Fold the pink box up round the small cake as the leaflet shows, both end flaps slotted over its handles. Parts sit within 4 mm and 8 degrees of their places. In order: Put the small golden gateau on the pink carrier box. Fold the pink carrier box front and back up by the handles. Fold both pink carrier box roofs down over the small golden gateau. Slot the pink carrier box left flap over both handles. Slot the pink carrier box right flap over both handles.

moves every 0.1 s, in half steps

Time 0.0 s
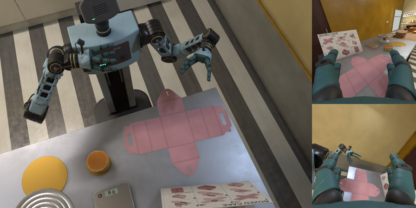C562 R450760443598507517518460410112t519434631i519566631m481566631r481434631e357818412 L540819460461507408409509539112t519566631i519434631m481434631r481566631e510869528

R498500503 L499498502
R498496503 L499496502
R499486502e500488500 L499486502e500488500
R499472502e500474500 L499472502e500474500
R499458502e500458500 L499456502e500458500
R498444503e501446498 L498442503e503448500
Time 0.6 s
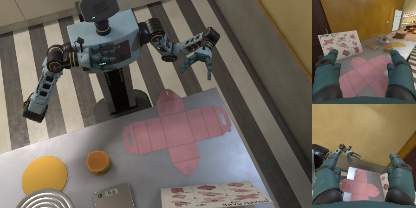C562 R451757443598507517518461410112t519434631i519566631m481566631r481434631e357815412 L540815460461507408408509539112t519566631i519434631m481434631r481566631e511866528

R498432503e504436498 L498432503e508442499
R498432503e504436498 L498434503e506440499
R499434502e504436498 L499434502e506440499
R499440502e500442500 L499440502e500442500
R499442502e500444500 L499442502e500442500
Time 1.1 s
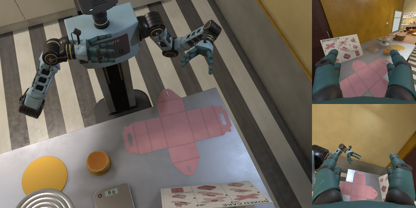C562 R451744443598507517518461410112t519434631i519566631m481566631r481434631e358803412 L540803460461507408408509539112t519566631i519434631m481434631r481566631e512854528

R498442503e500444500 L499442502e500442500
R498442503e500444500 L499442502e500442500
R498440503e500442500 L499440502e500442500
R498442503e499444502 L499442502e498442499
R499440502e499442502 L498440503e500442500
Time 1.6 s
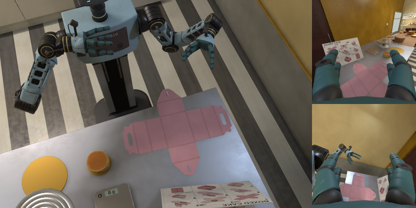C562 R451733443598507517518461410112t519434631i519566631m481566631r481434631e358791412 L540792460461507408408509539112t519566631i519434631m481434631r481566631e512843528

R497442500e499444502 L498440503e500442500
R497442500e500442500 L498440503e500442500
R498442503e500444500 L499442502e500442500
R498446503e499446502 L499446502e496444499
R498454503e495454504 L499454502e489446502
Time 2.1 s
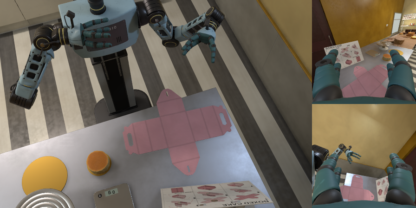C562 R450722443598507517518461410112t519434631i519566631m481566631r481434631e358780412 L540780460461507408408509539112t519566631i519434631m481434631r481566631e512832528

R498468503e495468504 L496468502e489460502
L496482502
hold
L499496502
R499498502
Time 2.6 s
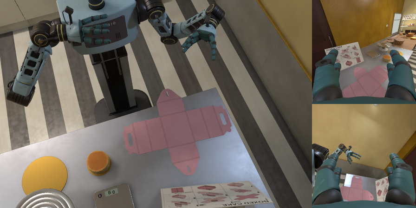C562 R450718443598507517518461410112t519434631i519566631m481566631r481434631e357776412 L540777460461507408408509539112t519566631i519434631m481434631r481566631e510827528

hold
hold
hold
B501503500
B504511500
B508524500
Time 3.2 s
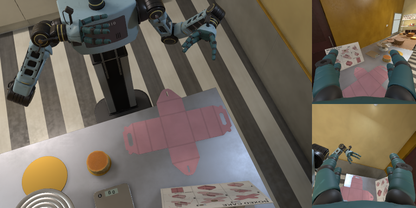C562 R451718443598507517518460410112t519434631i519566631m481566631r481434631e359776412 L540776460461507408409509539112t519566631i519434631m481434631r481566631e512827528

B512538500
B515548500
B516553500
B517554500
B516551500
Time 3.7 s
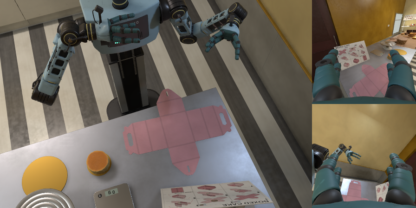C562 R479718443598507517518461410112t519434631i519566631m481566631r481434631e384776413 L568777461461507408408509539112t519566631i519434631m481434631r481566631e537827529

B514544500
B510533501
B506520501
hold
hold
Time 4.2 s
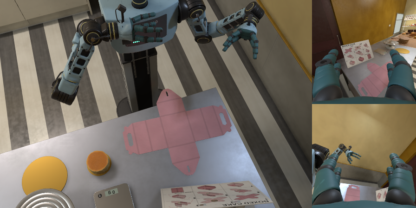C562 R495718444598507517518461410112t519434631i519566631m481566631r481434631e400777413 L584777461461507408408509539112t519566631i519434631m481434631r481566631e553827529

hold
hold
hold
hold
hold
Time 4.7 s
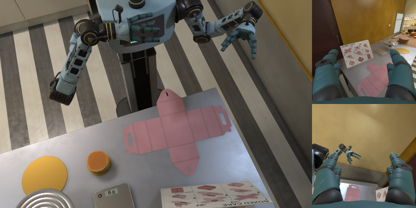C562 R493718444598507517518461410112t519434631i519566631m481566631r481434631e400776413 L582777461461507408408509539112t519566631i519434631m481434631r481566631e553827529

hold
hold
hold
hold
hold
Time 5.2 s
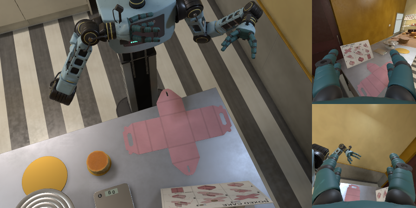C562 R493718444598507517518461410112t519434631i519566631m481566631r481434631e400776413 L582776461461507408408509539112t519566631i519434631m481434631r481566631e553827529

R498472473483510479500 L537486481490478493500
R492442441466520456500 L578472461479456484500
R478416407444534435500 L620454448469432471500
R460404384430548424500 L648440447464414458500
R441406372420562424500 L664428464462402444500
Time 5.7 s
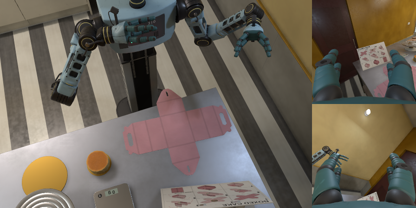C562 R491707432598482505493440421112t519434631i519566631m481566631r481434631e399782415 L598771454488498401403523511112t519566631i519434631m481434631r481566631e554828524

R427416371415574430500 L665420485464396432500
R412432378415584440500 L650414508469396421500
R402450385415592450500 L628410527477398415500
R396468393416600461500 L599408535486400409500
R392486400421606472500 L572410540496404404500
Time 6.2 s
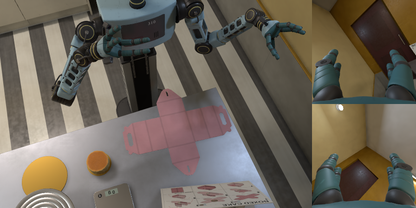C562 R476693407577440479437425481112t519434631i519566631m481566631r481434631e395793421 L628755455543470415441562448112t519566631i519434631m481434631r481566631e554828513

R395502410425612483500 L545416534508408400500
R398516417430614492500 L522424527519412399500
R403528426435618503500 L501432516528414398500
R407536434439620511500 L484438505535416398500
R414546442444622520500 L466444495539420399500
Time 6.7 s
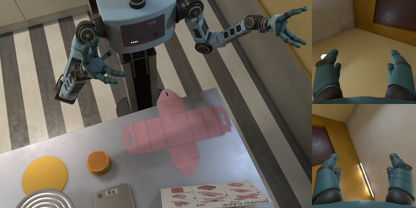C562 R456696390551422464450439562112t519434631i519566631m481566631r481434631e394804429 L633740459557444440525582448112t519566631i519434631m481434631r481566631e556828515

R419552448447622527500 L455450483544422400500
R425560453452622534500 L445458473548424401500
R432564458454620540500 L437464464548424401500
R439570461459618547500 L430472457549426399500
R445574466460618552500 L425478450549426399500
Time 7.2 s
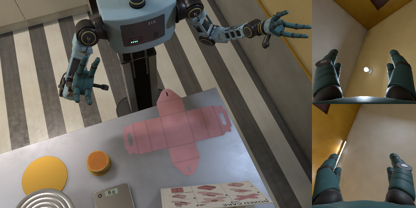C562 R442707380537418457526464590112t519434631i519566631m481566631r481434631e394814439 L623731454544429445586551502112t519566631i519434631m481434631r481566631e562824524

R451578468464614558500 L420486447548428398500
R458582473464612563500 L416494441546428397500
R463586476466608567500 L413502436544432396500
R469590479467606573500 L408512432543434394500
R475594481468602579500 L406522428541438390500
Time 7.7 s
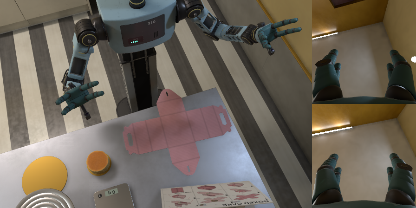C562 R434723374535421450588509547112t519434631i519566631m481566631r481434631e395821451 L607730442521425437583480551112t519566631i519434631m481434631r481566631e568820529

R478598483468598584500 L405532427541440388500
R482604484469592590500 L403546426540446385500
R484610485471588594500 L404558424539450384500
R487618487472582599500 L406574426538458381500e563430536
R488624489471576604500 L409590425541464378500
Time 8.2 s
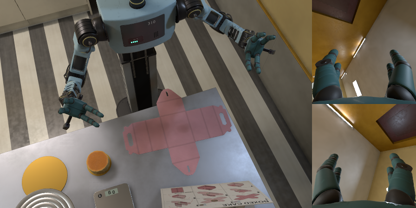C562 R431743370545433441575565484112t519434631i519566631m481566631r481434631e395825464 L588739426494439421521422558112t519566631i519434631m481434631r481566631e577812534

R490634493472566609500 L415610430543472377500
R491642496473560615500 L421626435546478377500
R487654500476550620500e471490568 L435644443549484376500
R484656505479542620500e463484568 L450650454553490382500
R484628508484528596500e464482553 L466624469543496407500
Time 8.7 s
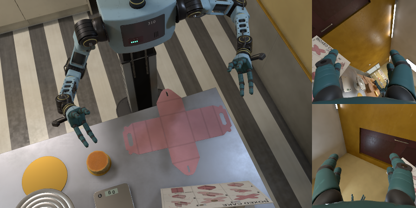C562 R430772369560462430499587452112t519434631i519566631m481566631r481434631e393826477 L575765413475482405444422529112t519566631i519434631m481434631r481566631e591789540

R486592509491516568500e474486538 L478588483533500437500
R488560509496508545500 L487558490522500461500
R490544507499504532500 L494544495517500471500
R491540508499502527500 L497540498514500475500
R491538508498502526500 L494538501513502477500
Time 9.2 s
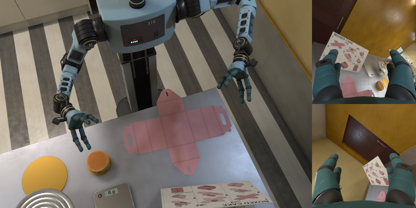C562 R428787370565481426465578449112t519434631i519566631m481566631r481434631e389823482 L572779410474508404421441517112t519566631i519434631m481434631r481566631e597769539

R491538508498502526500 L496538502514502478500
R492536507498504526500e490492513 L497538500514500478500e503494492
R492536507498504526500 L500538500515498477500e502500491
R488550509497504533500 L504548501519496469500e502512491
R474584521498502559500 L521580509534496445500e500512490
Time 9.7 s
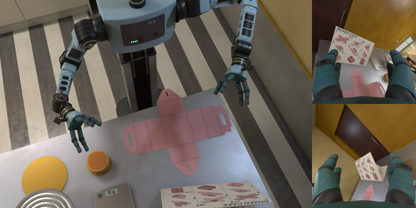C562 R426795371565491425450570448112t519434631i519566631m481566631r481434631e387822485 L571788410474521406413452513112t519566631i519434631m481434631r481566631e598767537

R460626535500498583500 L534618521551498423500e503506482
R443652552503492598500 L546634535563500415500e505502481
R430658562508486602500 L550624543561500421500e507494475
R424654570512482600500 L540582536545500444500e506492479
R424648570515480592500
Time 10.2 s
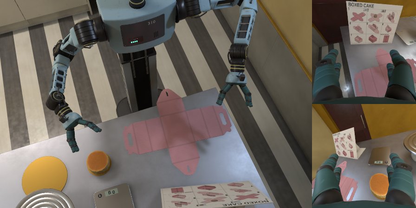C562 R416822379562531428422530445112t519434631i519566631m481566631r481434631e379814495 L579811415494560420400494503112t519566631i519434631m481434631r481566631e599768534

R435642559513480578500 L510516510
R453634542511484564500
R477626517509488544500
R497614498
R509602484505496514500
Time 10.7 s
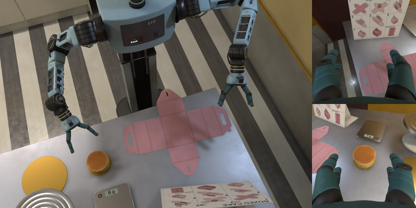C562 R407849386551558437421501438112t519434631i519566631m481566631r481434631e374810497 L580813417498564423400500503112t519566631i519434631m481434631r481566631e599767533

R516586479
R512560484
hold
hold
hold
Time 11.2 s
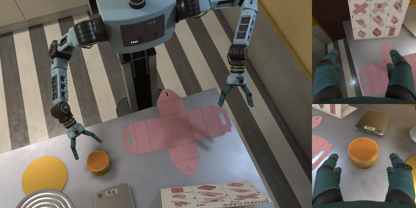C562 R409861383550560438422500437112t519434631i519566631m481566631r481434631e376813493 L580813416498564423400500503112t519566631i519434631m481434631r481566631e599767533

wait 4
L498498503
R498498503
hold
hold
hold
R503500500
R514510488
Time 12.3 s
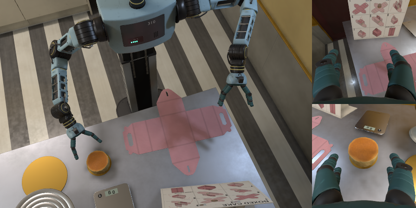C562 R409860383550560438422500438112t519434631i519566631m481566631r481434631e376813493 L580813417498564423400500503112t519566631i519434631m481434631r481566631e599767533

R524522475
R532532464
R533536460498502499500 L499500502
R531534463
R526528469
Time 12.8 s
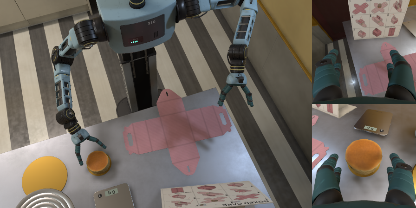C562 R415866377550560437422500438112t519434631i519566631m481566631r481434631e378817486 L580813417498564423400500503112t519566631i519434631m481434631r481566631e599767533

R522524474
R518522476
R517522478
R517522478e519514475
R512516484e517512481
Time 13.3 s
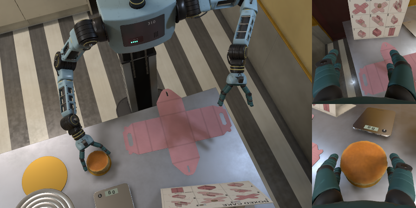C562 R419871372550560437421500438112t519434631i519566631m481566631r481434631e381819480 L580813417498564423400500503112t519566631i519434631m481434631r481566631e599767533

hold
hold
hold
hold
Rt500505500i500495500m500495500r500505500
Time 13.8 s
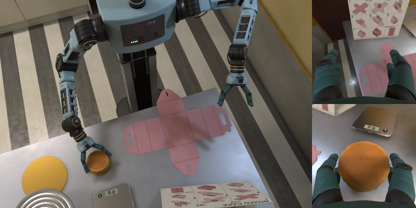C562 R420872371550560437421500438112t519434631i519566631m481566631r481434631e383820479 L580813417498564423400500503112t519566631i519434631m481434631r481566631e599767533

hold
Rt500505500m500495500
Rt500498500i500501500m500496500r500504500
Rm500496500r500504500
Rm500496500r500504500
Rm500496500r500504500
Rt500504501i500494502m500496501r500504501
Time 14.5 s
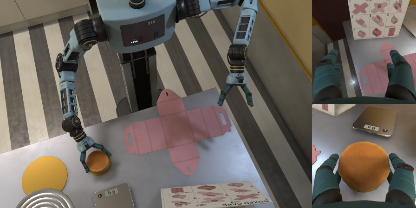C562 R420872371550560437421500438112t519435631i519564631m481558631r481442631e383820479 L580813417498564423400500503112t519566631i519434631m481434631r481566631e599767533

Rt500508502i500487503m500489502r500511502
Rt500512503i500481504m500483503r500517503
Rm500482503r500518503
Ri500485503
R500496503r500517502
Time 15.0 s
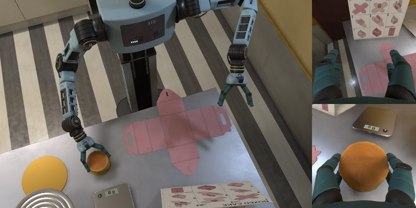C562 R420872371550560437421500438101t519441632i519557633m481554632r481445632e383820479 L580813417498564423400500503112t519566631i519434631m481434631r481566631e599767533

R500488503t500508502
R499474502i500488502
R499456502
R516444509500496500500
R543442523500490500500
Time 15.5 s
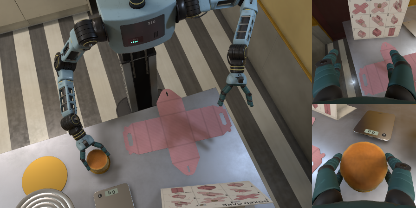C562 R421866371550560438422500438095t519443633i519554633m481552633r481447632e381819480 L580813417498564423400500503112t519566631i519434631m481434631r481566631e599767533

R578450537500484500500i500491502r500515502e502500514
R608468550500478500500e512508514
R628482557500474500500e522514511
R638492560498472499500e527516508
R639494561498470499500e530518503
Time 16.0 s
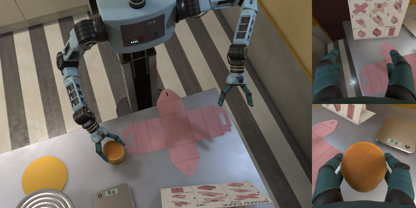C562 R443861381558560445432500427092t519445634i519553634m481551633r481448633e383820482 L580813417498564423400500503112t519566631i519434631m481434631r481566631e599767533

R641496562498470499500e534520498
R640496564500470500500e538522494
R643496564500470500500e543524490
R641496565501470498500e548524486
R643496564501470498500r500513501e552526484
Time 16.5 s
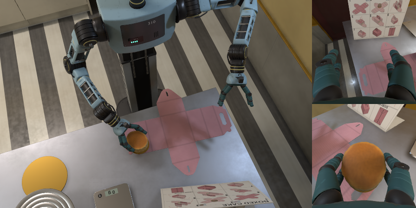C562 R470861394568560458447499415090t519446634i519552634m481550633r481449633e391825482 L580813417498564423400500503112t519566631i519434631m481434631r481566631e599767533

R640496564501470498500e556524482
R640496564498470499500e563524480
R641496562498470499500e567522478
R641496562498470499500e572520475
R635498560500470500500i500495500r500513501e572518475
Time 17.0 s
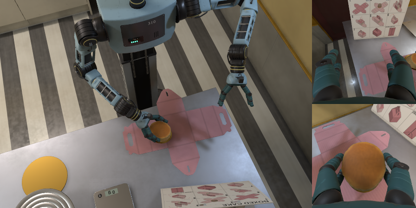C562 R498861406575560471465499406088t519446634i519551635m481549633r481449633e403829479 L580813417498564423400500503112t519566631i519434631m481434631r481566631e599767533

R623498556500474500500
R605498550501476498500
R585496540501482498500
R559496528501486498500
hold
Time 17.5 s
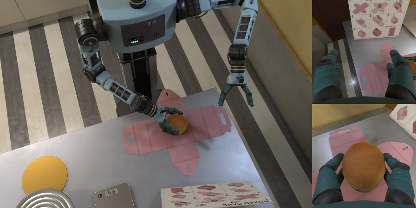C562 R517860415578560482478500403087t519447634i519550634m481549634r481450633e415831475 L581813417498564423400500503112t519566631i519434631m481434631r481566631e599767533

hold
R502498504
hold
Ri500497501
hold
hold
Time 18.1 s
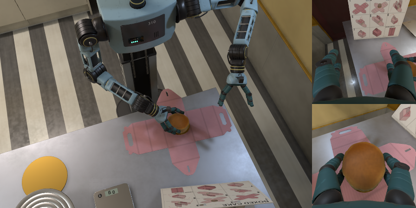C562 R518860415578560483479500402087t519447634i519550634m481549634r481450633e416831474 L580813417498564423400500503112t519566631i519434631m481434631r481566631e599767533

Le497510500
hold
Le495528504
L498498503e494540505
Le491552506
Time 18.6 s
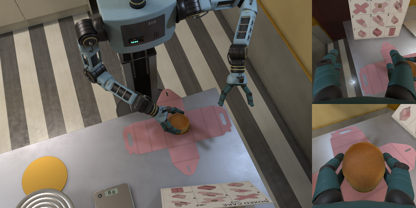C562 R518860415578560483479500402087t519447634i519550634m481549634r481450633e416831474 L581813417498564423400500503112t519566631i519434631m481434631r481566631e598771534

R496502502 L496502502e488564503
R494520501 L496520502506498499500e492546494
R492542501 L499544502513496500500e501520483
R492554501 L505576504522490501500e502520474
R492554501 L510600507529488502500
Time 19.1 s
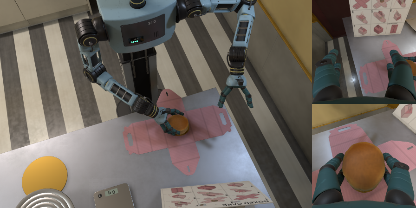C562 R517865415578560483479500402087t519447634i519550634m481549634r481450633e415831474 L581819417499568427400499501112t519566631i519434631m481434631r481566631e597779532

R494544501m500489500 L508606509530486503500
R496534502 L506598509529488502500
L503588510527490501500e486554469
R496510502m500490501 L502580511526490502500e486546472
L502580511526490502500
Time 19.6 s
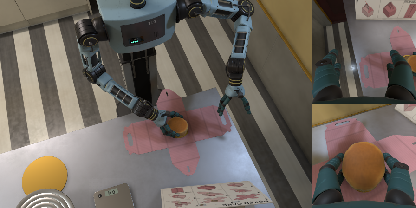C562 R517872415578560483479500402087t519447634i519550635m481548633r481450633e415831474 L583838419503581441400498492112t519566631i519434631m481434631r481566631e595789527

L503582512526490502500
L503580512524490501500
L503578512524490501500
L502586517529488502500
L503596520532486501500
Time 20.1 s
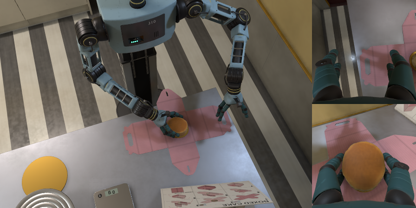C562 R517872415578560483479500402087t519447634i519550635m481549633r481451633e415831473 L584854421505589456401498485112t519566631i519434631m481434631r481566631e592797521

L501596521533486503500
L501584518530488500500
L497558513522492501500
hold
Rr500512501
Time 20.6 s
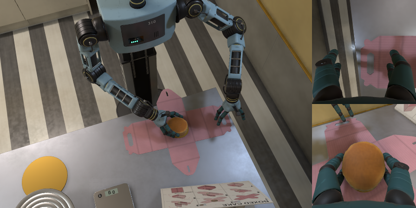C562 R517872415578560483479500402087t519447634i519550635m481548633r481451633e415831473 L585869425506596472402499478112t519566631i519434631m481434631r481566631e588804515

hold
hold
Rt500501500
hold
hold
hold
L498498499
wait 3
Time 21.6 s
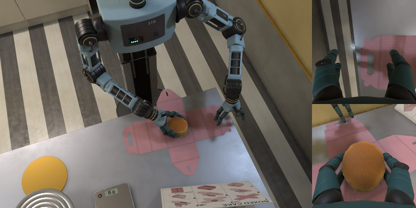C562 R517872415578560483479500402087t519447634i519550635m481549633r481451633e415831473 L585870425506596473403500478112t519566631i519434631m481434631r481566631e587804515

R499504502
Rt500499500i500499500m500493501r500509501
Rt500495499i500506499m500502501r500499501
Rt500491499i500512498m500511500r500491500 L499498502
Rt500489498i500514497m500515498r500489499
Rt500492498i500511497m500514497r500486497
hold
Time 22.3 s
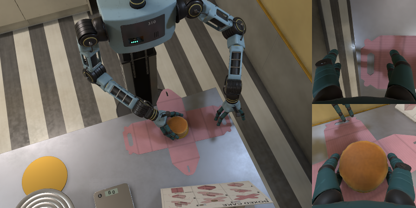C562 R517872415578560483479500402111t519436632i519563632m481562632r481440633e415831473 L585870425506596473403500478112t519566631i519434631m481434631r481566631e588804515

hold
R497498500
hold
hold
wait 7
R488492503e497500508 Lt500495500i500505500m500505500r500495500
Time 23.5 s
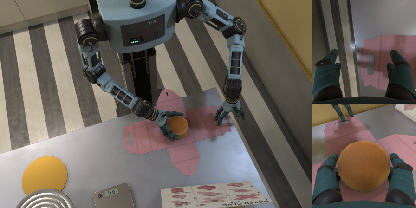C562 R517872415578560483479500402112t519434631i519565631m481566631r481434631e415831473 L585870425506596473403500478112t519566631i519434631m481434631r481566631e588804515

R478484506 Lt500488500i500512500m500512500r500488500
R471478508 Lt500488500i500512500m500512500r500488500
R467474510 Lt500489500i500511500m500511500r500489500
R462466511 Lt500489500i500511500m500511500r500489500
R454458510 Lt500489495i500511497m500511497r500489497
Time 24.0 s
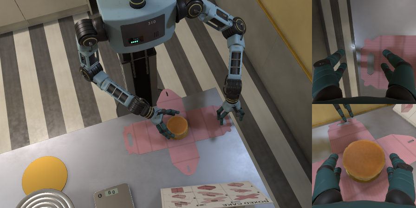C562 R511867416578560483479500402112t519434631i519565631m481566631r481434631e411831476 L585870425506596473403500478081t519548631i519451631m481451631r481549631e588804515

R453454512 Lt500489490i500511493m500511493r500489493
R456456512 Lt500484483i500514486m500514486r500487486
R468468509 Lt500490492i500512493m500512493r500488493
Lt500492499i500516496m500516496r500484496
Lt500497496i500504494m500504494r500496494
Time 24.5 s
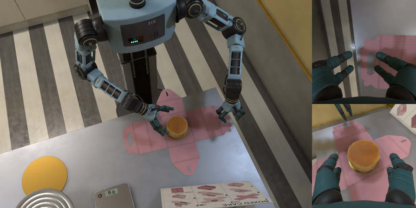C562 R505861418578560483479500402112t519434631i519565631m481566631r481434631e404830478 L585870425506596473403500478044t519530619i519470621m481470621r481530622e588804515

Li500500494m500500494
Li500497494m500497494r500502494
Lt500498498i500502498m500502498r500498498
R494498501502502501500t500506500i500494500m500494500r500507500 L497500500t500501500i500500499m500500499r500500499
R477500490505510506500t500512500i500488500m500488500r500513500e506502512 L496514502t500501500i500501498m500501498r500499498
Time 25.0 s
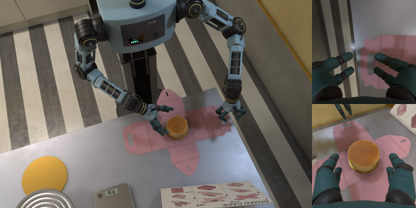C562 R504861418578560483478500402109t519438632i519563631m481563631r481438631e404829478 L585870425506596473403500478042t519529614i519470615m481470615r481530615e588804515

R455500476513522513500t500511500i500488500m500488500r500512500 L496530502
R434502462518536519500t500511500i500489500m500489500r500512500 L496544502
R416504451523544525500t500511500i500489500m500489500r500512500 L498548503
R407504447525550529500t500511496i500489496m500489497r500512494e517504508 L498536503
R401506445529552532500t500511490i500489491m500489492r500512489e523504500 L498520503500500497500
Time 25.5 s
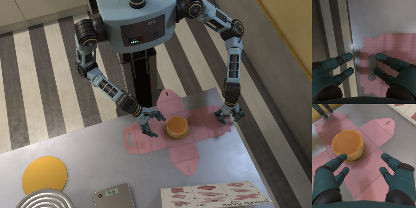C562 R491862409563573474455508411072t519457629i519545630m481545630r481457629e405830480 L585877425506596473403500478043t519529614i519470614m481470614r481529614e586807514

R402506448529554532500t500516482i500485484m500486485r500516483e526506492
R404508452530556530500t500509493i500492496m500491495r500506497e514504475
R409508458530556530500t500502500i500493498m500493498r500505499e496500456
R411510462530556530500t500503496i500496494m500496494r500504494e479494439
R414512467530554530500i500498494r500503494e471490430
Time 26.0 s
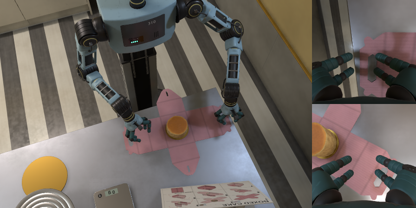C562 R473864400537589473425511435047t519469617i519532619m481532620r481469618e406830475 L585878425507596473403501478043t519529614i519470614m481470614r481529614e585807514

R418516473528554529500i500498494r500502494e469486429
R421518478528554529500t500499499i500501499m500502499r500499499e470482427
R425522483528554529500t500503499i500495498m500496499r500505498e473480429
R430534487527550528500t500500499i500498498m500498498r500501499e474478432
R438548488523544525500e476476439
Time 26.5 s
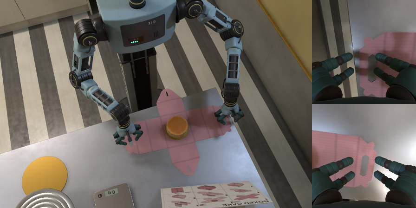C562 R458869396511598482406504467041t519472613i519529614m481530615r481472614e401827462 L585878425507596473403501478043t519529614i519470614m481470614r481529614e585807514

R456558492517532518500t500499500m500499498e476478452
R474562495e480482467
R487546500e485488481
R493526502
hold
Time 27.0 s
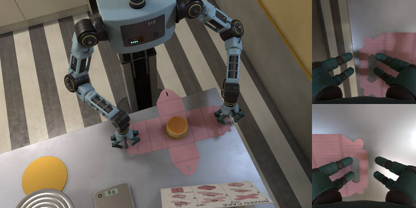C562 R454878395503599486403499477042t519471613i519529614m481529614r481471614e397824456 L585878425507596473403501478043t519529614i519470614m481470614r481529614e585807514

hold
hold
hold
R500508500t500503497i500497497m500497497r500503497 L498504499499500502500t500497497i500503497m500503497r500497497
R501514498e499496492 L498510499
R501520498e494494488 L497516500t500497497i500503497m500503497
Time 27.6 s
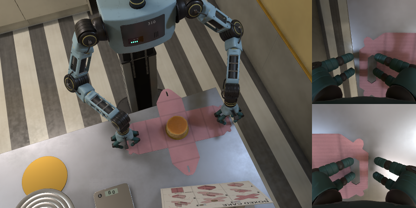C562 R454880395503599486403500477037t519474611i519527611m481526611r481473612e397824455 L585879425506596473403500478037t519527611i519473611m481473611r481527611e585807514

R500520500t500503498i500498498m500498498r500502498e493492487 L499520502t500497498i500503498m500503498r500497498
Rt500503499i500498498m500498498r500502498e494494491 L499516502t500497498i500503498m500503498r500497498
Rt500504499i500497498m500497498r500503498 L500510503t500496499i500504499m500504499
Rt500504500i500497499m500496500r500504500 Lt500495500m500499500r500495500
R499506502t500505499i500496499m500495500r500505500 Lt500495500i500505499m500499500r500495500
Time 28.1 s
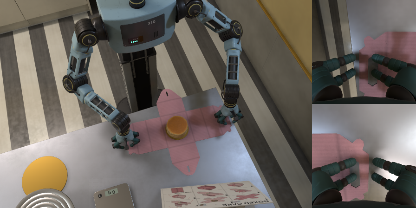C562 R454881395503599487403500477029t519479609i519523609m481522609r481477608e396822453 L585881425506596473403500478027t519521609i519477609m481475610r481522608e584808514

Rt500505500i500495500 Lt500495500i500505500
Rt500505500i500495500m500496501r500504501 L502504501500500500500t500495500i500505500r500496501
Rt500505500i500495500m500496501r500504501 Lt500495500i500505500r500496501
Rt500505500i500495500m500496501r500504501 Lt500495500i500505500r500496501
Rt500505500i500495500m500496501r500504501 Lt500495500i500505500r500496501
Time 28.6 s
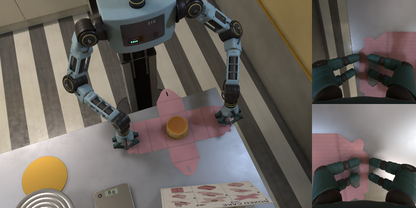C562 R454882395503599487403500477014t519486609i519516609m481516608r481484608e396822453 L585881425506596473403499478013t519513609i519485609m481475610r481516607e584808513

Rt500505500i500495500m500496501r500504501 L499502502t500495500i500505500r500497502
Rt500505500i500495500m500496501r500504501 Lt500495500i500505500r500497502
Rt500505500i500495500m500496501r500504501 Lt500495500i500505500r500497502
Rt500505500i500495500m500501501r500501501 Lt500495500i500505500r500496501
Rt500504500i500495500r500499501 Lt500496500i500505500r500501501
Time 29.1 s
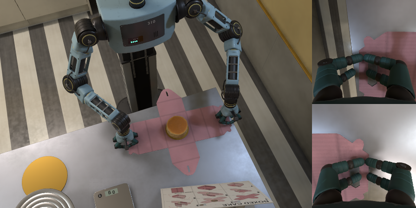C562 R454882395503599487403500477000t519494609i519509609m481513608r481487608e396822453 L585881425506596473403499478000t519506609i519491609m481474610r481512608e584808513

Ri500495500 Lt500499500i500503500m500501500r500501501
Rt500501499i500499499m500499500r500501500 Lt500499499i500502498m500503499r500498500
Rt500501498i500498498m500498500r500502500 Lr500498500
Li500502498m500503499r500497500
Lt500498499
L499498502
L499494502
L499492502
Ri500499499 Lt500499499
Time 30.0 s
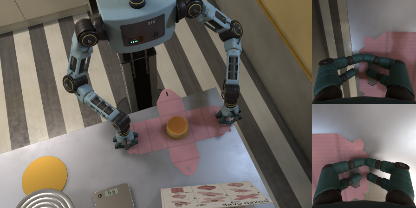C562 R454882395503599487403500477000t519495609i519508609m481513608r481487608e396822453 L585881425506596473403499478000t519505609i519492609m481475610r481512609e585808514

hold
Lt500498499m500502499
L502504501i500503499r500497499
L502508501t500499499i500502498
Lt500499499
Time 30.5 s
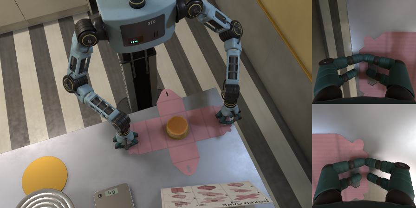C562 R454882395503599487403500477000t519495609i519508609m481513608r481487608e396822453 L585881425506596473403499477000t519505609i519492609m481478608r481512609e585808514

Li500502498r500497498
hold
hold
hold
hold
Lt500499499
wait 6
Lt500500499i500501499
hold
hold
R499500502 L502500501t500501500i500500499r500499499
R499496502e492494491 L502498501t500509501i500492500m500499500r500504500
R497496500e488490486 L499496502t500517501i500484501m500497501r500511501
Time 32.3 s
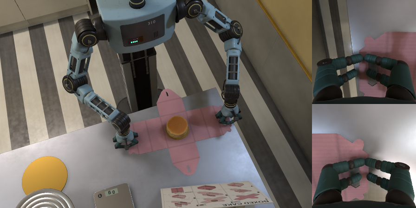C562 R454882395503599487403500477000t519495608i519508609m481513609r481487609e396822453 L585881425506596473403500477006t519511609i519489608m481478608r481514608e585808513

R493494500499500502500m500498499r500502499e485486483 L494496501t500517501i500483501r500512501
R488496499 L489494502t500512500r500511501
R486496499 L486496499i500494500m500498501r500509500
R483498499 L483496499t500502500i500498500r500503500
R483498499 L482496497t500499500
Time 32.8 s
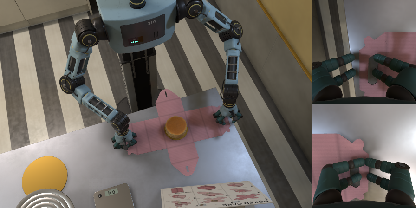C562 R452881394502599486403499477000t519495608i519508609m481513609r481487609e393820451 L583880424506596473403500478034t519525610i519475609m481475609r481525609e584808513

R484500498 L484496498
R488500499
L492498501
R494500501 Lt500501500
hold
hold
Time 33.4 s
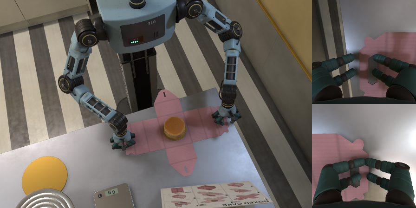C562 R451881394502599486403499477000t519495608i519508609m481513609r481487609e392820451 L581880424506596473403499478034t519525610i519475609m481475609r481525609e584808513

hold
L499504502t500495500i500505500m500505500r500495500
L499510502
hold
Lt500495500i500505500m500505500r500495500
Lt500495500i500505500m500505500r500495500
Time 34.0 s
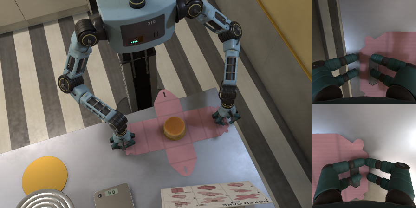C562 R450881394502599486403499477000t519495608i519508609m481513609r481487609e392820452 L581881424506596473403500478024t519520609i519480609m481480609r481520609e584809513

Lt500495499i500505499m500505500r500495500
Lt500495500i500505500m500504501r500495501
Lt500495500i500505500m500504501r500496501
Lt500495500i500505500m500504501r500496501
Lt500495500i500505500m500504501r500496501
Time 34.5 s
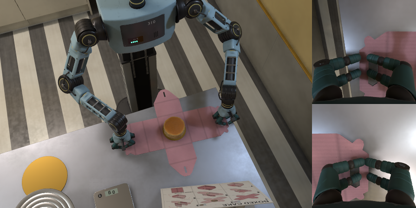C562 R450881394502599486403499477000t519495608i519508609m481513609r481487609e392820451 L581881424506596473403499478008t519512609i519487609m481487608r481513609e584809513

Lt500495500i500505500m500500501r500500501
Lt500495500i500505500
Lt500495500i500505500
Lt500499499i500501499m500502499r500498499
Li500501498m500503499r500497499
hold
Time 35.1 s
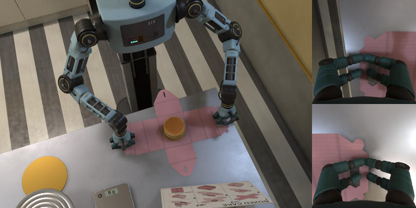C562 R450881394502599486403499477000t519495608i519508609m481513609r481487609e392820451 L581881424506596473403499478000t519506609i519493608m481487609r481513609e584809513

hold
Lt500496497i500506495m500508495r500492495
R500498500 L502502501t500498499i500503498m500504498r500496498
R503492492495498504500 L502494501502498494500t500500499i500501500m500503499r500497499
R506484482491496506500e503492480 L503482500503496490500t500501500
R511480466488494509500e507486465 L504476495504494485500
R515478454486490509500e514484455 L505474494503490487500
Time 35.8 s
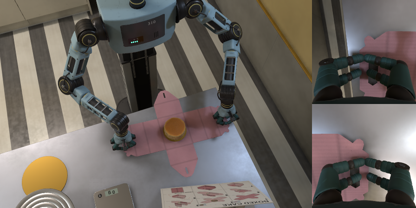C562 R452879391499598482403495475000t519495608i519508609m481513609r481487609e392819449 L582879424511596475403505476000t519507608i519493608m481487609r481513609e584809512

R517482445488488506500e516482452 L505482494503488490500t500499500
R518488443488488503500e515480454 L505490494504488495500
R516492449488490499500e511482463 L504496495504490498500
R512494461488492499500 L504496495
R508492476491494498500 L501494498501496498500
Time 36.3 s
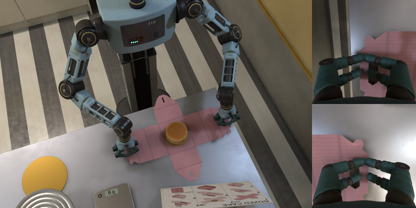C562 R455877381499597474405491469000t519495608i519508609m481513609r481487609e395816441 L583877422515596478405508469000t519507609i519493608m481488609r481513610e583809509

R503490490493496502500 L500490500501498496500
R502486497495498506500 L499486502502498491500
R500482500496500509500e504492485 L499482502503500490500
R502478501496500512500e506488479 L497478500504500488500
R502476501495500514500e505486476 L497476500504500485500
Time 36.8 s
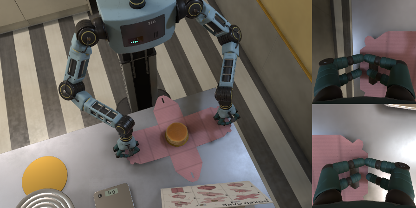C562 R456874380495596471406485469000t519495608i519508609m481512608r481486609e396814439 L583874422521596480406514469000t519507609i519493608m481488609r481514610e583809508

R503474502496500515500e508486476 L494474501505500484500
R502474504495500516500e511486476 L494474501505500484500
R504474505495500516500e512486474 L493472500505500484500
R505472504495500516500e514486475 L493472500505500484500
R506472502495500516500e517486475 L493472500505500484500
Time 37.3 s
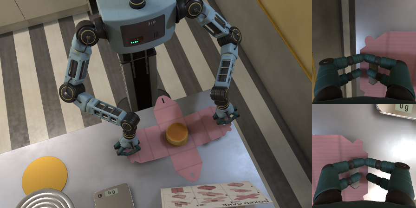C562 R457869380485593468408474470000t519495608i519508609m481512608r481486609e397812435 L582869422531593483408525470000t519507609i519493608m481488609r481514610e582810506

R506474502495500516500e518486476 L492474501505500484500
R506474505495500516500e518486476 L492474501505500484500e500494477
R506474505496500515500e518484476 L490474500505500484500e502490474
R506474505496500515500e518484476 L490474500505500486500e503486472
R506474505495500514500e520484477 L490474497505500486500e503488472
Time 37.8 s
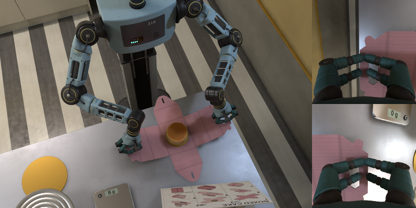C562 R458864380475590465411464471000t519495608i519508609m481512608r481486609e401809430 L581864421541590486411536471000t519507609i519493608m481488609r481514610e583808502

R508474506495500514500e521484476 L488474499505500486500e503488472
R509474504495500514500e523484477 L488474499504500485500e502488471
R511474506496500515500e525484477 L488474499504500485500e501488473
R511474506496500515500e527484478 L488474499504500485500e499488472
R511474506496500515500e527484478 L488474499505500486500e497490470
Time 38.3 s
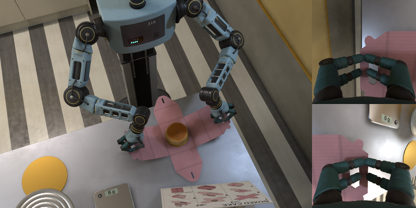C562 R460860381467586461415455472000t519495608i519508609m481512608r481486609e405806426 L579860421550586489415545472000t519507609i519493608m481488609r481514610e583806497

R511476506496500515500e527484478 L488474499505500486500e497490470
R511476506496500515500e529484479 L487474497505500486500e496490469
R511476506496500515500e530482480 L486476499504500485500e494488468
R511476506495500514500e530482480 L484476498504500485500e494488468
R512476507495500514500e532482481 L484476498504500485500e493488467
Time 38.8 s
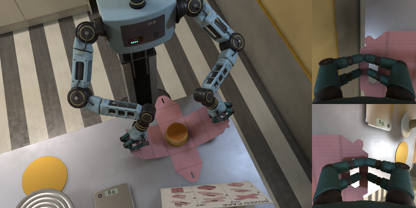C562 R462855382459581459420446473000t519495608i519508609m481512608r481486609e410803422 L577855420558581491420554474000t519507609i519493608m481488609r481514610e583804492

R511478506495500514500e531482483 L486478499505498486500e493488467
R511480506496500512500e531482483 L488480499504500488500e493488470
R508484506497500510500e527484485 L488484499504500491500e495488474
R506488505e520484487 L491488498503500492500e499488479
R502494504e508484489 L496494502501500498500e503486487
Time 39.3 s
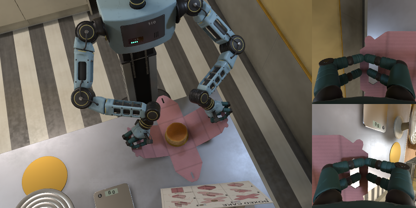C562 R464852382453577457424440475000t519495608i519508609m481512608r481486609e415800419 L575852419563577494424560475000t519507609i519493608m481488609r481514610e582802487

R496502502501500498500e499486492 L502502504499500502500e509486494
R490510500503500492500e485486493 L508510506497500508500e514484505
R484516498505500486500e475488496 L511518506496500512500e519484512
R482524497506500482500e466488499 L515522507495500516500e521484519
R480528497506500479500e462488501 L517528508494500521500e523484523
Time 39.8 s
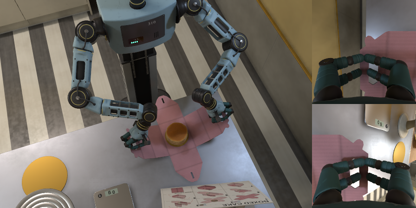C562 R462855382458581459421445473000t519495608i519508609m481512608r481486609e412797418 L577855420559581492421555474000t519507609i519493608m481488609r481514610e585799488

R481530495506500479500e460488502 L517530508493500522500e523484525
R481530495506500479500e462490504 L517530508493500522500e522484524
R482530497506500479500e462494506 L516530509493500520500
R484528498506500482500 L514526508494500518500
R486522499505500484500 L510522507496500515500
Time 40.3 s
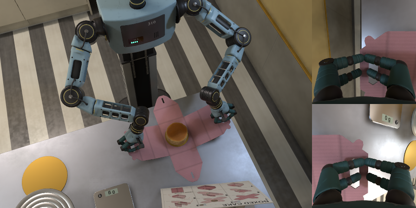C562 R459861381469587462414457472000t519495608i519508609m481512608r481486609e404795419 L580861421547587488414542471000t519507609i519493608m481488609r481514610e589796493

R490518500504500488500 L506516505496500512500
L505510504
hold
hold
hold
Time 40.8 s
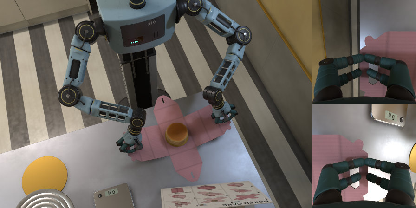C562 R458863380473589464413461471000t519495608i519508609m481512608r481486609e402796420 L580863421543589487412538471000t519507609i519493608m481488609r481514610e590796495

hold
R500494503t500498505i500502504m500502505r500500504 L495492504t500503504i500497504m500499503r500500502
R504486505t500481518i500521519m500520519r500482518 L492486504t500519519i500478520m500481519r500518518
R508476509502500497500t500458524i500548524m500545524r500457523 L486478505500500503500t500541524i500451524m500455523r500543522
R511468516504500491500t500447516i500554516m500550516r500451516 L484468508500498510500t500551516i500446516m500450516r500549516
R510454523515502474500i500540505 L481454515498498529500
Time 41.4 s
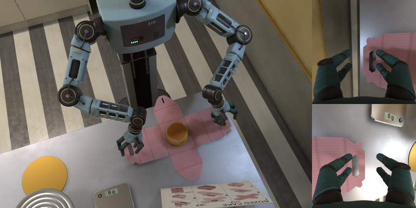C562 R460860381474590464412463471072t519457633i519545633m481548632r481453632e401795419 L579861422542590487412537471073t519544633i519455633m481454632r481547632e590795495

R505442529526502457500t500480499i500521498r500481499 L479440521495496549500t500520498i500479498m500480499r500519499
R500434533536502437500t500491498m500507499 L479434527494498571500t500509498m500492499
R496436535541502426500 L481434528492498587500
R493450525545500421500 L487448523491500591500
R489468514545498421500 L498466516491502591500
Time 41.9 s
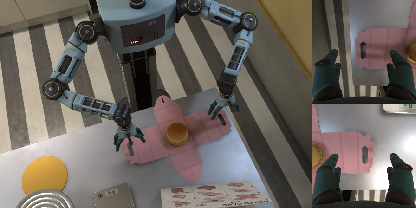C562 R461850388509599486405504468112t519434631i519566631m481566631r481434631e385789425 L574850426501599484405496469112t519566631i519434631m481434631r481566631e597786508

R480488500545494421500 L516488509492504590500
R468504489544494423500 L532504507490506588500
R459518481541494423500 L544518508489506587500
R455526480537494425500 L548526509487506583500
R458532483529496432500 L541532509485504572500
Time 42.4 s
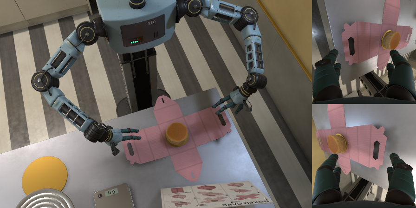C562 R457851387555582517423558473112t519434631i519566631m481566631r481434631e375788433 L578851428446582480423442474112t519566631i519434631m481434631r481566631e597786513

R467536487523498440500 L531536509483504562500
R476544492517500448500 L520544507484502551500
R484550495514500455500 L512550507486500545500
R488548499511502463500 L508548506489500534500
R493540500508502473500 L504540505491500526500
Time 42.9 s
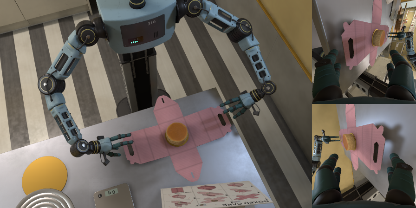C562 R452858385579555527448584482112t519434631i519566631m481566631r481434631e379798435 L582858429420554474448416483112t519566631i519434631m481434631r481566631e591797504

R496526502505502484500 L502526504495500516500
hold
hold
hold
hold
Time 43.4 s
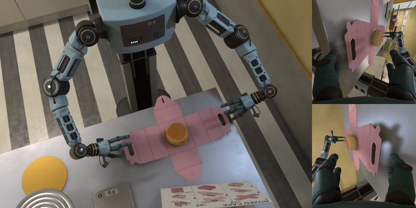C562 R452862385583548528454588485112t519434631i519566631m481566631r481434631e382801435 L583862429417548472455412485112t519566631i519434631m481434631r481566631e588800500

hold
hold
hold
hold
L499498504
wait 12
R510504507 L487502497498500499500
R523506510498498499500 L473506492
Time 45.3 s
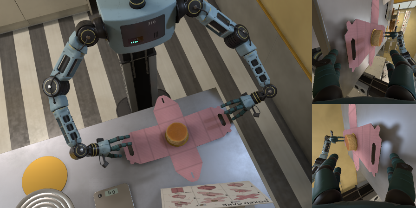C562 R452862385583548528454587485112t519434631i519566631m481566631r481434631e382801435 L583862429417548473454412485112t519566631i519434631m481434631r481566631e588800500

R542506517 L453506486500498497500
R557502521 L439502481
R561496522 L435494483500498500500
R559486522501500498500 L439484484499500502500
R551472519501500496500 L447472487498500506500
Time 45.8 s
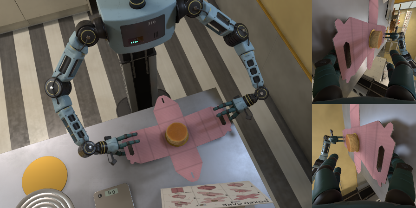C562 R462862389583548528455588484112t519434631i519566631m481566631r481434631e384803435 L572862426417549472454413484112t519566631i519434631m481434631r481566631e588801504

R544458518503500492500 L451458488497500508500
R541444516504500488500 L456444489495500514500
R539432515506500482500 L459432491494500518500
R539426515508500476500 L457426490493500522500
R541422516509500472500 L454424488493500522500
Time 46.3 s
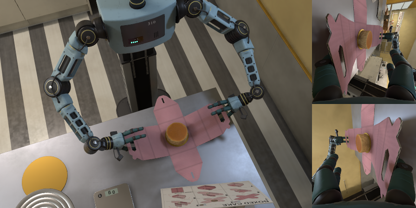C562 R470852391586541530462591487112t519434631i519566631m481566631r481434631e383802435 L564852423414541471461409487112t519566631i519434631m481434631r481566631e590800507

R543426516509500472500 L448426486493500520500
R548430516511502473500 L444430485493500515500
R552438512520508480500 L438432483497500508500
R556446502533516490500 L435438483499500502500
R557462491553526500500 L431444482501500496500
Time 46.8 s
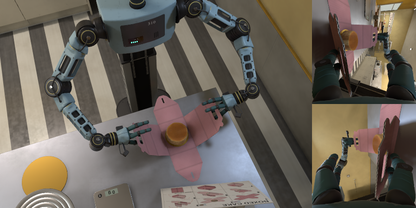C562 R480838394592524530475597498112t519434631i519567631m481567631r481434631e384803436 L553838419411533469469406490112t519566631i519433631m481433631r481566631e591799509

R559478479570536508500 L429452481503500490500i500501501
R556500470593548513500 L423460479505500484500
R551518463612556515500m500498500e517504491 L421468478509500479500m500501501
R545540464623564516500m500498501e516504492 L417476477508500476500
R540560470628566517500e516506492 L415482476509500472500
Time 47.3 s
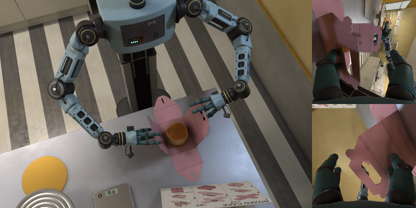C562 R491838388597519514476576561112t519434631i519566631m481567631r481434631e387804434 L539831414415544471459410486112t519566631i519433631m481433631r481566631e592796506

R535576481623564516500m500498501e516508495 L413488476510500467500m500501500
R530582493613560516500 L415494476511500463500
R526580502597550514500 L420500477512500461500
R522568507579542512500 L430506479511500463500
R514546508551528509500 L451506488506498472500
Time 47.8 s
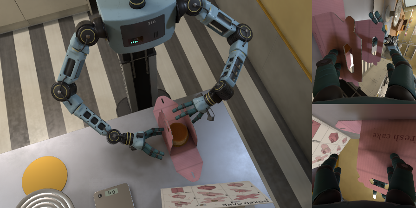C562 R497853385596527494503512599112t519434631i519566631m481566631r481434631e390806433 L523831409427564476439424480112t519566631i519433631m481434631r481566631e590795494

Li500502500
R502510504510506503500 L488500499
hold
L499498502500500500500
R500500503500500500500 Li500501501
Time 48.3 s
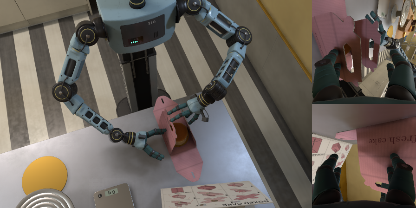C562 R498856386595531491509500600112t519434631i519566631m481566631r481434631e391806432 L520832408432570476434428478112t519566631i519434631m481434631r481566631e589794491

hold
R500498503e502510507
Re505518514
Re507526523
R501498506t500512500i500488500m500488500r500512500e507526523 L500504503501500496500
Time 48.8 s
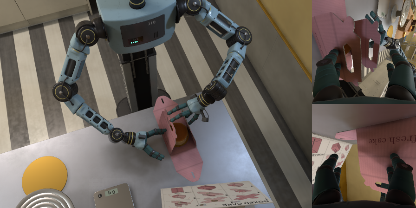C562 R498856386595531491509500600112t519434631i519566631m481565631r481434631e391808434 L520832408432570477434428478112t519566631i519434631m481434631r481566631e589794491

R500500510e504522521 L503512502504498488500
R499500514500500500500t500511500i500488500m500489500r500511500e501514516 L500522503507498478500i500501500
R501500521t500511499i500489499m500490499r500510499 L497528500512498464500
R503498522500498500500t500505500i500490500m500491500r500510500 L488532499518500451500
R502500524t500505500i500495500m500496500r500504500 L479534494520500437500
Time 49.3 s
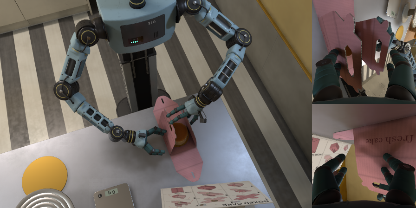C562 R498856388595531492509500600081t519452631i519549631m481549631r481450631e391810437 L520836408444581481424441473112t519566631i519435631m481434631r481566631e588793486

R501500518t500503500i500496500m500496500r500504500 L478536493522498429500
Rt500506500i500492500m500493500r500507500 L484540495524498423500
Rt500514499i500480499m500481499r500519499 L494540498521498426500i500499500
Rt500519499i500472497m500472497r500528497 L499538502520500435500i500499500
R485500516500502500500t500496500i500505500m500505500r500496500 L503530502515500451500
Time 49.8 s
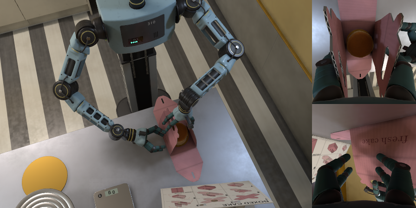C562 R499856390595531492508500600049t519466630i519531631m481532631r481468631e390810438 L519844407487599496407486467112t519566631i519434631m481434631r481566631e576789468

R460502540498508499500 L503518502509500469500
R427506575498516499500
R399508612498524499500 Li500501500
R400512638500534500500
R424514649502542504500 L499500504
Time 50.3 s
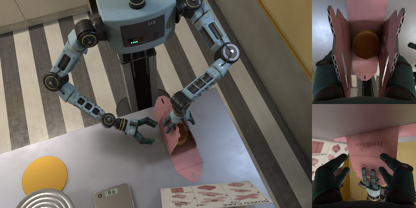C562 R485858404594530482519500598073t519455631i519544631m481545632r481456631e376808452 L519847408501600500406500467112t519566631i519434631m481434631r481566631e571788464

R463518648506554509500
R500520641506566515500
R536522621511578518500
R567524594514586521500
R593526569521592521500e679580674
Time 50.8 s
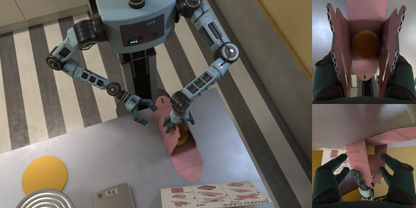C562 R484862428575539447558500581074t519455631i519545631m481545631r481455631e377815486 L519847408501600500406501467112t519566631i519435631m481434631r481566631e571788464

R617528554526594522500
R624526542528586519500
R612520528523570515500
R587514508517550511500
R559508485511530506500e602512485
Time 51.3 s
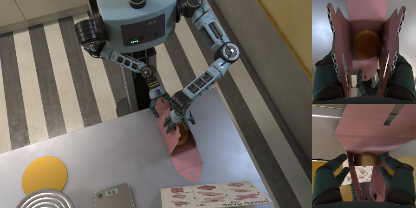C562 R504869435533556424592500540074t519455631i519545631m481545631r481455631e417824509 L520847408500600500406500467112t519566631i519435631m481434631r481566631e571788464

R536506470506516502500e559518462
R522504461
R514504465
R509502474
R505500486
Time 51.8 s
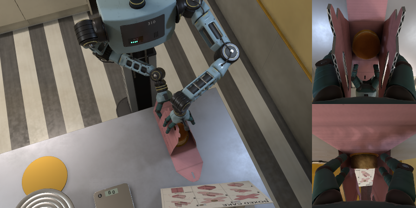C562 R509870429527558423594500533074t519455631i519545631m481545631r481455631e426826503 L519847408500600500406500467112t519566631i519435631m481434631r481566631e571788464

hold
hold
hold
Rt500494500i500507500m500506500r500494500 L496498502t500494500i500505500m500505500r500495500
Rt500483500i500517500m500517500r500483500 L494498501
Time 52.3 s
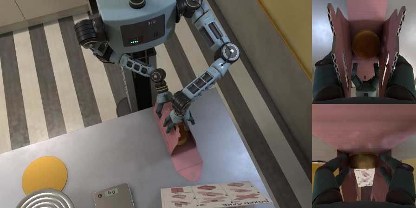C562 R510870428527558424594500533080t519451631i519548631m481548632r481453632e426827502 L519847408500600500406500467110t519563631i519437631m481437631r481564631e571788464

R499500502r500482499e496504492 L492498501t500495500m500505500r500495500
Rr500484498e494506485 Lt500495500i500504500m500504500
Rm500508499r500488498 L492500501t500499500i500504500m500505500r500501500
Rm500507498r500489497e490508480 L492500501i500504500
Rm500508497r500489497 Li500498500m500504500
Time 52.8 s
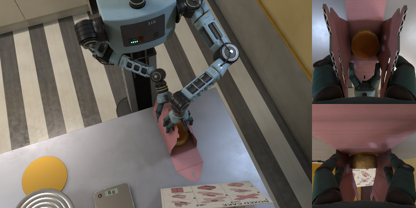C562 R510870428527558424594500533107t519438631i519561631m481558633r481441632e425827500 L518847408500600500406500467102t519561630i519442631m481443631r481562631e570788463

Ri500501500m500508497r500489496 L493498502t500492501i500506501m500506501r500491502
Rm500509497r500489496 L493500502t500483503i500521503m500520503r500475504
Rm500510496r500489496 Lt500474502i500536501m500535501r500463502
Rm500512496r500488495 L496502502t500477501i500536499m500536499r500465500
Rm500514495r500487495 L498502503t500483498i500526496m500527496r500474496
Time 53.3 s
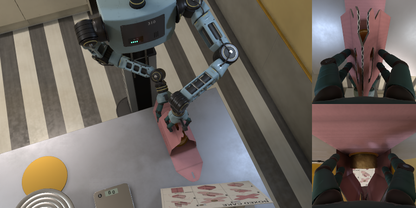C562 R510870428527558423594500533108t519438631i519562631m481553633r481444633e424828499 L518847408500600500406500467056t519538633i519465634m481465633r481538634e570788463

Rm500517494r500485494 L499506502t500493498i500512497m500513497r500486497
Rm500520493r500482493 L499506502t500501499i500499499m500500499r500497498
Rm500521492r500481493 L499508502t500508500i500489500m500489500r500507499
Rm500521492r500481493 L497508500t500508501i500489500m500490500r500507500
Rm500519492r500483493 L499510502t500505500i500494500r500504500
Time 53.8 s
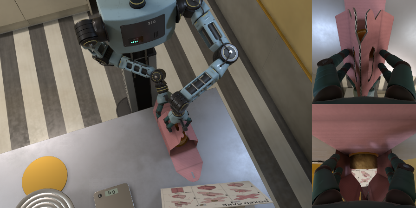C562 R510870428527559424594500533108t519438631i519562631m481563630r481436631e425828499 L517848408500600500406500467070t519543632i519457632m481457632r481544632e570789463

L499510502i500499500m500500499
L499510502i500503500m500503500
Rm500511496r500490495 L499510502
Rm500509497r500491496 L499512502
Rm500508497r500493497 L499512502
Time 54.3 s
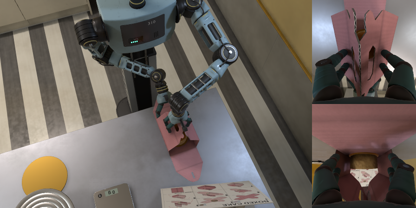C562 R510870428527559424594500533108t519438631i519562631m481567629r481433629e425828499 L517849408500600500406500467074t519546631i519455632m481455632r481547632e570789463

Rm500507497r500494497 L499512502
Rm500506498r500496498 L499514502
Rm500505498r500497498 L499514502
Rm500503498r500499499 L499516502
Rm500502499r500501500 L500516503
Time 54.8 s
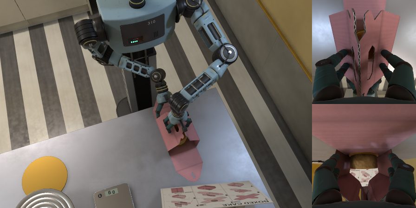C562 R510870428527558423594500533108t519438631i519562631m481568629r481431628e425828499 L517850408500600499406500467074t519546631i519455632m481455632r481547632e569789463

Rm500501500r500504502 L500518503
Rm500499500r500506503 L500518503
Rm500497501r500506503 L502518501
Rm500494502 L500520503
Rm500495502 L499520502
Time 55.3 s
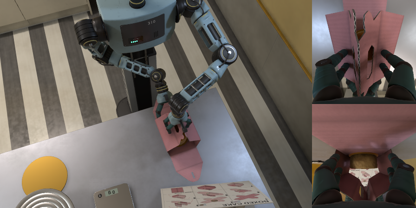C562 R510870428527558424594500533108t519438631i519562631m481565630r481437631e425828499 L517852408500600499406500467074t519546631i519456632m481456632r481547632e569790463

L499520502t500493500i500508500m500508500r500491500
L499518502i500510500m500510500r500489500
L500518503t500491500i500511499m500512499r500487499
Rm500499500 L500518503t500490500i500513499m500514499r500486499
L502518501t500489499i500515498m500515498r500484498
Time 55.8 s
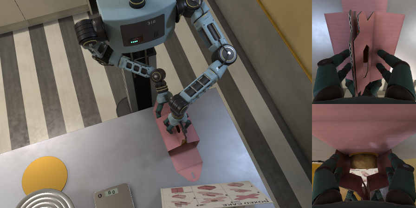C562 R510870428527558424594500533108t519438631i519562631m481562631r481438631e425828499 L517854408500600500406500467054t519536631i519465631m481465631r481537631e569791463

L502518501t500488498i500516497m500516497r500483497
L500518503t500487498i500517497m500517497r500482497
L500516503t500487498i500516496m500517496r500482496
R500500500 L499516502t500488498i500516496m500516496r500483496
L500516503t500488498i500514496m500514496r500484496
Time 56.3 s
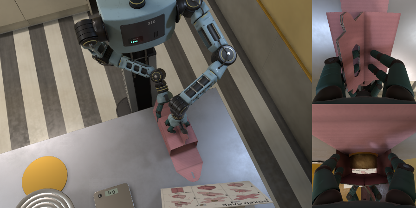C562 R510870428527558423594500533108t519438631i519562631m481561631r481439632e425828499 L517856408500600499406500467019t519520628i519485627m481485627r481515627e568792463

Rr500498499 Lt500488498i500513496m500513496r500488497
Rm500502500 Lt500489498i500514496m500514496r500490498
Lt500490497i500514495m500514495r500491497
Rm500503499 L499504502t500491498i500514495m500514495r500489496
Rm500504499 Lt500493498i500514494m500514494r500487495
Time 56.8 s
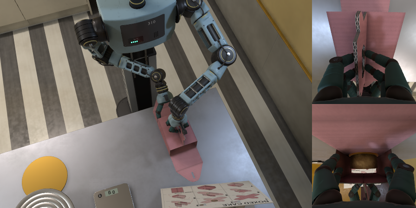C562 R510870428527558424594500533108t519438631i519562631m481560632r481438631e425828499 L517857408500600500406500467000t519509627i519493627m481493627r481508626e568792464

Rm500505498 Lt500492497i500514493m500515493r500486494
Lt500491496i500516491m500516491r500485492
R499498504m500506498 Li500517491m500517491r500484492
R496494512500498500500 L499504502501500498500t500490496i500518490m500518490r500483491
R491488526500494500500 L499504502501500496500t500490495r500482490
R480482545500490500500m500507498 L497502500502500491500
R473478565500484500500m500507497 L497502500503500487500i500518489m500519489
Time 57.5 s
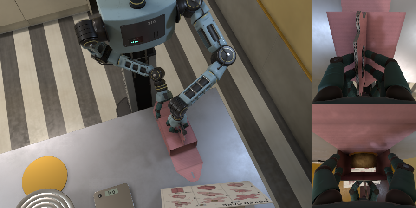C562 R509869431529559424594500535108t519438631i519562631m481560632r481438631e422828501 L518857408502600500406502467000t519508627i519493627m481493627r481508626e568792463

R463480582498478499500m500507497 L497502500505500484500
R451486594498468499500m500501499 L497502500507500480500
R431496613495450496500m500497501 L497502500507500480500
R412502632492430494500 L497502500507500480500
R400508640490416490500m500497501 L497502500505500484500
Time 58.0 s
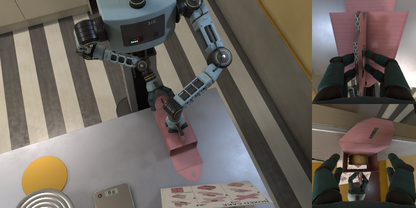C562 R499866449547557433582500557108t519438631i519562631m481564630r481438631e399823504 L517857408513599504407514467000t519508627i519493627m481493627r481507626e562791459

R401512636488412489500m500498501 L497504500504500488500
R421522611490424490500
R445536582493442492500 L500502503501500496500
R469568554498460496500 L503502502
R483598535498472499500 L503502502
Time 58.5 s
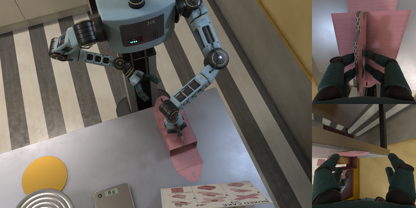C562 R485871469576549459548500588108t519438631i519562631m481562631r481438631e374811494 L517857407518598506407519467000t519507627i519493627m481493627r481507626e560790458

R491608521500482500500
R499600514502488501500
R524570508 Lt500492497i500519489r500483491
R550540503
R572518502
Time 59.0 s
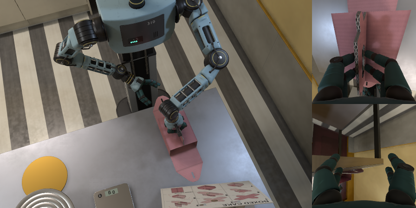C562 R487888472580549465540500592108t519438631i519562631m481562631r481438631e381817491 L517857407518598506408519467000t519508627i519493627m481493627r481507626e560790458

R577508501
R559502502
R534500501
hold
hold
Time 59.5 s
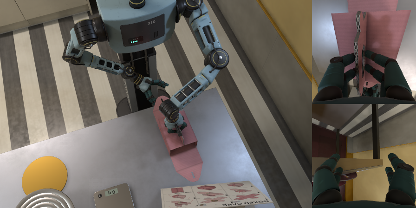C562 R497889472580550465540500592108t519438631i519562631m481562631r481438631e389821495 L517857407518598506407519467000t519508627i519493627m481493627r481507626e560790458

hold
hold
R502486501
R503470500502500501500
R504450498504502501500
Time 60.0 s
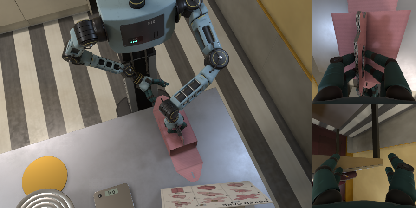C562 R497886472579550466540499592108t519438631i519562631m481562631r481438631e388821496 L517857407518598506408519467000t519508627i519493627m481493627r481507626e560790458

R505432494506504502500 L499502502
R508414489510506503500
R512400484516508502500
R516392472519508502500 L497502500499500502500
R519390462520508503500
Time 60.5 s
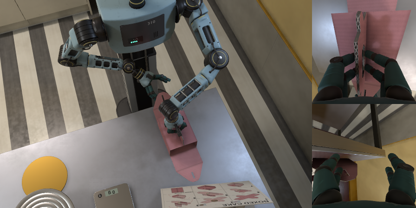C562 R499869468577554466545492589108t519438631i519562631m481562631r481438631e384819490 L517857407518598506407519467000t519508627i519493627m481493627r481507626e560790458

R524394448520508503500
R527402438520508503500
R531412426520508503500
R535422418520508503500
R537436412520508503500
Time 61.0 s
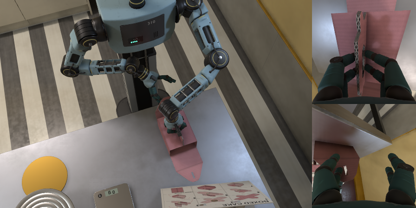C562 R505851455573561470550481584108t519438631i519562631m481562631r481438631e388823478 L517857407518598505407518467000t519508627i519493627m481493627r481507626e560790458

R538448411519508502500
R532464419514506501500
R528476431512504501500 Lm500520488
R520488447
R515494461r500500501
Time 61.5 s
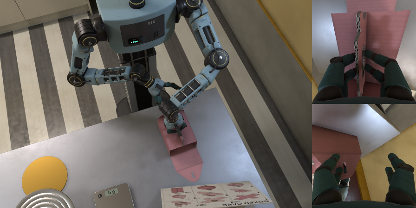C562 R511846441572564473553475581108t519438631i519562631m481562631r481438631e397827466 L517857407518598505407518467000t519508627i519493627m481493627r481507626e560790458

R509500472
R507502478
R507504480
R506506482r500499499
R505506486
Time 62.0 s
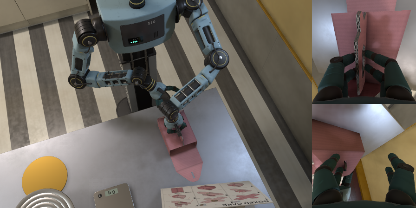C562 R512846436572564473554474580108t519438631i519562631m481562631r481439632e399827463 L517857407518598505407518467000t519508627i519493627m481493627r481507626e560791458

R503506490
R503504492r500498499
R502502497
R498500506r500496498
R492496517 L499502504502500501500
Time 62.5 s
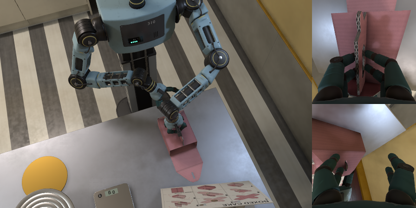C562 R513847436571564472554475580108t519438631i519562631m481562631r481439631e400827463 L517857407518598505407518467000t519508627i519493627m481493627r481507626e560790458

R487494527r500495498
R483492532r500498500
R487492527r500501501
hold
hold
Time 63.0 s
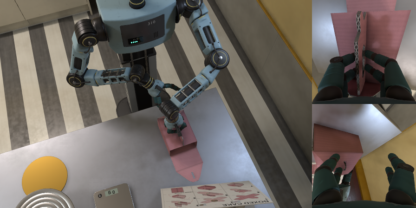C562 R510845440572564473553475581108t519438631i519562631m481562631r481438631e397826465 L517857407517598505407518467000t519508627i519493627m481493627r481508627e560791458

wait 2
R499500502
hold
R494504508498500499500 L500498503
R485510523496498499500 L500490503
R469524544490498497500 L500478503
R449536570484496495500 L499466502
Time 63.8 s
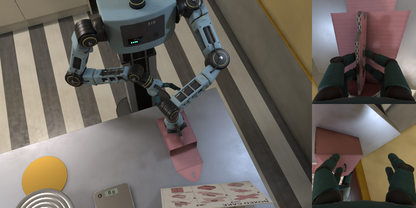C562 R508847442572563472553476581108t519438631i519562631m481562631r481438631e394826467 L517856407517598506407518467000t519508627i519493627m481493627r481508627e560790458

R434548590479494491500 L499460502500498500500
R426552604476492492500 L498462503500494500500
R426552604476490492500 L498468503500482500500
R436546594479490494500 L497476500500464500500
R450536575482492497500 L497484498500442500500
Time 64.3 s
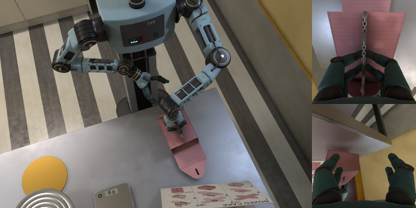C562 R495856459577555467548485586108t519438631i519562631m481562631r481438631e377816482 L516850407516598507410518460000t519509628i519494627m481494627r481508627e561788457

R464526553486494499500 L495490496500422500500
R475516539488494499500 L495494496500404500500i500517489r500481489
R481512528490496500500 L495496496500390500500
R485508523492496501500 L496498495500380500500
R486508522493496502500 L498498493500374500500
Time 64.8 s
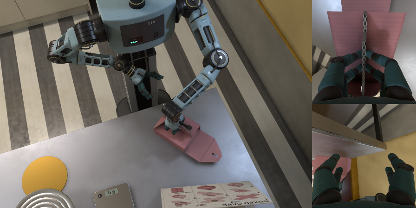C562 R489860467578552465545492589108t519438631i519562631m481562631r481438631e373811490 L515849406509598515450518415000t519509628i519494627m481494627r481508627e559790457

R487506520493496502500 L499498494500370500500
R489504517494498501500 L500498493500366500500
R491504516494498501500 L503498492500364500500
R492504514494498501500 L505498494500364500500
R492504514494498501500 L506498495500364500500
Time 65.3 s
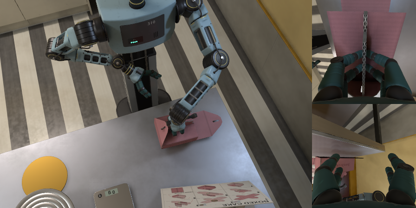C562 R487861470579551465543496590108t519438631i519562631m481562631r481438631e372808493 L515849404494598516535518408000t519509628i519494627m481494627r481508627e560794460

R492502514494498501500 L508498496500366500500
R492502511494498501500 L510498497500368500500
R492504511494498501500 L510498497500370500500e522532534
R493506510 L510498500500374500500
R493506510 L509498502499382502500
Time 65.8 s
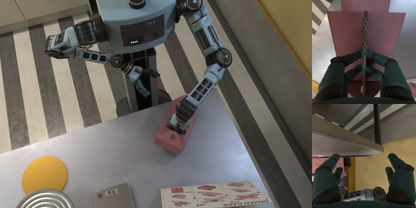C562 R485862472579550464542499591108t519438631i519562631m481562631r481438631e371807495 L516849403484599505593517468000t519509628i519494627m481494627r481508627e565799466

R493508510497500500500 L509502504499394502500
R491510508 L508510503500408503500
R492514507 L506518505500428503500
R491522506 L505526504502452501500
R490534507 L503530502500472500500
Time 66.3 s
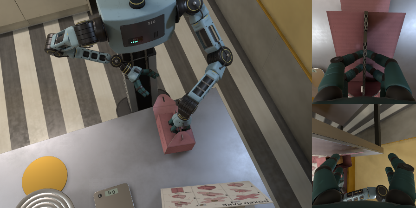C562 R484864473579550464542500591108t519438631i519562631m481562631r481438631e371806497 L518851403483598495595518525000t519509628i519494627m481494627r481508627e567804471

R488546506 L500532503
R491558506 L500528503i500516490m500518488
R495568504 L500524503
R502582504 L500518503
R509596502
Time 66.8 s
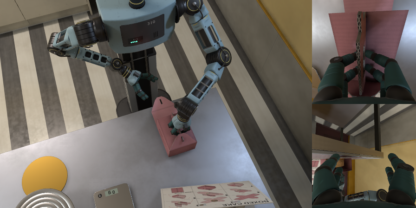C562 R482875473579549463542500591108t519438631i519562631m481562631r481438631e374809499 L518857403483598494593518531000t519508627i519493627m481494627r481508627e566806472

R520592500
R532572501 Li500519489m500519488
R553546500
R576524500
R580510501
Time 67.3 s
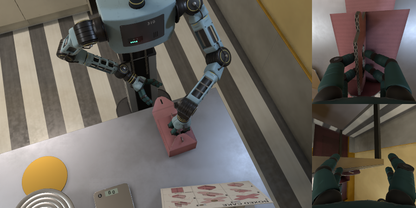C562 R490888473579549463542500591108t519438631i519562631m481562631r481438631e384818497 L518857403484598494593517531000t519508627i519493627m481493627r481508627e566806472

R566504500
R542500502
hold
hold
hold
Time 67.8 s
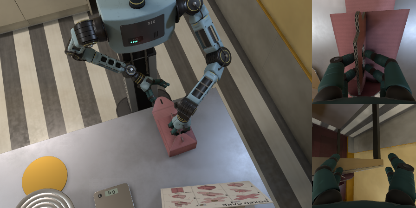C562 R498889473579550464542500591108t519438631i519562631m481562631r481438631e391820502 L518857403483598494593517531000t519508627i519493627m481493627r481508627e566806472

R502500501
hold
hold
R495486496502498501500
R489470492
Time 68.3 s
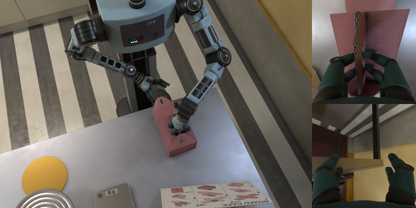C562 R498888473579550464541500591108t519438631i519562631m481562631r481438631e392820503 L518857403483598494593517531000t519508627i519493627m481493627r481508627e566806472

R490448487504498501500
R494432485507500500500
R501414483512502501500
R506402482516506502500
R513394473520506503500
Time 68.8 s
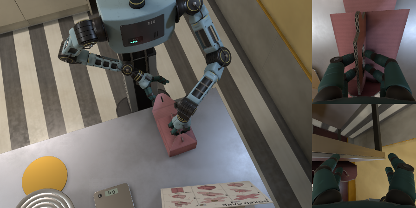C562 R498873469578553466543495590108t519438631i519562631m481562631r481438631e384818495 L518857403483598494593517531000t519508627i519493627m481493627r481508627e566806472

R519392462522508504500 Lt500493497i500519488r500481488
R524394448522508504500
R529402439520508503500
R533412427520508503500
R536422420520508503500
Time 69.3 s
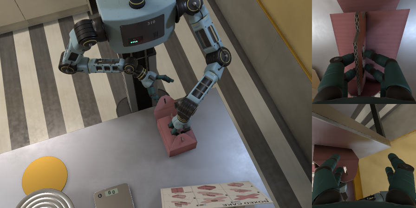C562 R503854457574560469549483586108t519438631i519562631m481562631r481438631e385822481 L518857403483598494593517531000t519508627i519493627m481493627r481508627e566806472

R537436412519508502500r500499500
R536448410519506502500
R532464419516506502500
R528476431512504501500
R520488447
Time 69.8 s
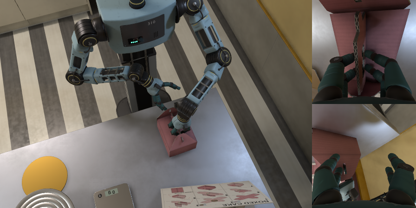C562 R509846441572564473553475581108t519438631i519562631m481562631r481438631e395826468 L518857403483598495593517531000t519508627i519493627m481493627r481508627e566806472

R515494461
R509500472r500500499
R509502479
R507504480
R508506483
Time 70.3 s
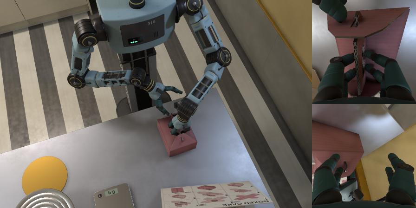C562 R511846436572564473553474581108t519438631i519562631m481562631r481439631e398827464 L518857403483598494593517531000t519508627i519493627m481493627r481508627e566806472

R505506486500500500500
R504506488r500498500
hold
R502502497r500497500
R497500508
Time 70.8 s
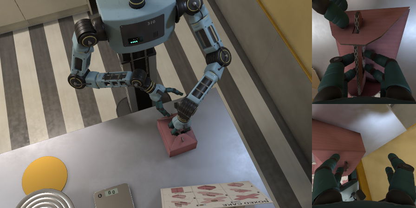C562 R512847434571564473554474580108t519438631i519562631m481562631r481440632e399827463 L518857403484598494593517531000t519508627i519493627m481493627r481508627e566806472

R492496517r500495499
R487494527
R483492532r500498499
R488492526r500501500
Lt500494498i500520488
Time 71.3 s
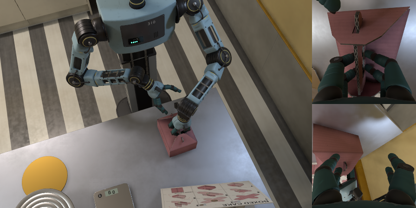C562 R510846438572564473553474581108t519438631i519562631m481562631r481437631e397826465 L518857403483598494593517531000t519508627i519493627m481493627r481508627e566806472

R497498508
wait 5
R500500503
hold
hold
R496506509498500499500t500496500i500504500m500504500r500496500 Lt500497499i500511494m500510494r500490495
R489510514496500499500 Lt500500499i500501500m500501500r500501500
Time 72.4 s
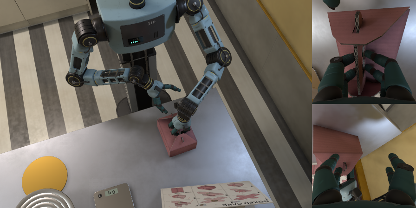C562 R509846439572564473553474581112t519436631i519564631m481564631r481436631e396826466 L518857403483598495593518531000t519508627i519492627m481493627r481508627e566806472

R477520523491498498500r500497500 Lt500502500i500498500m500498500r500502500
R467528533490498497500 L499500504t500504500i500496500m500496500r500504500
R456538542485496496500 L499490504t500513502i500487501m500487501r500512502
R450542550484496495500 L499476504t500531504i500471503m500471503r500531504
R446546554482496494500 L499456502t500545502i500463503m500462503r500549501
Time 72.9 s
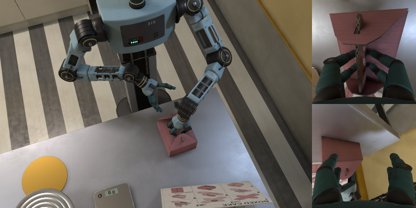C562 R502852446574560469551480584112t519434631i519566631m481566631r481434631e387823472 L518855403483598494593518531038t519528630i519474630m481474630r481527630e566806472

R446546557482496494500 L500438503t500560494i500458502m500458502r500546501
R449544554484496495500 L499426502t500535497i500470501m500470501r500531500
R452540549484496495500 L500420503498502499500t500511500i500479499m500479499
R462534539487496497500 L502424514493508500500t500495504m500489499
R471524531490496497500 L504426528486516499500
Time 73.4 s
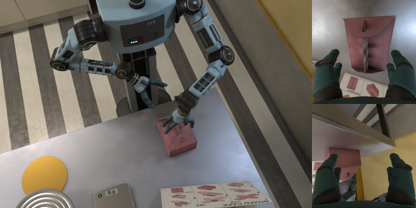C562 R493860454577554465548487587112t519434631i519566631m481566631r481434631e377816482 L518841404483598492594518529112t519568630i519435631m481435631r481566631e568802470

R484516521 L506428548474530498500
L512430567464542498500i500499500
R498502506 L512434580457550497500
L513440585455552496500
L510452576460546497500
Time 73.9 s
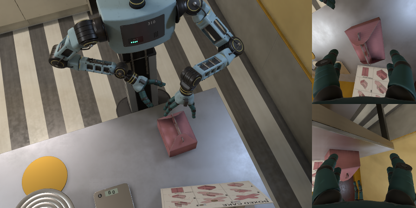C562 R491862456577553465547489587112t519434631i519566631m481566631r481434631e375814485 L520828416481594473598519497112t519566631i519434631m481434631r481566631e580800481

L507466560470538497500
L502480540481524498500
hold
hold
hold
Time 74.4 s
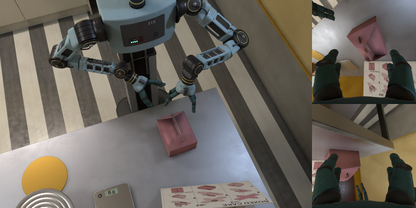C562 R491861456577553465547489587112t519434631i519566631m481566631r481434631e375814485 L520825422478591465597517482112t519566631i519434631m481434631r481566631e586798490

hold
hold
hold
hold
hold
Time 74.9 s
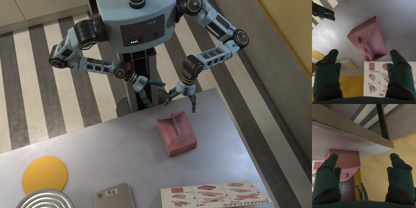C562 R491861456577553465548489587112t519434631i519566631m481566631r481434631e375814485 L520825422478591465597517482112t519566631i519434631m481434631r481566631e586798490

hold
hold
hold
hold
hold
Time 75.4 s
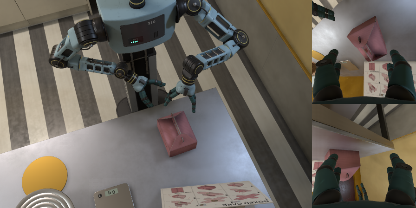C562 R491861456577553465548489587112t519434631i519566631m481566631r481434631e375814485 L520825422478591465597517482112t519566631i519434631m481434631r481566631e586798490

done
